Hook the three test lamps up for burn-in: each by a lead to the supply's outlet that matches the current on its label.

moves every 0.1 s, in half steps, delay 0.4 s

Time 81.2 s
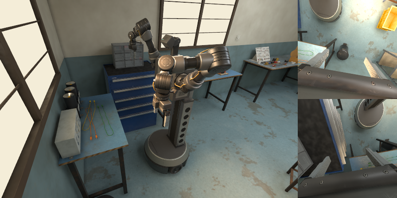C532 R459605635500600500539500408110e488526574 L517622397500600500539500408110e578545410

hold
B500500496
B500500487
B500500472
R500500502 L498500502 B500500458
R501502504 L495498503 B500500446
B500500436
B500500429
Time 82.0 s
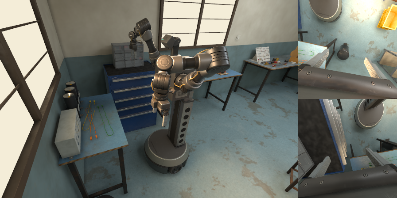C532 R461605637500600500537500407110e488526575 L513623398500600500536500407110e576545410

R502500502 L500500502 B500500423
B500500421
B500500421
B500500424
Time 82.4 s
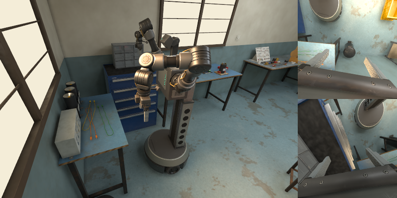C532 R480605655500600500519500402110e495526589 L486622410500600500518500402110e549545410

B500500430
B500500437
B500500449
L502500498 B500500461
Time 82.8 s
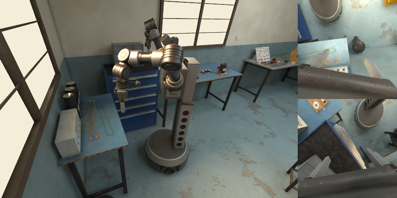C532 R507606671500600500497500400110e507526603 L458622431501600500496500400110e520545417

R498498498 B500500474
L503500496 B500500487
R496498497 B504500489
L501500496 B511500478
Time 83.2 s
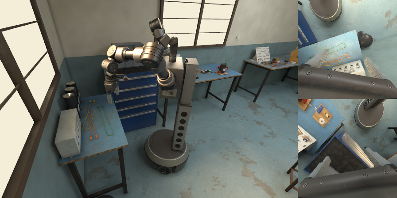C532 R525606678500600500482500402110e514526610 L443622447500600500482500402110e503545423

R498500502 B520499460
L493502507 B527499445
R496506509 L492502511 B533498435
R499504506 B534498432
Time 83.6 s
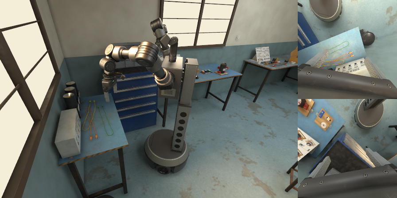C532 R532605679500600501476500403110e517526613 L437622453500600500476500403110e493545428

L500498502 B534498432
B530498440
B524499451
L503500496 B516499467
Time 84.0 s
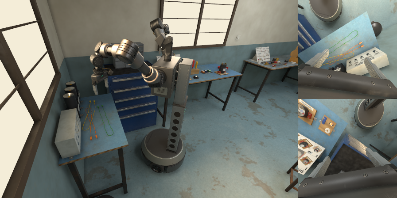C532 R541606686500600500462500407110e518526621 L413623477500600500462500408110e471545440

R500498498
R501498496 L506498491
hold
hold
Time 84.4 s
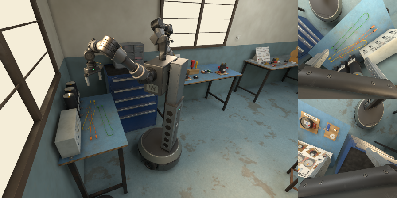C532 R554606692500600500447500415110e520526632 L392623508501600499447500415110e439545465

hold
hold
hold
hold
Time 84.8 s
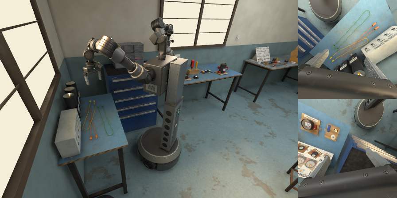C532 R554605691500600500447500415110e520526633 L392622507500600500447500415110e438545465

hold
R500496498 L500496498
R500488502e500488500 L500488502e500488500
R500476502e500474500 L500474502e500474500
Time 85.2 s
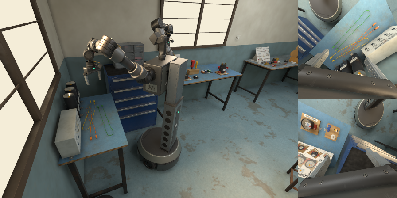C532 R554606692500600500447500415110e520526633 L392622508500600500447500415110e438545465

R502460500e500460500 L500460500e500460500
R502450498e503454496 L502450498e502452502
R500444500e503452496 L502444498e504450503
R500450500e502454498 L500450500e502454502
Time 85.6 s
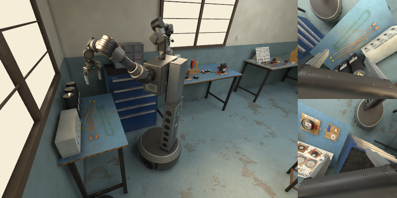C532 R554604691500600500447500415110e520525632 L392621507500600500447500415110e438545465

R500454502e500456500 L498454502e500456500
R500456500e500456500 L500456502e500456500
R500456500e500456500 L500456500e500456500
R500456500e500456500 L500454498e500454500
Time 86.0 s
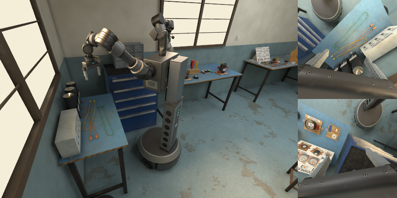C532 R554594691500600500447500415110e521517632 L392611507500600500447500416110e439536465

R500456500e500454500 L500456498e500454500
R500454500e500454500 L500454500e500454500
R500456500e500456502 L500456502e498456500
R500456500e500456500 L500456502e500456500
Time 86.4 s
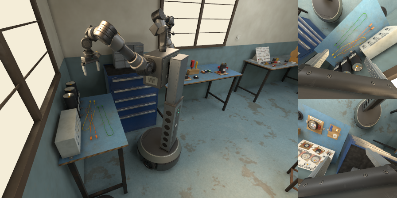C532 R554585691500600500447500415110e521508632 L392602507500600500447500415110e439527465

R500458500e500456502 L500458500e500458500
R500458500e500456502 L500458498e498458498
R502466500e495458505 L502466498e495460495
R502478500e495470505 L502478500e496472497
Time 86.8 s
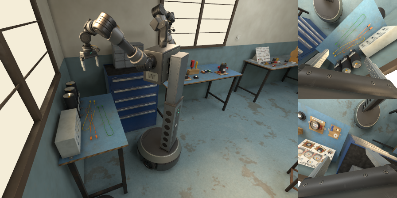C532 R554576691500600500447500415110e521499632 L392593507500600500447500415110e439518465

R500492500
hold
hold
hold
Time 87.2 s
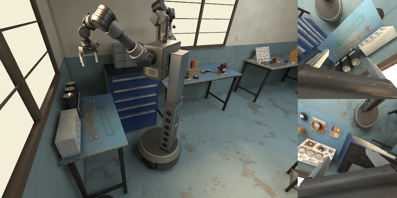C532 R554568691500600500447500415110e520489633 L392585507500600500447500415110e438508465

hold
hold
L497502495502500500500
L492508488506500501500
L486514477510500502500
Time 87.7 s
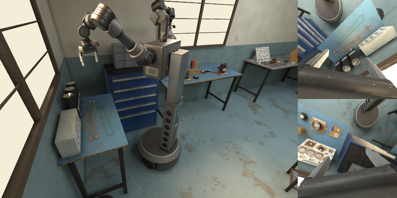C532 R554568691500600500447500415110e520489633 L392585507500600500447500415110e438508465

L481522468516500503500e507532450
L477534459520502504500e509544439
L475546457523502506500e509560428
L473560458527502507500e506578422
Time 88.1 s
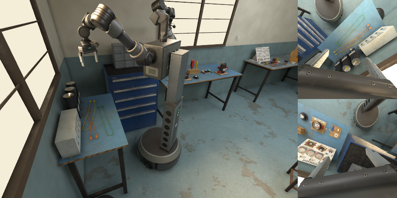C532 R554568692500600500447500415110e520489633 L391586506500600502447502415110e438510461

L472574464529504507500e505594420
L470590474531506508500e500610425
L471602491533510508500e496624434
L473612511533512508500e492636444
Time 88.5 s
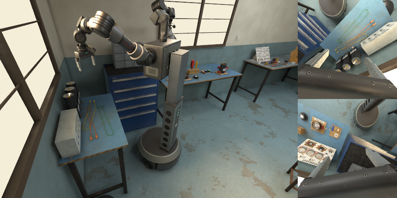C532 R554568691500600500447500415110e520488633 L387592499498599514446510417110e440518452

L475622534532514512500
L470634551528514515500e477646480
L462658560520516522500e469648500
L457674565511514527500e467646516
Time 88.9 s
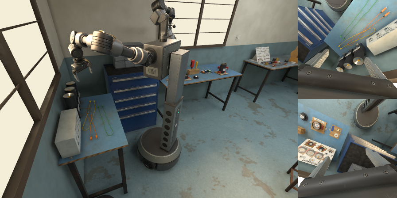C532 R554568691500600500447500415110e520488633 L381612494494592538440527425110e439546434

L463680570505514529500e468640531
L473668578499514528500e470626543
L491660584493514525500e470612551
L500640587491516525500e471598558
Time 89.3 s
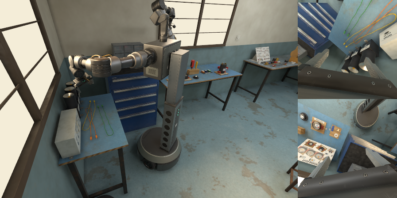C532 R554568691500600500447500415110e520488633 L376636502490584553431533436110e435568432

L509620585490516523500e477584557
L512600576490514521500e482570554
L513578563491512517500e485554546
L511558549492510513500e489540539
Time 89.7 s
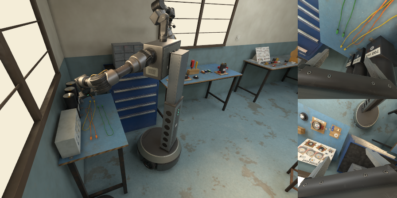C532 R554568691500600500447500415110e520488633 L370670517481581556420520444110e429594441

L510538532492506509500e493526527
L507520518495504505500e495514515
L503510507
L500502502500500502500
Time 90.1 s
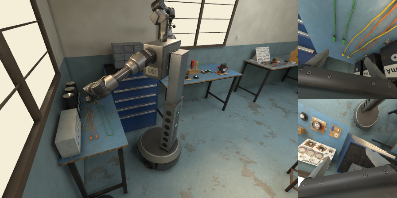C532 R554568691500600500447500415110e520488633 L373693534476581553412504453110e424611454

hold
hold
L501508504500500500460
L502516509500500500460
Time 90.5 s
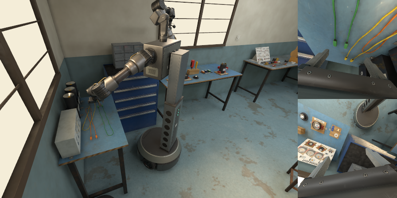C532 R554568691500600500447500415110e520489633 L374697538475582551410500456110e423613456

L502522513500500500460
L500522512500498500460
L500524510500498500460
L502524509500498500467
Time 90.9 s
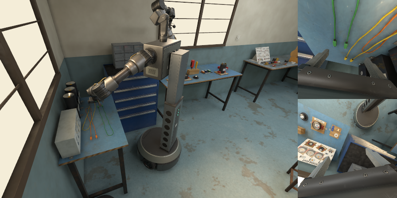C532 R554568691500600500447500415110e520489633 L374698538474582551410500455099e423614457

L499524506
L499526506
L500528502
L500526500
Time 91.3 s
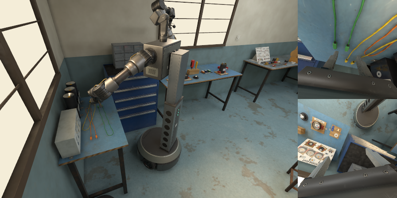C532 R554568691500600500447500415110e520489633 L374702540474582551411500455041e423618459

L500516500
hold
hold
L502500498500500500470
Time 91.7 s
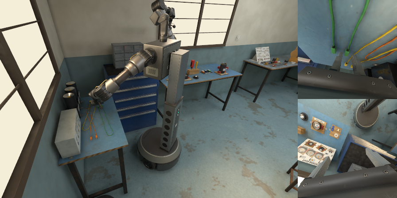C532 R554568691500600500447500415110e520489633 L374707541474582551411500454030e424620461

hold
hold
hold
hold
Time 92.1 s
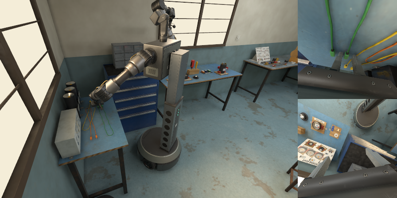C532 R554568691500600500447500415110e520489633 L374709541474582551411500454030e424621462

hold
hold
hold
L499472496500498500500
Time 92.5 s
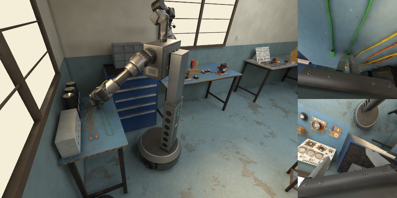C532 R554568691500600500447500415110e520489633 L374709541474582551411500454012e424621462

L498442487500494500500
L498416467500484500500
L502416447500476498500
L502434433500468500500
L503458431502462500500
L504484436502460500500
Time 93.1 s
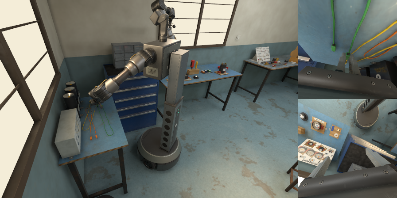C532 R554568692500600500447500415110e520489633 L373700538471582549414500450012e424616456

L504496436500458500500
L504504436500460500500
L506504434500460500500
L506502434500460500500
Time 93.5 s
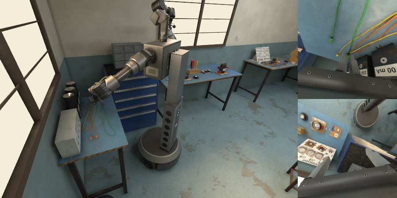C532 R554568691500600500447500415110e520489633 L374690525460582541428500430012e428606446

L506502434500460500500
L506502436500460500500
L508502434500458500500
L508502434500460500500
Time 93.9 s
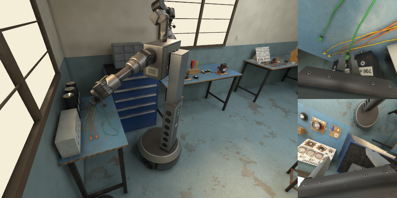C532 R554568691500600500447500415110e520489633 L375690514451582530447500415012e431603442

L508504434500460500500
L508504434500460498500
L510502435498460498500
L508500432498460500500
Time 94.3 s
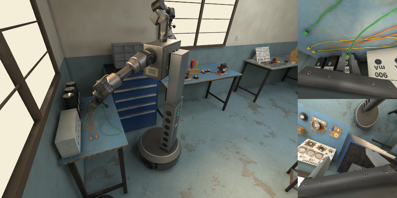C532 R554568691500600500447500415110e520489633 L376691499444582514476500403012e434598437

L510504433498460500500
L508510426500458500500
L505514420500460500500
L498520414500466500500
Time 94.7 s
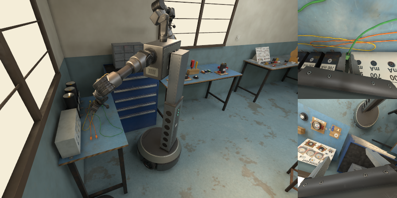C532 R554568691500600500447500415110e520489633 L378691486443582498504500400012e435595436

L487524418500474500500
L472518442500484500500e495498503
L463508467
L472500489
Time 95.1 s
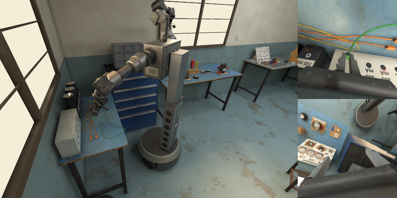C532 R554568691500600500447500415110e520489633 L379694470445582483530501405012e435593435

hold
hold
hold
L500498500
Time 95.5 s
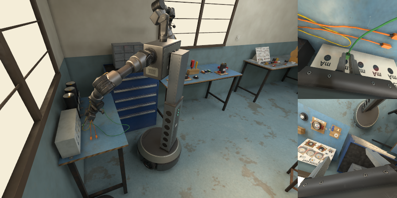C532 R554568691500600500447500415110e520488633 L373696462447582479537501407012e435593435

hold
hold
hold
hold
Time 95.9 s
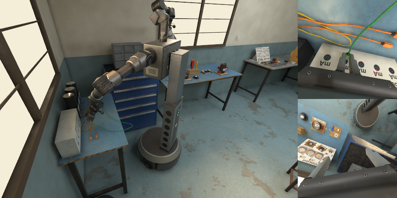C532 R554568691500600500447500415110e520488633 L373696462446582479537501407012e435593435

hold
hold
L490498498
L481496494
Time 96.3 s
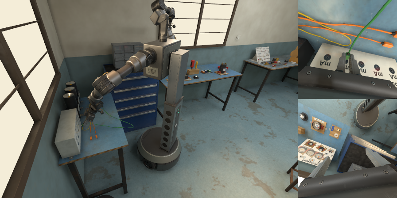C532 R554568691500600500447500415110e520488633 L373696462447582479537501407012e435593435

L479496494
L483498495
L485498495
L481500492
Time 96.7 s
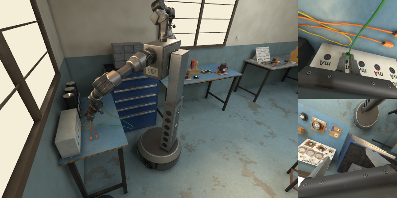C532 R554568691500600500447500415110e520488633 L371696462447582479537501407012e434593436

L479500492
L476500489
L472500489
L470500488
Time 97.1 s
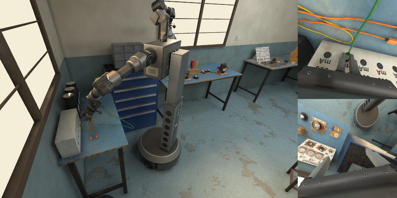C532 R554568692500600500447500415110e520488633 L369695461447582480537500407012e434594436

L474500489
hold
hold
hold
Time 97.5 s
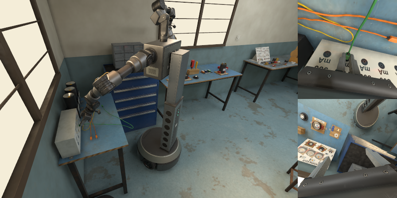C532 R555568692500600500447500415110e520488633 L368695460448583480537500407012e434594436

L483500493
L491500496
L496500499
L502500500
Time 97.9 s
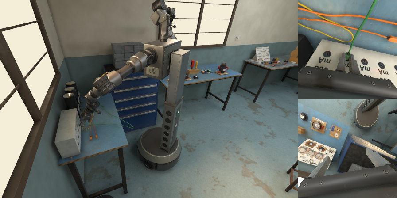C532 R555568692500600500447500415110e520488633 L368695460448583480536500407012e434595436

L504500503
hold
hold
L504500501500500500518
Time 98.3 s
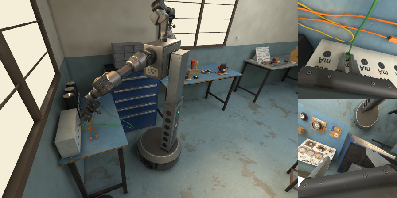C532 R554568691500600500447500415110e520488633 L368695460447582479537500407012e434594436

hold
hold
L500498500
L502496500
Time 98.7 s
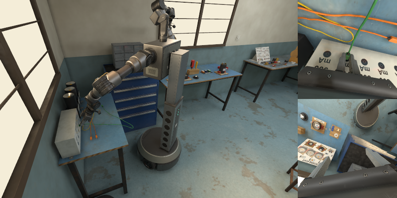C532 R554568691500600500447500415110e520488633 L368695460446582479537501407012e434594436

L515480507500502500500
L532462516500506500500
L542452534500518500500
L545456551498530500500
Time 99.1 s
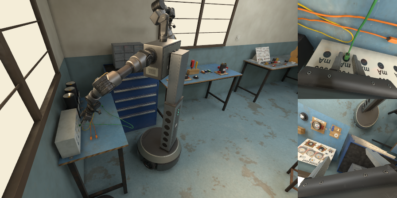C532 R554568691500600500447500415110e520488633 L368695461446582479537501407030e434594436

L534474569498538500500
L518492577500540500500
L507502581500540498500
L504504580500540500500
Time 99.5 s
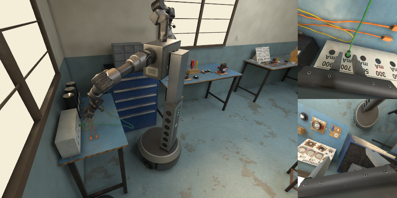C532 R554568691500600500447500415110e520488633 L376687467444582485526500404030e435585433

L503504584502540500500
L505504582502540500500
L505502582500540500500
L505502582500540500500
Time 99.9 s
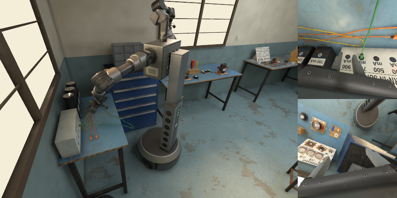C532 R554568691500600500447500415110e520488633 L378686482443582500499499400030e435587434

L505504582500538500500
L506504580500538500500
L507504583500540500500
L507502581500540500500
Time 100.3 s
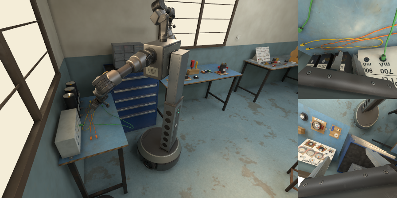C532 R554568691500600500447500415110e520488633 L379687497444582514475500403030e434592435

L509504581500540500500
L509504581500540500500
L509508583500540500500
L507512583500538500500e476534540
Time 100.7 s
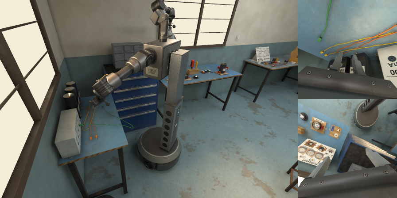C532 R554568691500600500447500415110e520488633 L380688513450582528450500413030e433599439

L509524585500536500500e477542549
L507534581500532500500
L510540569500526500500
L507536550500518500500
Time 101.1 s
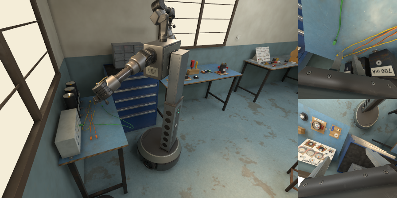C532 R554568691500600500447500415110e520488633 L382689529460582541429499430030e430606444

L503522527
hold
L500500500500500500500
hold
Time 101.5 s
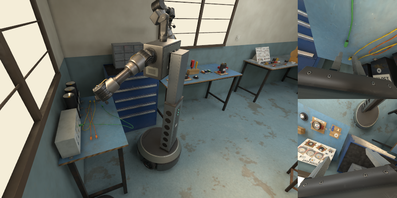C532 R554568692500600500447500415110e520488633 L384697545470582548415499447030e426617456

hold
L498516500
L496532499
L498540500
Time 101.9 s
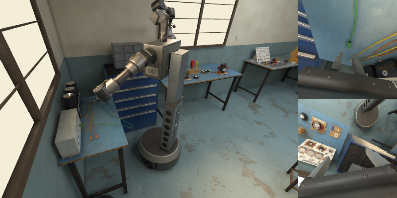C532 R554568691500600500447500415110e520488633 L384698546470582549414500448030e425618457

L498538500
L500534500
L502528500
L500516500
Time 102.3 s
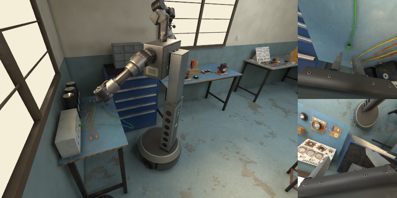C532 R554568691500600500447500415110e520488633 L383703546470582549414500448030e426621459

hold
hold
L500500500500500500470
hold
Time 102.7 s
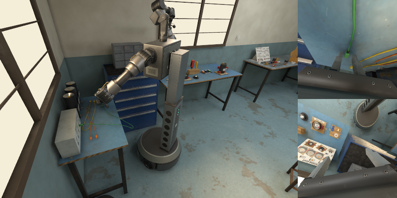C532 R554568691500600500447500415110e520488633 L383709546470582549414500448030e427624460

hold
hold
hold
hold
hold
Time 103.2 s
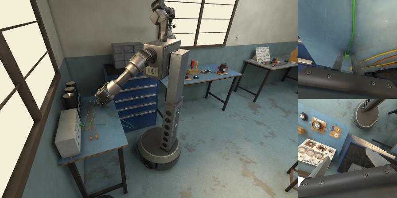C532 R554568691500600500447500415110e520488633 L383709546470582549414500448013e427624461

hold
L498472498502494500500
L493448493502488500500
L484434485502478498500
L479440480504468499500
L476446475504462499500
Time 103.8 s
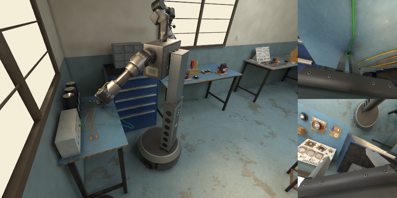C532 R554568691500600500447500415110e520488633 L383708546470582549415500447012e427624460

L476454473504460499500
L474466473504460499500
L475480471504460499500
L475492469504460499500e498496498
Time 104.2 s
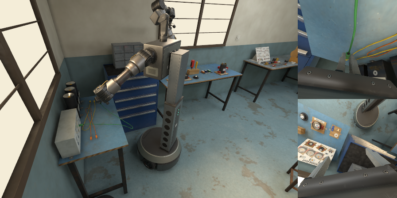C532 R554568691500600500447500415110e520488633 L380697543462581545425501434012e427619456

L476500467504460499500
L476504467504458499500
L476506465504460499500
L476508465504460499500
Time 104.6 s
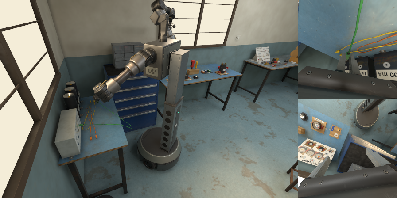C532 R554568691500600500447500415110e520488633 L374691537451580534449505414012e427616454

L476506467504460499500
L478506467504460499500
L478506467502460498500
L478506465502460498500
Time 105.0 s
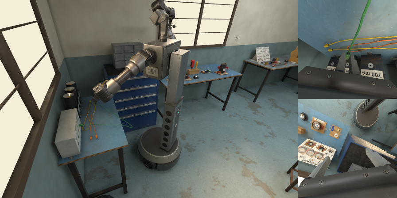C532 R554568691500600500447500415110e520488633 L370692531445580523471508405012e427617454

L478506467504460499500
L480510466504460499500
L480512466504460499500
L477512469502464498500e494516523
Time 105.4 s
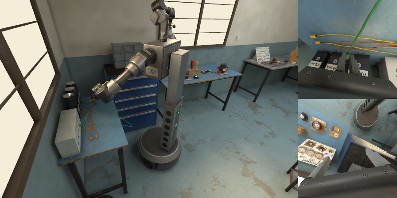C532 R554568691500600500447500415110e520488633 L365693524441580509498510401012e428620456

L469512470502470498500
L462506475502482498500
L459502480500492500500
L472498489
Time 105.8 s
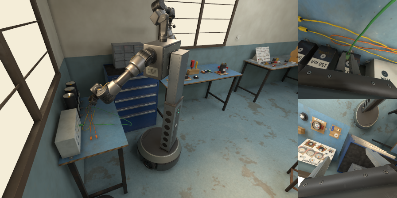C532 R554568691500600500447500415110e520488633 L361695517441581496526513404012e428624459

hold
hold
hold
hold
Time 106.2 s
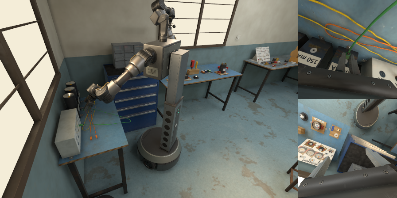C532 R554568691500600500447500415110e520488633 L354696512442581489536514408012e426625463

hold
L490500498
L481498494
L479498494
L483500493
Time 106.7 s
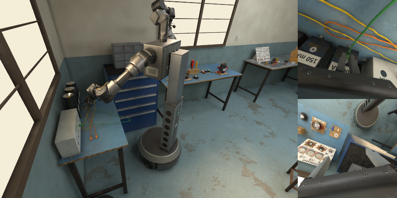C532 R554568691500600500447500415110e520488633 L353696512442581489536514408012e426625463

L485500495
L483500493
L481500492
L477500492
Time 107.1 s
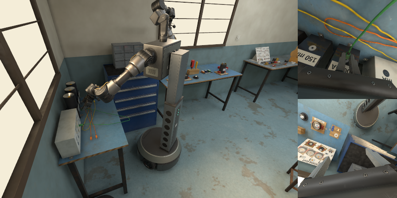C532 R554568691500600500447500415110e520488633 L350696511442581489536514408012e425624464

L473500491
L472500489
L477500492
hold
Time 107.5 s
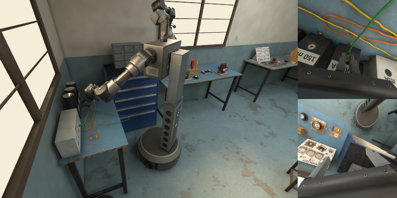C532 R555568692500600500447500415110e520488633 L349696511443581490536514408012e424624464

hold
hold
L485500495
L492500499
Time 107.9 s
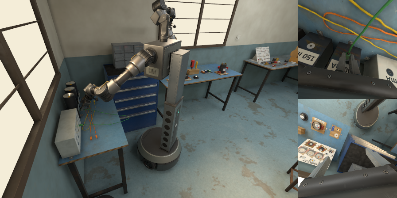C532 R555568692500600500447500415110e520488633 L348696510444582490536513408012e424624465

L498500500
L504500503
hold
hold
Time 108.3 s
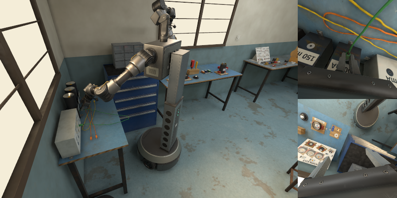C532 R555568692500600500447500415110e520488633 L348696510443582490536513408012e424624465

L504500501
hold
hold
L500500500
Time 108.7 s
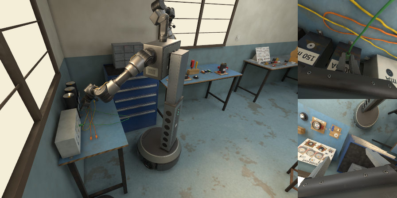C532 R554568691500600500447500415110e520488633 L348696510442581489536514408012e424624464

hold
hold
hold
L500500500500500500518
hold
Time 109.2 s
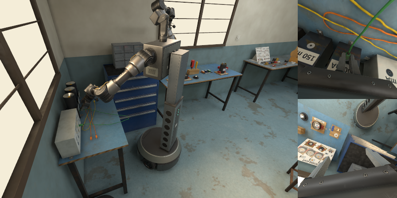C532 R554568691500600500447500415110e520488633 L348696510442581489536514408012e425624464

hold
hold
hold
hold
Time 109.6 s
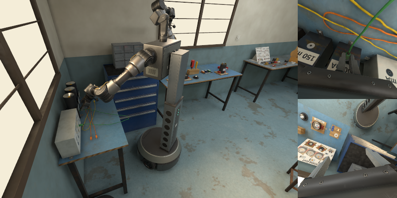C532 R554568691500600500447500415110e520488633 L348696510442581489536514408012e424624464

L508492503500502500500
L521476508500506500500
L532464514500512500500
L532464516498524502500
L528472515496534501500
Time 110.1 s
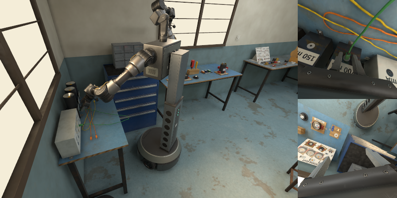C532 R554568691500600500447500415110e520488633 L348696510442581489536514408030e424624464

L523480518496538501500
L518482522498538502500
L513488529498540502500
L506492534498540502500
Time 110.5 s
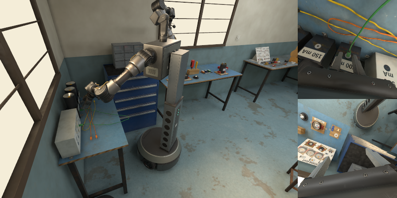C532 R554568691500600500447500415110e520488633 L353689513441580496525513404030e426620458

L498498542496540501500
L494500546496538501500
L493504548498540502500
L493502548498540502500
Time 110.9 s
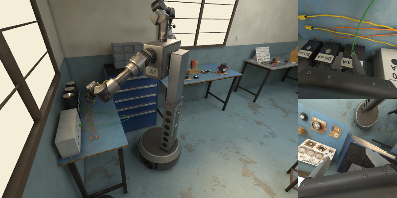C532 R554568691500600500447500415110e520488633 L357686518441580510498511401030e427616454

L494504546498538502500
L493502548498538502500
L493504548498540502500
L493502548496540501500
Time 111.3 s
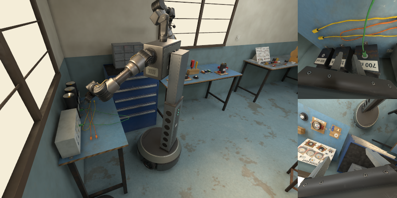C532 R554568692500600500447500415110e520488633 L356687527444580524471508405030e425617456

L496504546496540501500
L494502546496538501500e476496532
L496504546498538502500e475494534
L496502546498540502500e474496540
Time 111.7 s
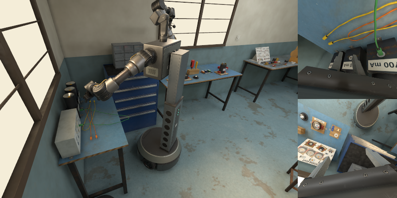C532 R554568691500600500447500415110e520488633 L354687535450580535450506414030e423617460

L496504544496540501500
L494506546496540501500
L493510548496538501500
L489516551496538501500
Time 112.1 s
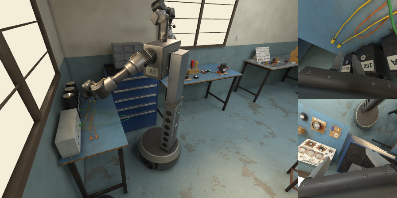C532 R554568691500600500447500415110e520489633 L353688544460580545429504430030e418617466

L482528554496536501500
L476538553498530500500
L477540547498522500500
L480530533498514502500
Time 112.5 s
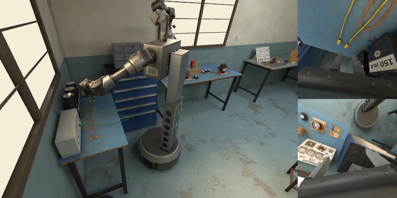C532 R554568691500600500447500415110e520488633 L352690553473581552412502452030e413617476

hold
hold
L500500498500500500500
hold
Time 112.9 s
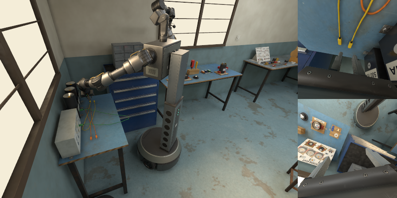C532 R554568691500600500447500415110e520488633 L348696564485582555404501472030e408617495

hold
L498518498500496500500
L499534496500494500500
L499544496
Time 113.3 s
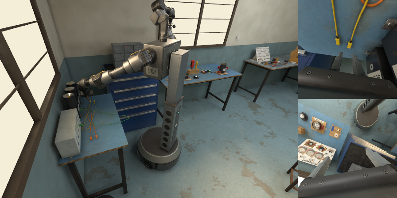C532 R554568691500600500447500415110e520488633 L347698566486582555403500475030e407616502

L498538498500498502500
L498534500
L500530502
L500518502
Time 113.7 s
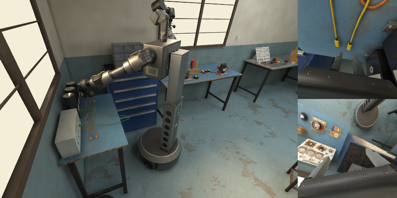C532 R554568692500600500447500415110e520488633 L346701565485582555404501473030e407618503

hold
hold
L500500498500500500470
hold
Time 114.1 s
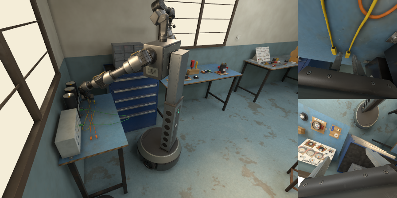C532 R554568691500600500447500415110e520488633 L346709565484582555404500473030e408620509

hold
L500498502
hold
hold
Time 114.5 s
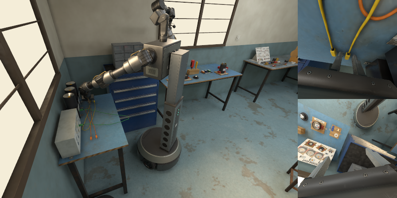C532 R554568691500600500447500415110e520488633 L346709565484582555404500473030e409620510

hold
L500500500
hold
hold
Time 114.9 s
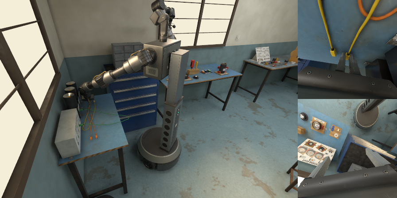C532 R554568691500600500447500415110e520488633 L346709565484582555404500473012e408620511

L501472496500496500500
L505444487500492500500
L509418461500482500500
L519414440500474498500
L525428419502466500500
L531454410502462500500
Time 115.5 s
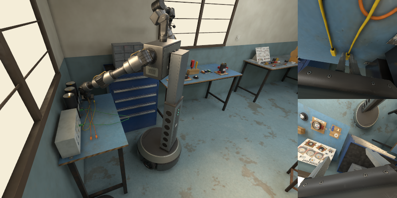C532 R554568692500600500447500415110e520488633 L346706565483582554404500471012e409620502

L534482405502458498500
L534494405502458498500
L537502401500458500500
L539502401500460500500
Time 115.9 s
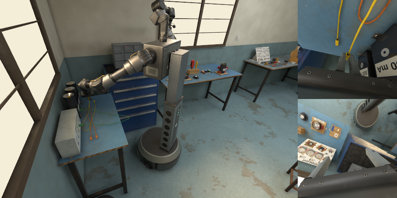C532 R554568691500600500447500415110e520488633 L349692555475582551410499456012e412619482

L539502401500458500500
L539500399500458500500
L539500399500458500500
L539502399500460500500
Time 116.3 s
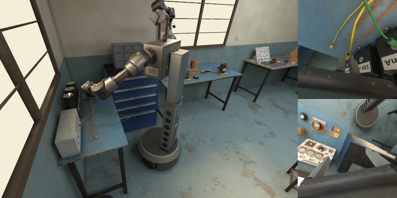C532 R554568691500600500447500415110e520488633 L357690534460582541429500430012e424616457

L537502401500460500500
L539502399500458500500
L539502399500458500500
L541502400500458500500
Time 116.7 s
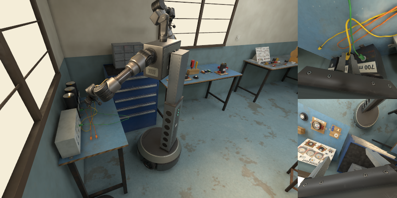C532 R554568691500600500447500415110e520488633 L365690514450582528451500413012e432608443

L541500402500460500500
L541500402500460500500
L541500400500460500500
L539502397500458500500
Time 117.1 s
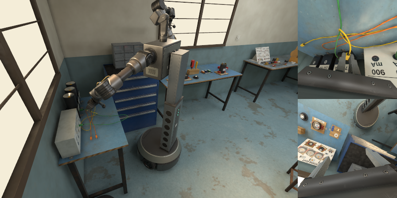C532 R554568691500600500447500415110e520488633 L371690496444582514475500403012e436600436

L535510397500458500500
L529520396500458498500
L512530401498464498500
L494534413498472500500
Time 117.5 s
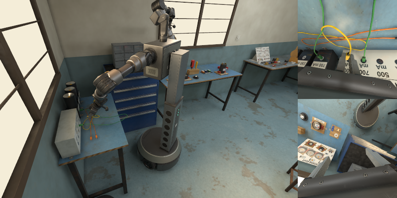C532 R554568691500600500447500415110e520488633 L379690476443582499503500400012e437588432

L474524440500484500500
L464510465500492500500
L470498486
hold
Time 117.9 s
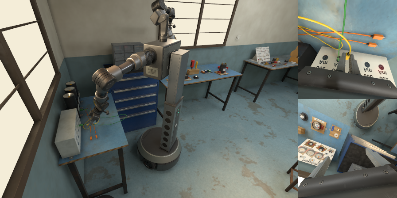C532 R554568691500600500447500415110e520488633 L385693456445582483530501405012e438582431

hold
hold
hold
L490500498
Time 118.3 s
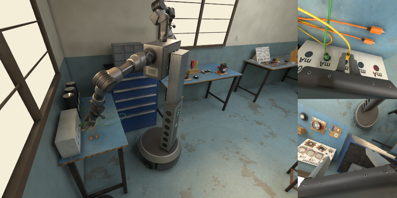C532 R554568691500600500447500415110e520488633 L379696447447582479537500407012e438585431

L482498497
L478496496
L483498495
L485500493
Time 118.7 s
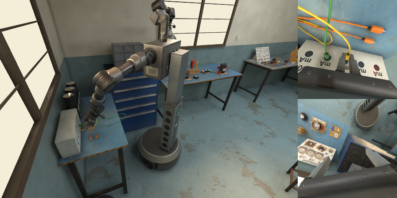C532 R554568691500600500447500415110e520488633 L379696447447582479537500407012e438585431

L485500493
L481498494
L479500492
L475500491
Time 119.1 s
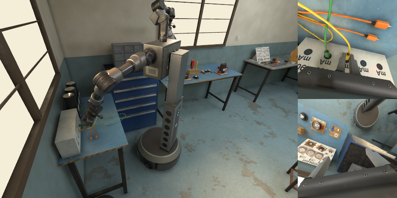C532 R554568691500600500447500415110e520488633 L376696447447582479537500407012e438586431

L471500491
L473500491
hold
hold
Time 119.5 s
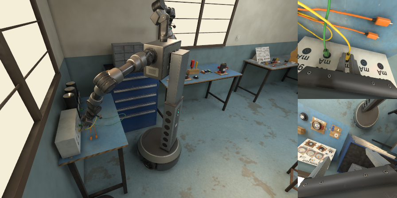C532 R555568692500600500447500415110e520488633 L375696446448583479537500407012e438587432

hold
L487500495
L492500499
L498500502
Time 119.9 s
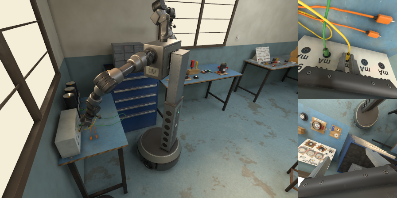C532 R555568692500600500447500415110e520488633 L374696446449583479537500407012e438587432

L502500502
L504500503
hold
hold
L504500503500500500518
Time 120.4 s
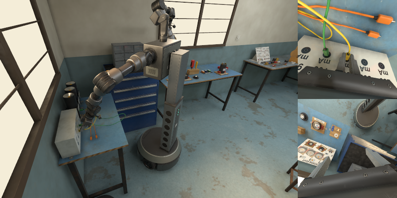C532 R554568691500600500447500415110e520488633 L374696446447582479537500407012e438587432

hold
hold
hold
L509488504500502500500
L524468511500504500500
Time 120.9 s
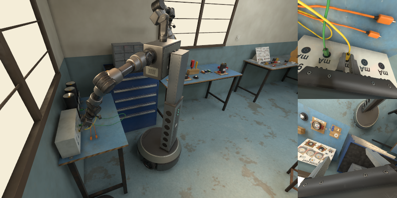C532 R554568691500600500447500415110e520488633 L374696446447582479537500407019e438587432

L535454529500514500500
L537452554500526500500
L522466577500536500500
L501482594500540500500
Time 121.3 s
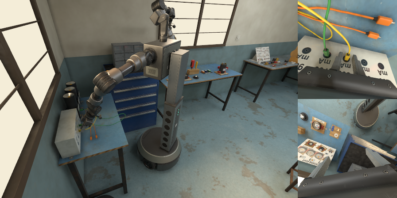C532 R554568691500600500447500415110e520488633 L375695446447582479537500407030e437583431

L481496604500542500500
L473502611500542500500
L473504611500540500500
L475504611500540500500
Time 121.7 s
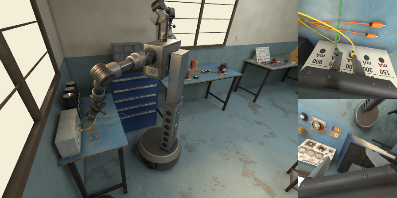C532 R554568692500600500447500415110e520488633 L381686458444582489519500402030e436576432

L473502611502542500500
L473502611502542500500
L475502611500540500500
L475502611500540500500
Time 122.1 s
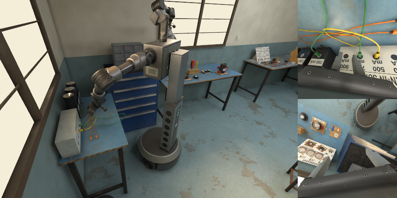C532 R554568691500600500447500415110e520488633 L376687480443582505491500400030e437588432

L477502612500540500500
L478502610500542500500
L477502612500542500500
L477502612500542500500
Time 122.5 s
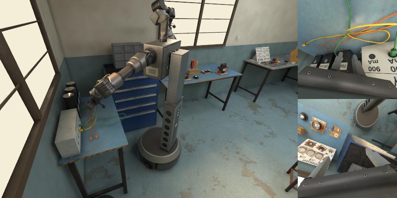C532 R554568691500600500447500415110e520488633 L371687499446582519466500406030e436599436

L477504612500540500500
L478504610500540500500
L478504608500540500500
L480508610500540500500
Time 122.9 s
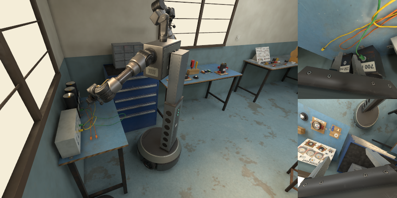C532 R554568691500600500447500415110e520488633 L367688521454582534441500419030e431612446

L481518604500538500500
L482530598500536500500
L483536580500530500500
L488536563500522500500
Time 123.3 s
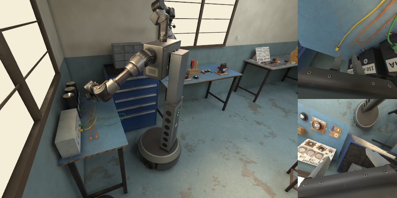C532 R554568691500600500447500415110e520488633 L362689543465582545421500439030e423621463

L493528539500512500500
hold
hold
hold
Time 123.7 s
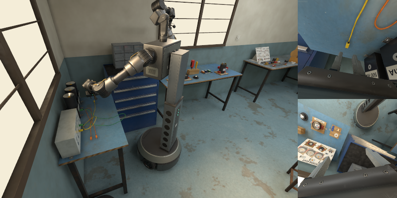C532 R554568692500600500447500415110e520488633 L358695564478582553407500462030e415625486

hold
L498518498500496500500
L496536497498494500500
L496544497498494500500
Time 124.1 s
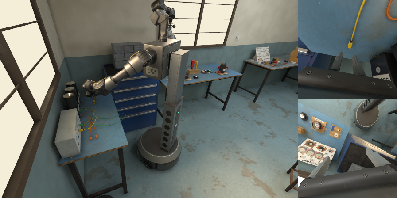C532 R554568691500600500447500415110e520488633 L357698567480582554406500465030e414625489

L496538499500494502500
L500534500
L500530498
L500518498
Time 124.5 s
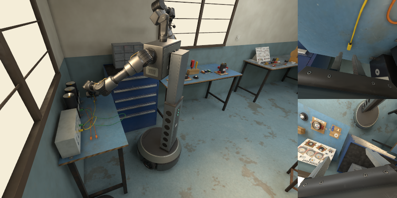C532 R554568691500600500447500415110e520488633 L357703567479582553407500463030e415628491

hold
hold
L500500500500500500470
hold
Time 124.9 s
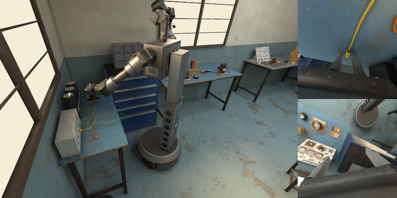C532 R554568691500600500447500415110e520488633 L356708567477582553408500461030e416630493

hold
hold
hold
hold
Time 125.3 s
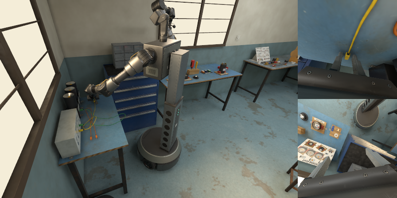C532 R554568691500600500447500415110e520488633 L356709567477582553408500461020e417630493

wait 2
L498476502500494500500
L494454501502488498500e494486477
L487448504505476497500e496488475
L483460503507468497500
L480470507509462498500
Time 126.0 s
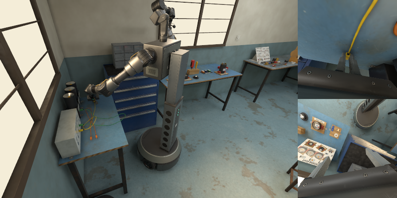C532 R554568691500600500447500415110e520488633 L356709567477582553408500461012e417630493

L479474504509460498500
L480478507507460497500
L482484507507460497500
L484488509509460498500
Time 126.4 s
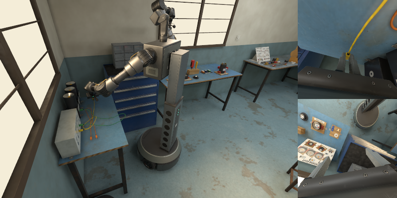C532 R554568691500600500447500415110e520489633 L354701567471581551415502448012e416629489

L486492510509460498500
L486496508507460497500
L486498510507460497500
L486496510507460497500
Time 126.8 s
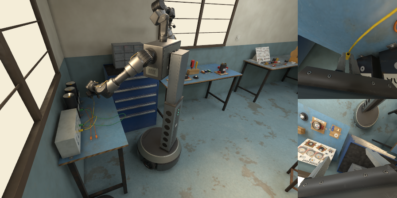C532 R554568691500600500447500415110e520489633 L350697568459579545432507427012e418631489

L488498510509460498500
L488496508509460498500
L488498508507460497500
L488496508507460497500
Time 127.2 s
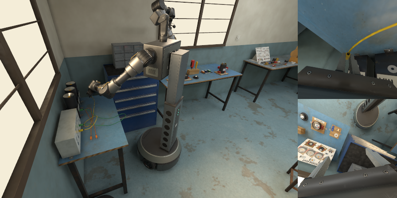C532 R554568691500600500447500415110e520489633 L347696570450578537455512412012e420635493

L488498508507460497500
L488500508507460497500e501502539
L486498508507460497500
L481500505509460498500
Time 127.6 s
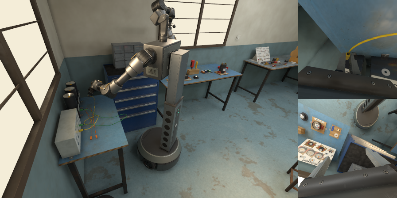C532 R554568691500600500447500415110e520489633 L345695572443578526481518404012e422638499

L477504504509462498500
L470506498507464497500
L465504493504470499500
L459504488502480498500
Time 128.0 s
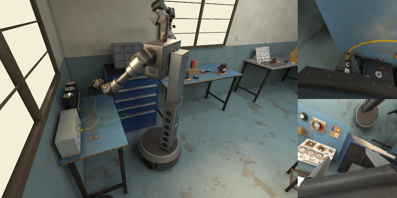C532 R554568691500600500447500415110e520488633 L342695573439578513508523403012e423639507

L458500486
L472498489
hold
hold
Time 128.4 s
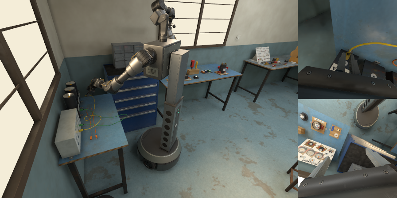C532 R554568692500600500447500415110e520488633 L335696573438579501534527410012e421637518

hold
hold
hold
hold
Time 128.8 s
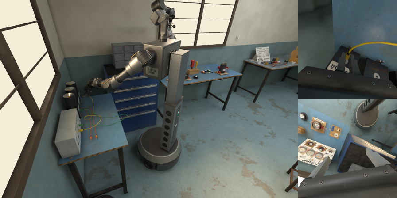C532 R554568691500600500447500415110e520488633 L331696571439579500535527411012e420635520

L491500496
L481500492
L479498492
L483500495
L485500495
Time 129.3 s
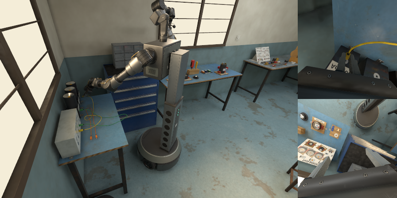C532 R554568691500600500447500415110e520488633 L331696571439579500535527410012e420635520

L485498495
L483500495
L479500494
L475500491
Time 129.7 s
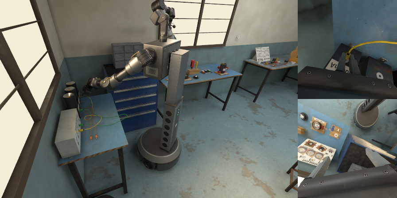C532 R554568691500600500447500415110e520488633 L327696569439579500535527410012e418632522

L473500491
L477500492
hold
hold
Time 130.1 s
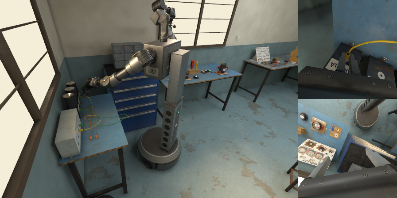C532 R555568691500600500447500415110e520488633 L325696569440580500535527410012e417631524

R490498498 L479500492
hold
L483500493
L491500496
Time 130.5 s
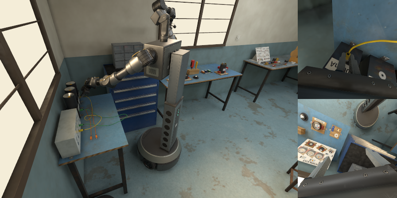C532 R555568692500600500447500415110e520488633 L325696568440580500535526410012e416630524

L496500497
L502500500
L504500501
R504500501 L504500503
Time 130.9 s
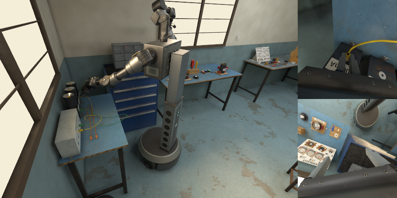C532 R554568692500600500447500415110e520488633 L325696568440580500535527410012e417631524

hold
R502500500
hold
R500500498500500500460 L504500501500500500518
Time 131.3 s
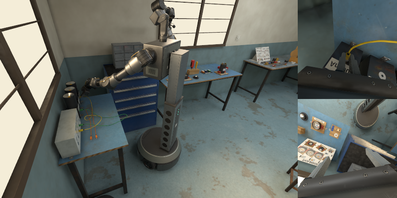C532 R553568691500600500447500415110e520488633 L325696568439579500535528411012e417632523

R502500498500500500460
R502500500500500500460
R502500500500500500460
R500500500500500500460
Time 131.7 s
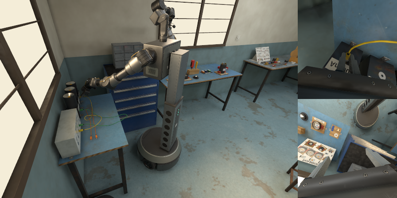C532 R554568691500600500447500415110e520488633 L325696568438579500535528411012e417632523

R500500500500500500460
R500500500500500500470
R500500500
L500498498
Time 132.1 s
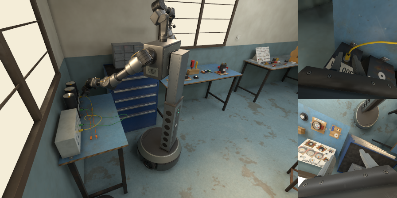C532 R554568691500600500447500415067e520488633 L325696569438579500535528411030e418632523

hold
L502496498
L515480507
L532460514
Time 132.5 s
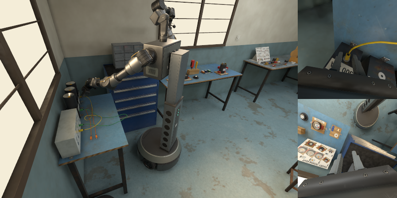C532 R554568691500600500447500415030e520488633 L325696569438579500535528411030e418632523

L553442522e513522462
L569432525e517524464
L580428529
L584430532
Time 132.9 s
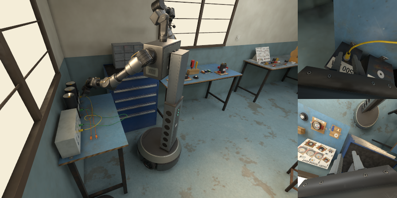C532 R554568691500600500447500415030e520488633 L328692570439579500535527410030e419634520

L580436531
L572442530
L555456522
L538470515
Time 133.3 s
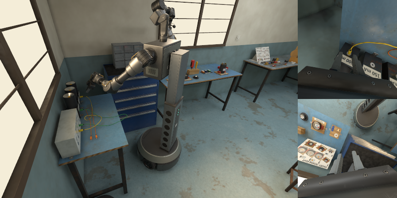C532 R554568691500600500447500415030e520489633 L343679576438579500535528411030e423639514

L519484508
hold
hold
hold
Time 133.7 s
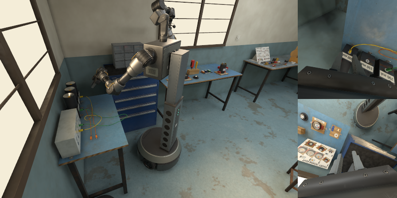C532 R554568692500600500447500415030e520489633 L354670580438579500535528410030e427643516

hold
B500500502
B500500507
B500500514
B500500522
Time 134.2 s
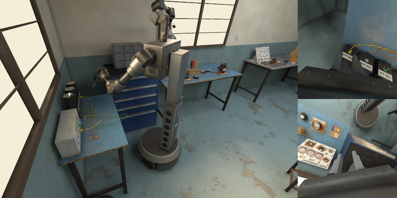C532 R554568691500600500447500415030e520489633 L355669581438579500535527411030e428644517

B500500529
L499500496 B500500536
R498498500 B501500543
B501500549
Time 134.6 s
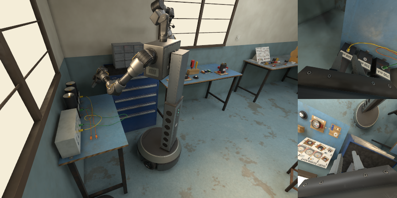C532 R551568692500600500449500414030e518489632 L355669576438579498537527411030e428643515

R498500500 B500500556
L500502498 B500500563
B501500567
B501500572
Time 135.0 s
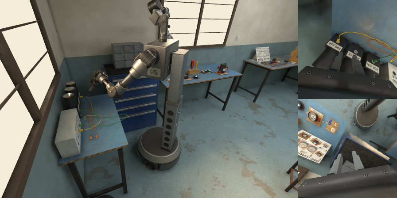C532 R536568692500600500458500409030e511489630 L354668556439579492547527416030e433644504

R498500498 L500500498 B501500576
B501500580
B501500583
R500498500 B500500586
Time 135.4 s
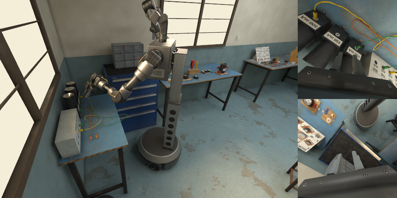C532 R507568688500600500478500402030e495489621 L358669517442579479563527427030e447644481

B501500587
B501500588
B501500590
B501500589
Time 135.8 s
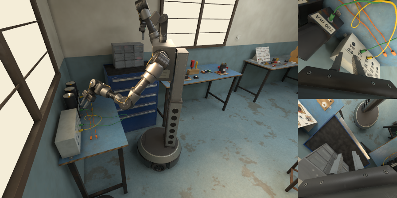C532 R480568678500600500499500400030e484489612 L369669480447579468577527442030e461644466

B501500588
B501499587
B501499585
R502500500 B501499582
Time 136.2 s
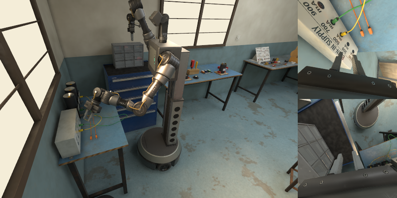C532 R451568659500600500524500403030e472489596 L394669439457579456589527463030e486644449

B501499580
B501499576
B501499571
B501499567
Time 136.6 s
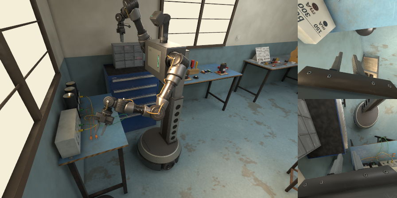C532 R429568634500600500547500412030e463489578 L426669407469579447595528486030e514644439

B501499560
R502500502 B501499555
L498498502 B501499549
B501499543
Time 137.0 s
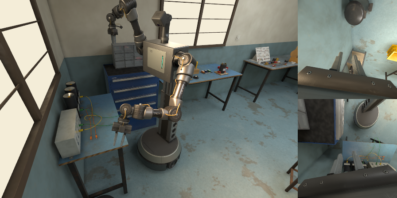C532 R413568606500600500566500425030e460489557 L464669384482579441596528508030e546644436

R500500502 B501499535
B500499528
R499500504 L498500502 B500499520
B501499512
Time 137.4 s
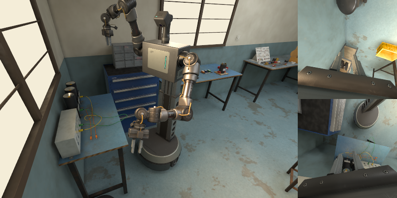C532 R408568589500600500575500434030e460489548 L487669376490579439594528521030e559644437

B501499506
B505499511
L498500500 B512499525
L500500498 B522500545
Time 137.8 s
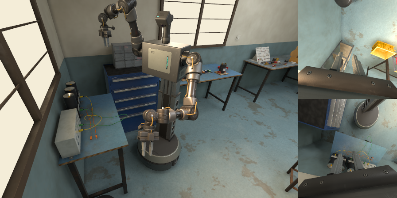C532 R406568579500600500580500440030e461489540 L500669372495579439592528528030e569644439

B528501566
R499500486 L504508491 B533502579
B535503585
R505498497 L506500499 B534503583
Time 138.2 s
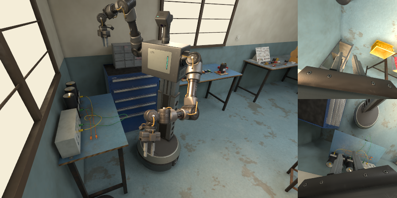C532 R402568571500600499583500444030e459488533 L506668368498578438591528532030e572644437

L504498503 B530503574
B524502558
B516502539
R499500508 L495496503 B507501519
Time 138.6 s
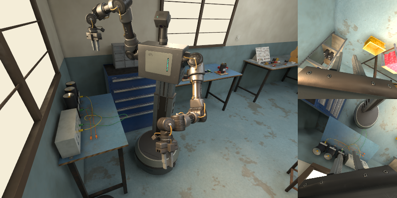C532 R395568535500600500591500459030e458489514 L531669354508579439584527547030e583644434

R498500510
R500498512 L495494505
hold
R498500500
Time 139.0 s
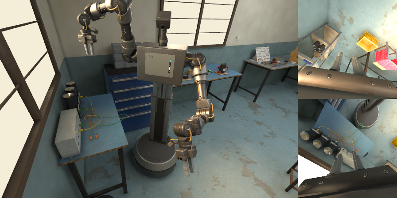C532 R394568508500600500596500471030e459489493 L554669347516579441577527558030e595644434

hold
hold
hold
hold
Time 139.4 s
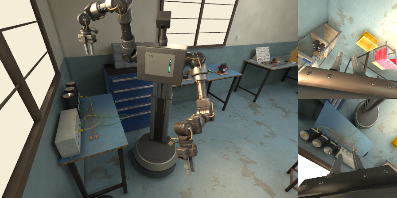C532 R394568509500600500596500472030e460489492 L554668348517579441577528558030e596644434

B500500500
hold
R498504502502500500500
R497506506504502499500
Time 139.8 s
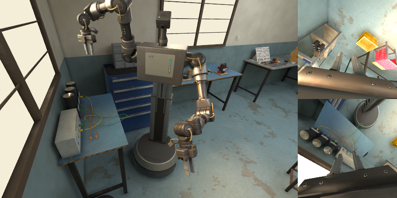C532 R394568509500600500596500471030e459489492 L554669348516579441577527558030e596644434

R496508511506502499500
R493510517508502499500
R490514521511504498500
R490516523513504498500
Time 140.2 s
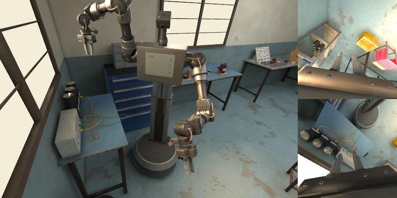C532 R393568510500600501596501471030e459489492 L554669348516579441577527558030e596644434

R489518526515504497500
R488518530519504497500
R487518536521506498500e470532456
R488520543523506498500e468538451
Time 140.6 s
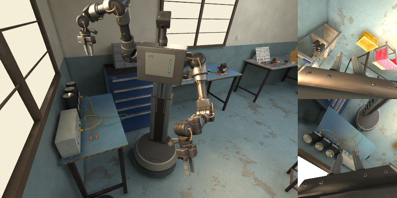C532 R392571513501600508595501469030e456491488 L554669348516579441577528558030e596644434

R489520547525508496500e464542453
R489516551527508497500e462546452
R490512555529508495500
R491508559531508496500
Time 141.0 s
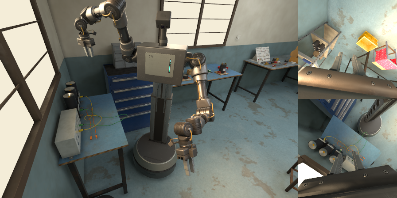C532 R389575520503598521594504466030e450497480 L554669348516579441577528558030e596643434

R494504564535508496500
R496498568537508497500
R499492571540508495500e453582447
R501484569542510493500e450590450
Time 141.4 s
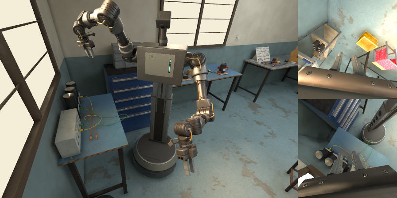C532 R387577530507593537592507462030e444504473 L554669348516579441577527558030e596644434

R505474570544510494500e452596452
R508464567546510494500e455600459
R511454563548510493500e456606465
R515442560552512491500e454614471
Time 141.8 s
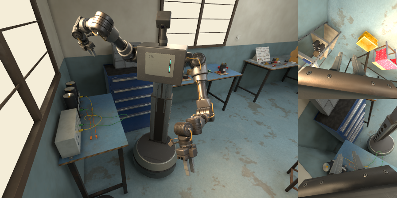C532 R387576545514578561590516460030e433521461 L554669348516579441577528558030e596643434

R517432550552512491500e455618478
R519422540554512492500e456622484
R522414526556512492500e459630492
R524406513558512492500e461634503
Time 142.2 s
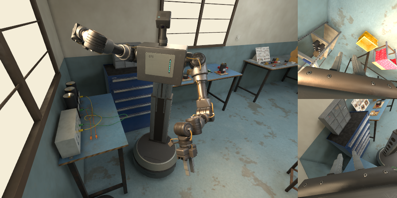C532 R389568558522554581588524460030e424541454 L554669348516579441577527558030e596644434

R527404495560514493500e461638511
R531398477562514493500e465640522
R530398457563516491500e470640531
R532402437564516494500e469640547
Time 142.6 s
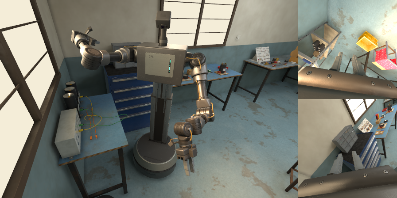C532 R392553563530524592587533463030e418559452 L554669348517579441577527558030e596644434

R532408416566518494500
R533418398566518496500
R532434380567518498500
R533450364567518500500
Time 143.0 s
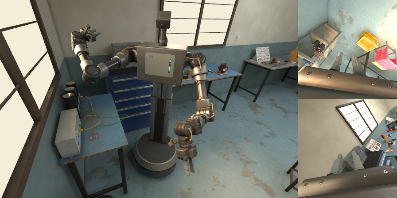C532 R398533558540484590585543470030e411585455 L554669348517579441577527558030e596644434

R536470350569518501500e483616601
R538492340569516503500e484608611
R544516337569516511500e479592622
R561526359560518527500e452548627
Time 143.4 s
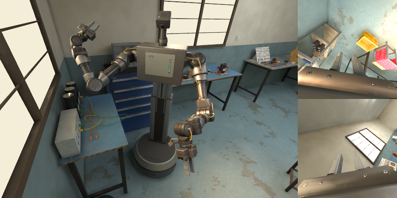C532 R405518537548447569583553482030e407611467 L554669348516579441577527558030e596643434

R578524398547518545500e422498624
R582524432537514556500e403460616
R575532449532510557500e406438611
R566544449535506555500e415428610
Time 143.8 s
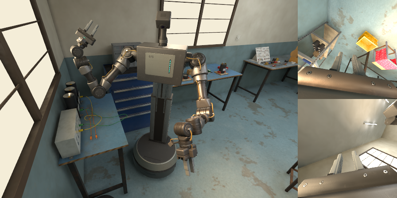C532 R415519502560426529577563501030e402634494 L554669348516579441577527558030e596643434

R558554452535504553500e425418606
R547562456537502552500e432408601
R537568464538502550500e443402597
R526574470538500548500e453394591
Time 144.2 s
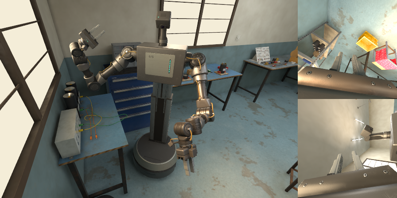C532 R430525490585449509550585515030e384624515 L554669348516579441577528558030e596644434

R518576479539498544500e464392585
R509578485539498540500e473388582
R500580488542500536500e483392572
R488586463541506520500e491416551
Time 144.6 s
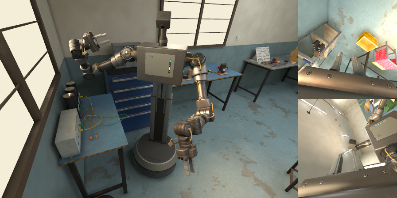C532 R437537483597476499523591535030e375611530 L554669348516579441577527558030e596644434

R481592425533518496500e498464524
R478602398526528480500e502508502
R477612394522532478500e503530492
R474632389530540479500e505534495
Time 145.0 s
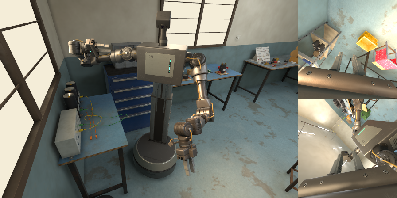C532 R438553479600502497500581559030e369590546 L554669348517579441577527558030e596644434

R465646382543550486500e505536493
R457654382556556494500
R449658393561556499500
R445662413560554503500
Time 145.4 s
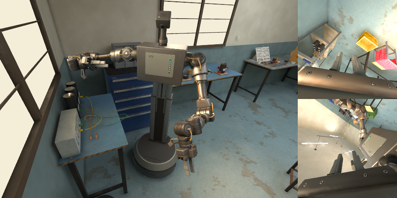C532 R433577457597491475524564573030e369590547 L554669348517579441577527558030e596644434

R445668433558550507500
R448668454555546508500
R452666473553542510500e506524489
R454662487549538511500e506520489
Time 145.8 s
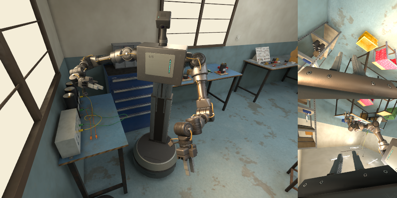C532 R425604438584502445550537578030e370596545 L554669348516579441577527558030e596644434

R457652500546534515500
R461642513544530514500
R463628522540526515500
R468616529536522515500
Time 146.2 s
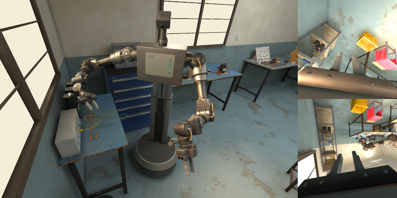C532 R415638431564530429571512569030e372602544 L554669348516579441577527558030e596644434

R470606533534520514500
R473594536532518514500
R477582534528516513500
R480568533522512512500
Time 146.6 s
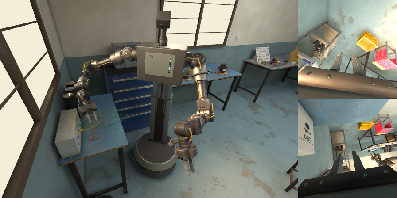C532 R406668434544558432584501555030e374608542 L554669348517579441577527558030e596643434

R482558531520510512500
R485546526517508509500e499500494
R490536523513506508500e499502494
R491526517509504506500
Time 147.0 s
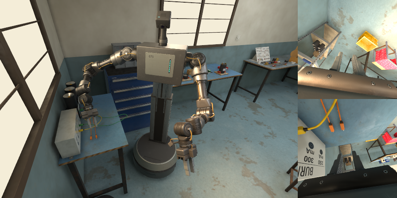C532 R402684440532573440589499546030e375610541 L554669348517579441577527558030e596643434

R494518511508504503500
R497508506
hold
hold
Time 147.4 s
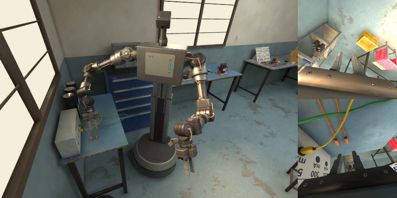C532 R399693445525580446591500541030e375612540 L554669348517579441577527558030e596644434

R500500500
hold
R500502498
R505520493500498502500
R513542486500496502500
R515554484
R511554486500498500500
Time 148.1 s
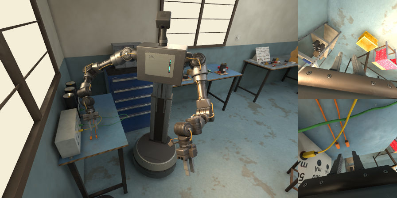C532 R398694446523582448592500540030e375612540 L554669348516579441577527558030e596644434

R505548493
R502540498
R500524500
R500510500
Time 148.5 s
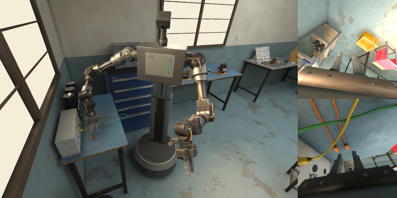C532 R400701444524582448591500542030e378618537 L554669348517579441577527558030e596644434

hold
R500502500500500500470
hold
hold
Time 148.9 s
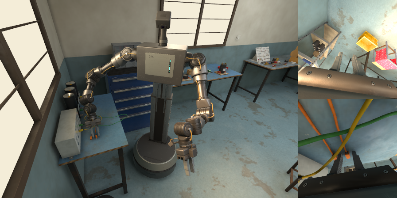C532 R401709443524582448591500542030e381623534 L554669348516579441577527558030e596644434

hold
hold
hold
hold
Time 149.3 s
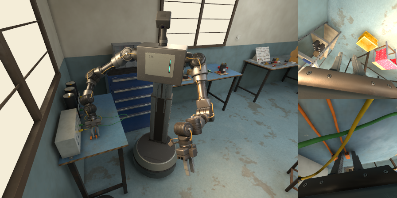C532 R401709443524582448591500542013e381623534 L554669348516579441577528558030e596644434

hold
R497474504500502500500
R492444511500506500500
R480418529500516500500
R472414550500526500500
R465430567500534500500
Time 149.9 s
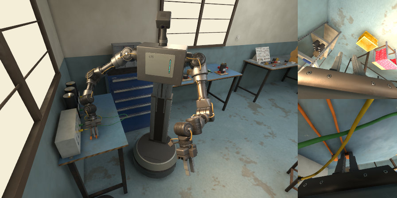C532 R401708443524582448591500542012e380622535 L554669348517579441577527558030e596644434

R459456578500538500500
R458480584500540500500
R455494587500540500500
R457500588500540500500
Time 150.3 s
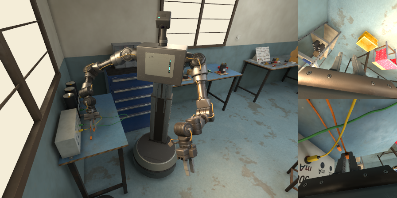C532 R397694450517582445595501530012e376613542 L554669348517579441577527558030e596644434

R457500588500542500500
R457500588500542500500
R457500590500540500500
R457500590500540500500
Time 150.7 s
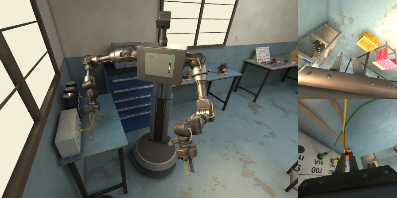C532 R388690467501582443600500503012e372597555 L554669348516579441577527558030e596644434

R459500590500540502500
R459502590500540502500
R459502592500542500500
R457500590500542500500
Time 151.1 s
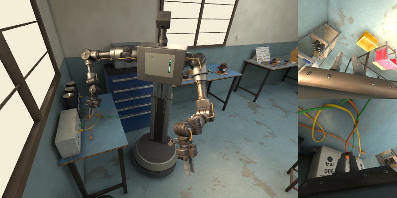C532 R378690487484582446596500472012e370581559 L554669348516579441577527558030e596644434

R457500592500542502500
R459500592500540502500
R459500592500540500500
R459500592500540500500
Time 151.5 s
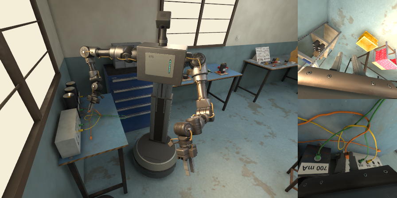C532 R370690505469582452584500446012e370575558 L554669348516579441577527558030e596644434

R458502594500542500500
R454510593502542500500
R447520590502540502500
R439530576502534502500
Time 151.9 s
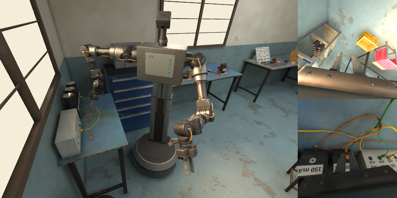C532 R363690520459582461569500427012e370573558 L554669348517579441577527558030e596644434

R437532555500528500500
R439522523
R449508499500508500500
R473500493
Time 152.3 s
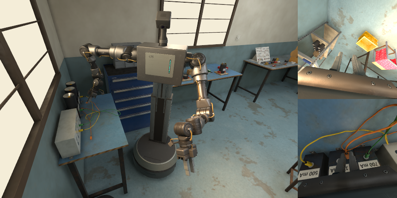C532 R352693540448582475544500410012e370574559 L554669348516579441577527558030e596644434

R491498494
hold
hold
hold
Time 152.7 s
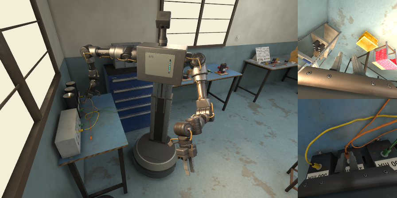C532 R341696542447582479536500407012e370575560 L554669348517579441577527558030e596644434

hold
hold
R492498497
R485496495
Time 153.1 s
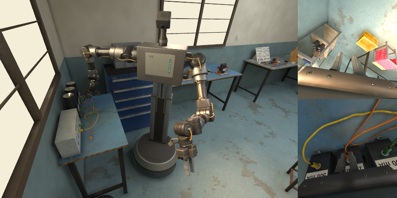C532 R341696542447582479536500407012e370575560 L554669348517579441577527558030e596644434

R479496492
R483498495
R483498493
R481498492
R477500492
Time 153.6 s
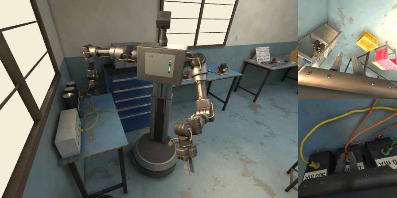C532 R340696542447582479536500407012e370575559 L554669348517579441577527558030e596644434

R473500491
R475500491
R477500492499500504500
hold
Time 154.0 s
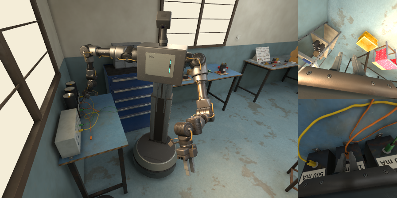C532 R337696541448583479536500407012e370574559 L554669348516579441577528558030e596644434

hold
R491500496
R496500499
R500500500
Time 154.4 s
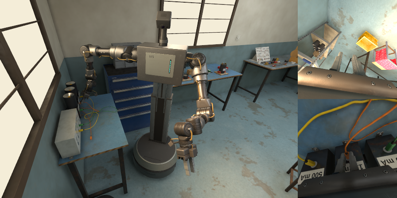C532 R336696540448583479537500407012e370574559 L554669348516579441577528558030e596644434

R504500501
hold
hold
R504498501500500500518
hold
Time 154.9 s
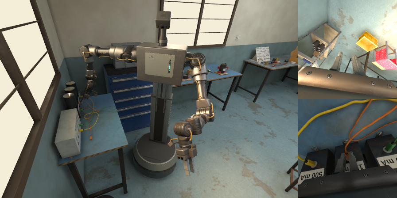C532 R336696540447582479537500407012e370574559 L554669348517579441577527558030e596644434

hold
hold
R504496501
R517480505500496500500
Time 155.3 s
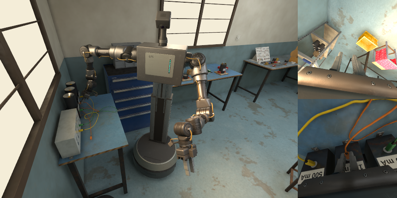C532 R337696540447582479536500407020e370574559 L554669348517579441577527558030e596644434

R535460509500492500500
R556452492500480500500
R565458465500468500500
R563476432500460500500
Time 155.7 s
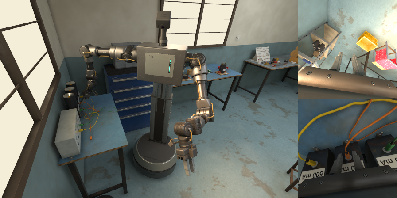C532 R338694541447582479537500407030e370573559 L554669348517579441577527558030e596644434

R555492411500458500500
R548502395498456500500
R547504391498456498500
R549504389500458498500
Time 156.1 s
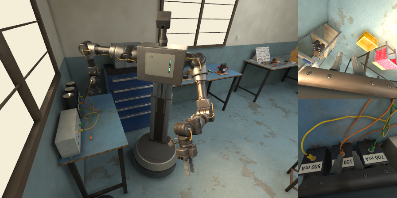C532 R348687537450582471551501414030e369567556 L554669348516579441577528558030e596644434

R551502389500458500500
R551502391500458500500
R548502395500458500500
R548502393500458498500
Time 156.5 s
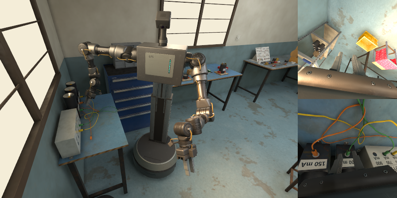C532 R358687517461582458574500432030e369568556 L554669348517579441577527558030e596644434

R548504395500458498500
R548504393498458498500
R550502395498458500500
R550502395500458500500
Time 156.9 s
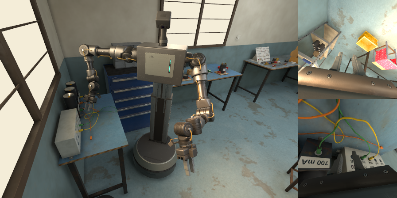C532 R368688495474582449590501456030e369573557 L554669348517579441577527558030e596644434

R550504395500458500500
R548508395500458500500
R548512395500458500500
R543524400502462500500e520588426
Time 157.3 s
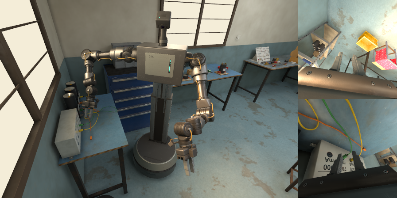C532 R378688474491582443599500484030e370585558 L554669348517579441577527558030e596644434

R539536412502468498500e521576420
R529540430500476500500
R519534451500482500500
R509520473
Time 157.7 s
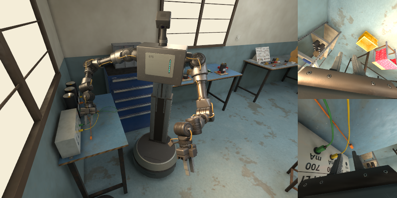C532 R388691451509582443599500516030e374609547 L554669348517579441577527558030e596644434

hold
hold
R500500502
hold
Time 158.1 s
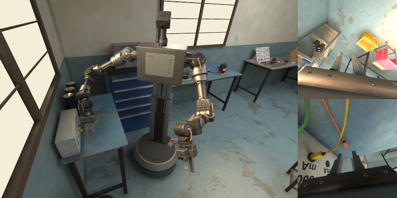C532 R392698440516582445596500529030e378617537 L554669348517579441577527558030e596644434

hold
R498516500500502500492
R496534497
R498542498498502500500
R498540500
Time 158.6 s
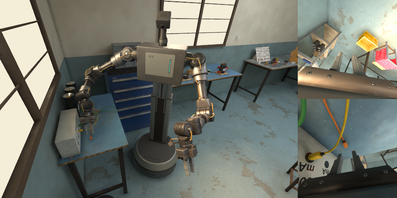C532 R392698439516582445596500529030e378618536 L554669348517579441577527558030e596644434

R500534500500502500500
R500528500
R500516500
hold
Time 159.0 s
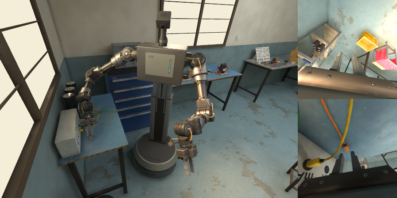C532 R392703439516582445596500528022e380621535 L554669348517579441577527558030e596644434

hold
R500500500500500500478
hold
R500500500
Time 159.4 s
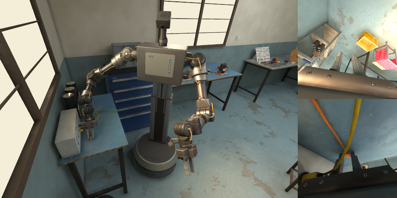C532 R392709439516582445596500527022e382625534 L554669348516579441577527558030e596644434

hold
hold
hold
hold
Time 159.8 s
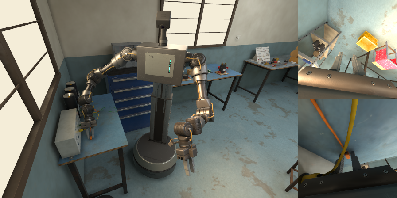C532 R392709439516582445596500527013e382625534 L554669348517579441577527558030e596644434

R500476498498506500500
R499454494498512498500
R498450489499522496500
R499462486497530493500
R499472484497536493500
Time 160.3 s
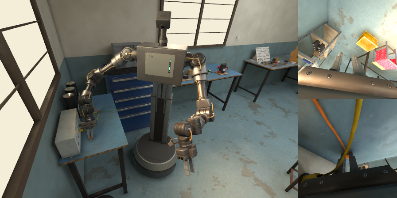C532 R392709439516582445596500527012e382625534 L554669348517579441577527558030e596644434

R499474482495538493500
R503478482495540493500
R505482483495540493500
R509490483497538493500
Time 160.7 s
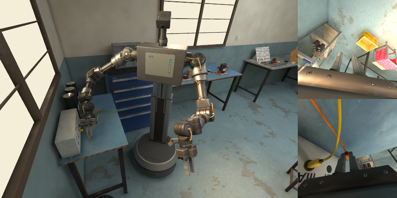C532 R391701437510581442599498513012e380622536 L554669348517579441577527558030e596644434

R511494484497536493500
R513496484497538493500
R513496484495538493500
R513496486495538493500
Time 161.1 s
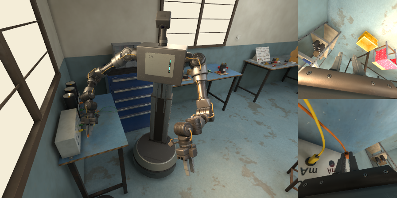C532 R392696433496579438598492483012e383626537 L554669348517579441577527558030e596644434

R513498486497538493500e524528482
R515498486497538493500e527530476
R515498484497538493500e529532477
R515498486497538493500e531534477
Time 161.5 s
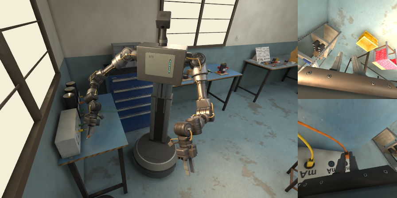C532 R394695430486578439592487462012e386631535 L554669348517579441577527558030e596644434

R515498486497538493500
R511498486497538493500
R507500485497538493500
R499502482495540493500
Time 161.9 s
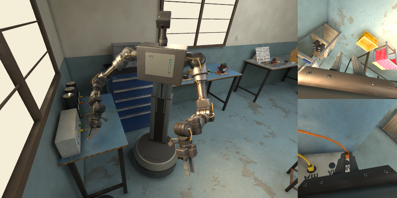C532 R397695428474578443578482440012e391637531 L554669348517579441577527558030e596644434

R493504480495538495500
R480504478497534495500
R470504476499526496500
R462502477498516498500
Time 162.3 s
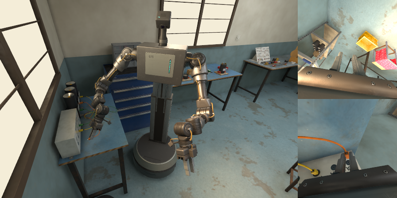C532 R399695425463578449559477422012e398643526 L554669348517579441577527558030e596644434

R462502483
R473500491500502500500
hold
hold
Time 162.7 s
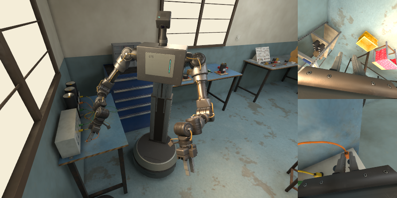C532 R394696420455579458536473411012e404647518 L554669348517579441577527558030e596644434

R500498500
hold
R494498497
R487498494
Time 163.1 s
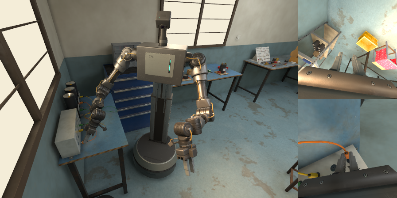C532 R390696418455579459535473410012e404646517 L554669348517579441577527558030e596644434

R481498492
R481498492
R481498492
R481498492
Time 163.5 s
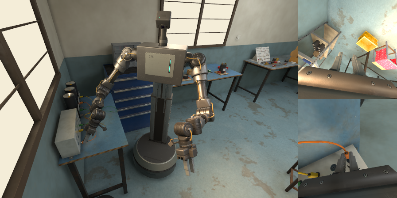C532 R390696418454579459535473410012e404646517 L554669348517579441577527558030e596644434

R477500492
R473500491
R473500491
hold
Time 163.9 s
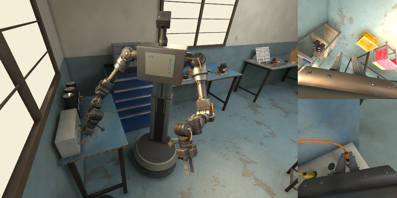C532 R386696416455579459535473410012e403646515 L554669348516579441577528558030e596644434

hold
R487500495498502502500
R494500499e489490502
R498500500e489492502
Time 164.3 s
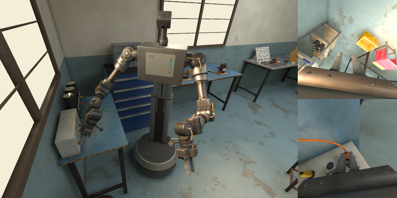C532 R385696416456580459536473410012e403646514 L554669348516579441577528558030e596644434

R502500502
R504500503
hold
hold
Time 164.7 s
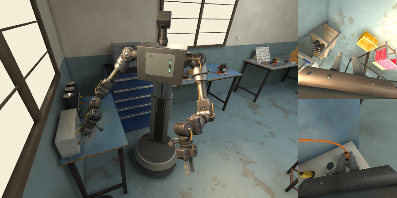C532 R385696416455579458535473410012e402645515 L554669348516579441577527558030e596643434

R502498500500500500500
hold
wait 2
R500500500
hold
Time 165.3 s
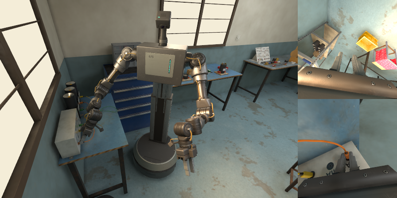C532 R385696416455579458535473410012e402645515 L554669348517579441577527558030e596644434

hold
hold
R502500500500500500518
hold
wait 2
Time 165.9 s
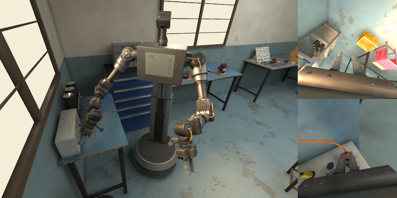C532 R385696416455579458535473410012e402645515 L554669348516579441577527558030e596644434

R502494502
R515478507
R532458514500500500536
R546432517
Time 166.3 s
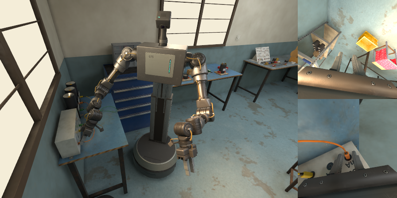C532 R385696416455579458535473410030e402645515 L554669348517579441577527558030e596644434

R546414517
R536406513
R526412511
R517430507
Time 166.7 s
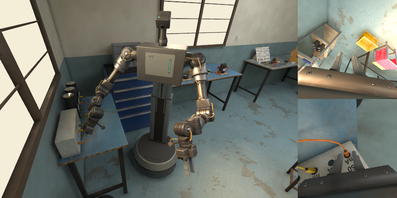C532 R390688418455579458535472411043e406648517 L554669348517579441577527558030e596644434

R511452506
R504476503
hold
hold
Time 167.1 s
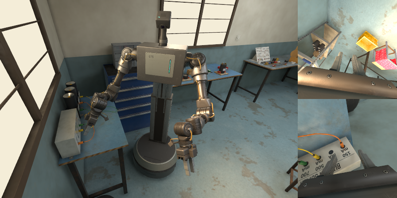C532 R396673420455579458535472411066e419656514 L554669348517579441577527558030e596644434

R500498500
hold
hold
hold
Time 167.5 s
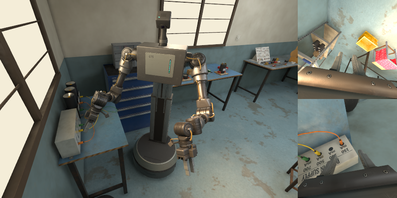C532 R397668421455579458535473410066e427658510 L554669348517579441577527558030e596644434

hold
hold
hold
hold
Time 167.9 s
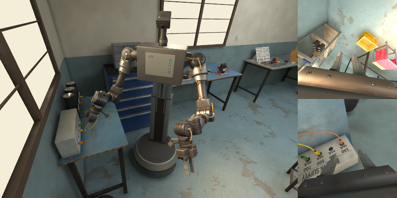C532 R397668421455579458535473410066e427658510 L554669348516579441577527558030e596644434

hold
hold
hold
hold
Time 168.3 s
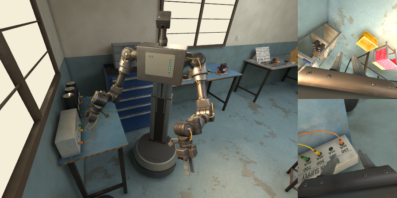C532 R397668421455579458535473410066e427658510 L554669348517579441577527558030e596644434

hold
hold
hold
hold
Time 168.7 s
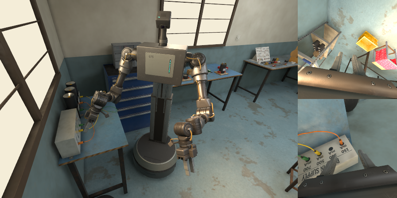C532 R397668421455579458535473410066e427658510 L554669348516579441577527558030e596644434

done
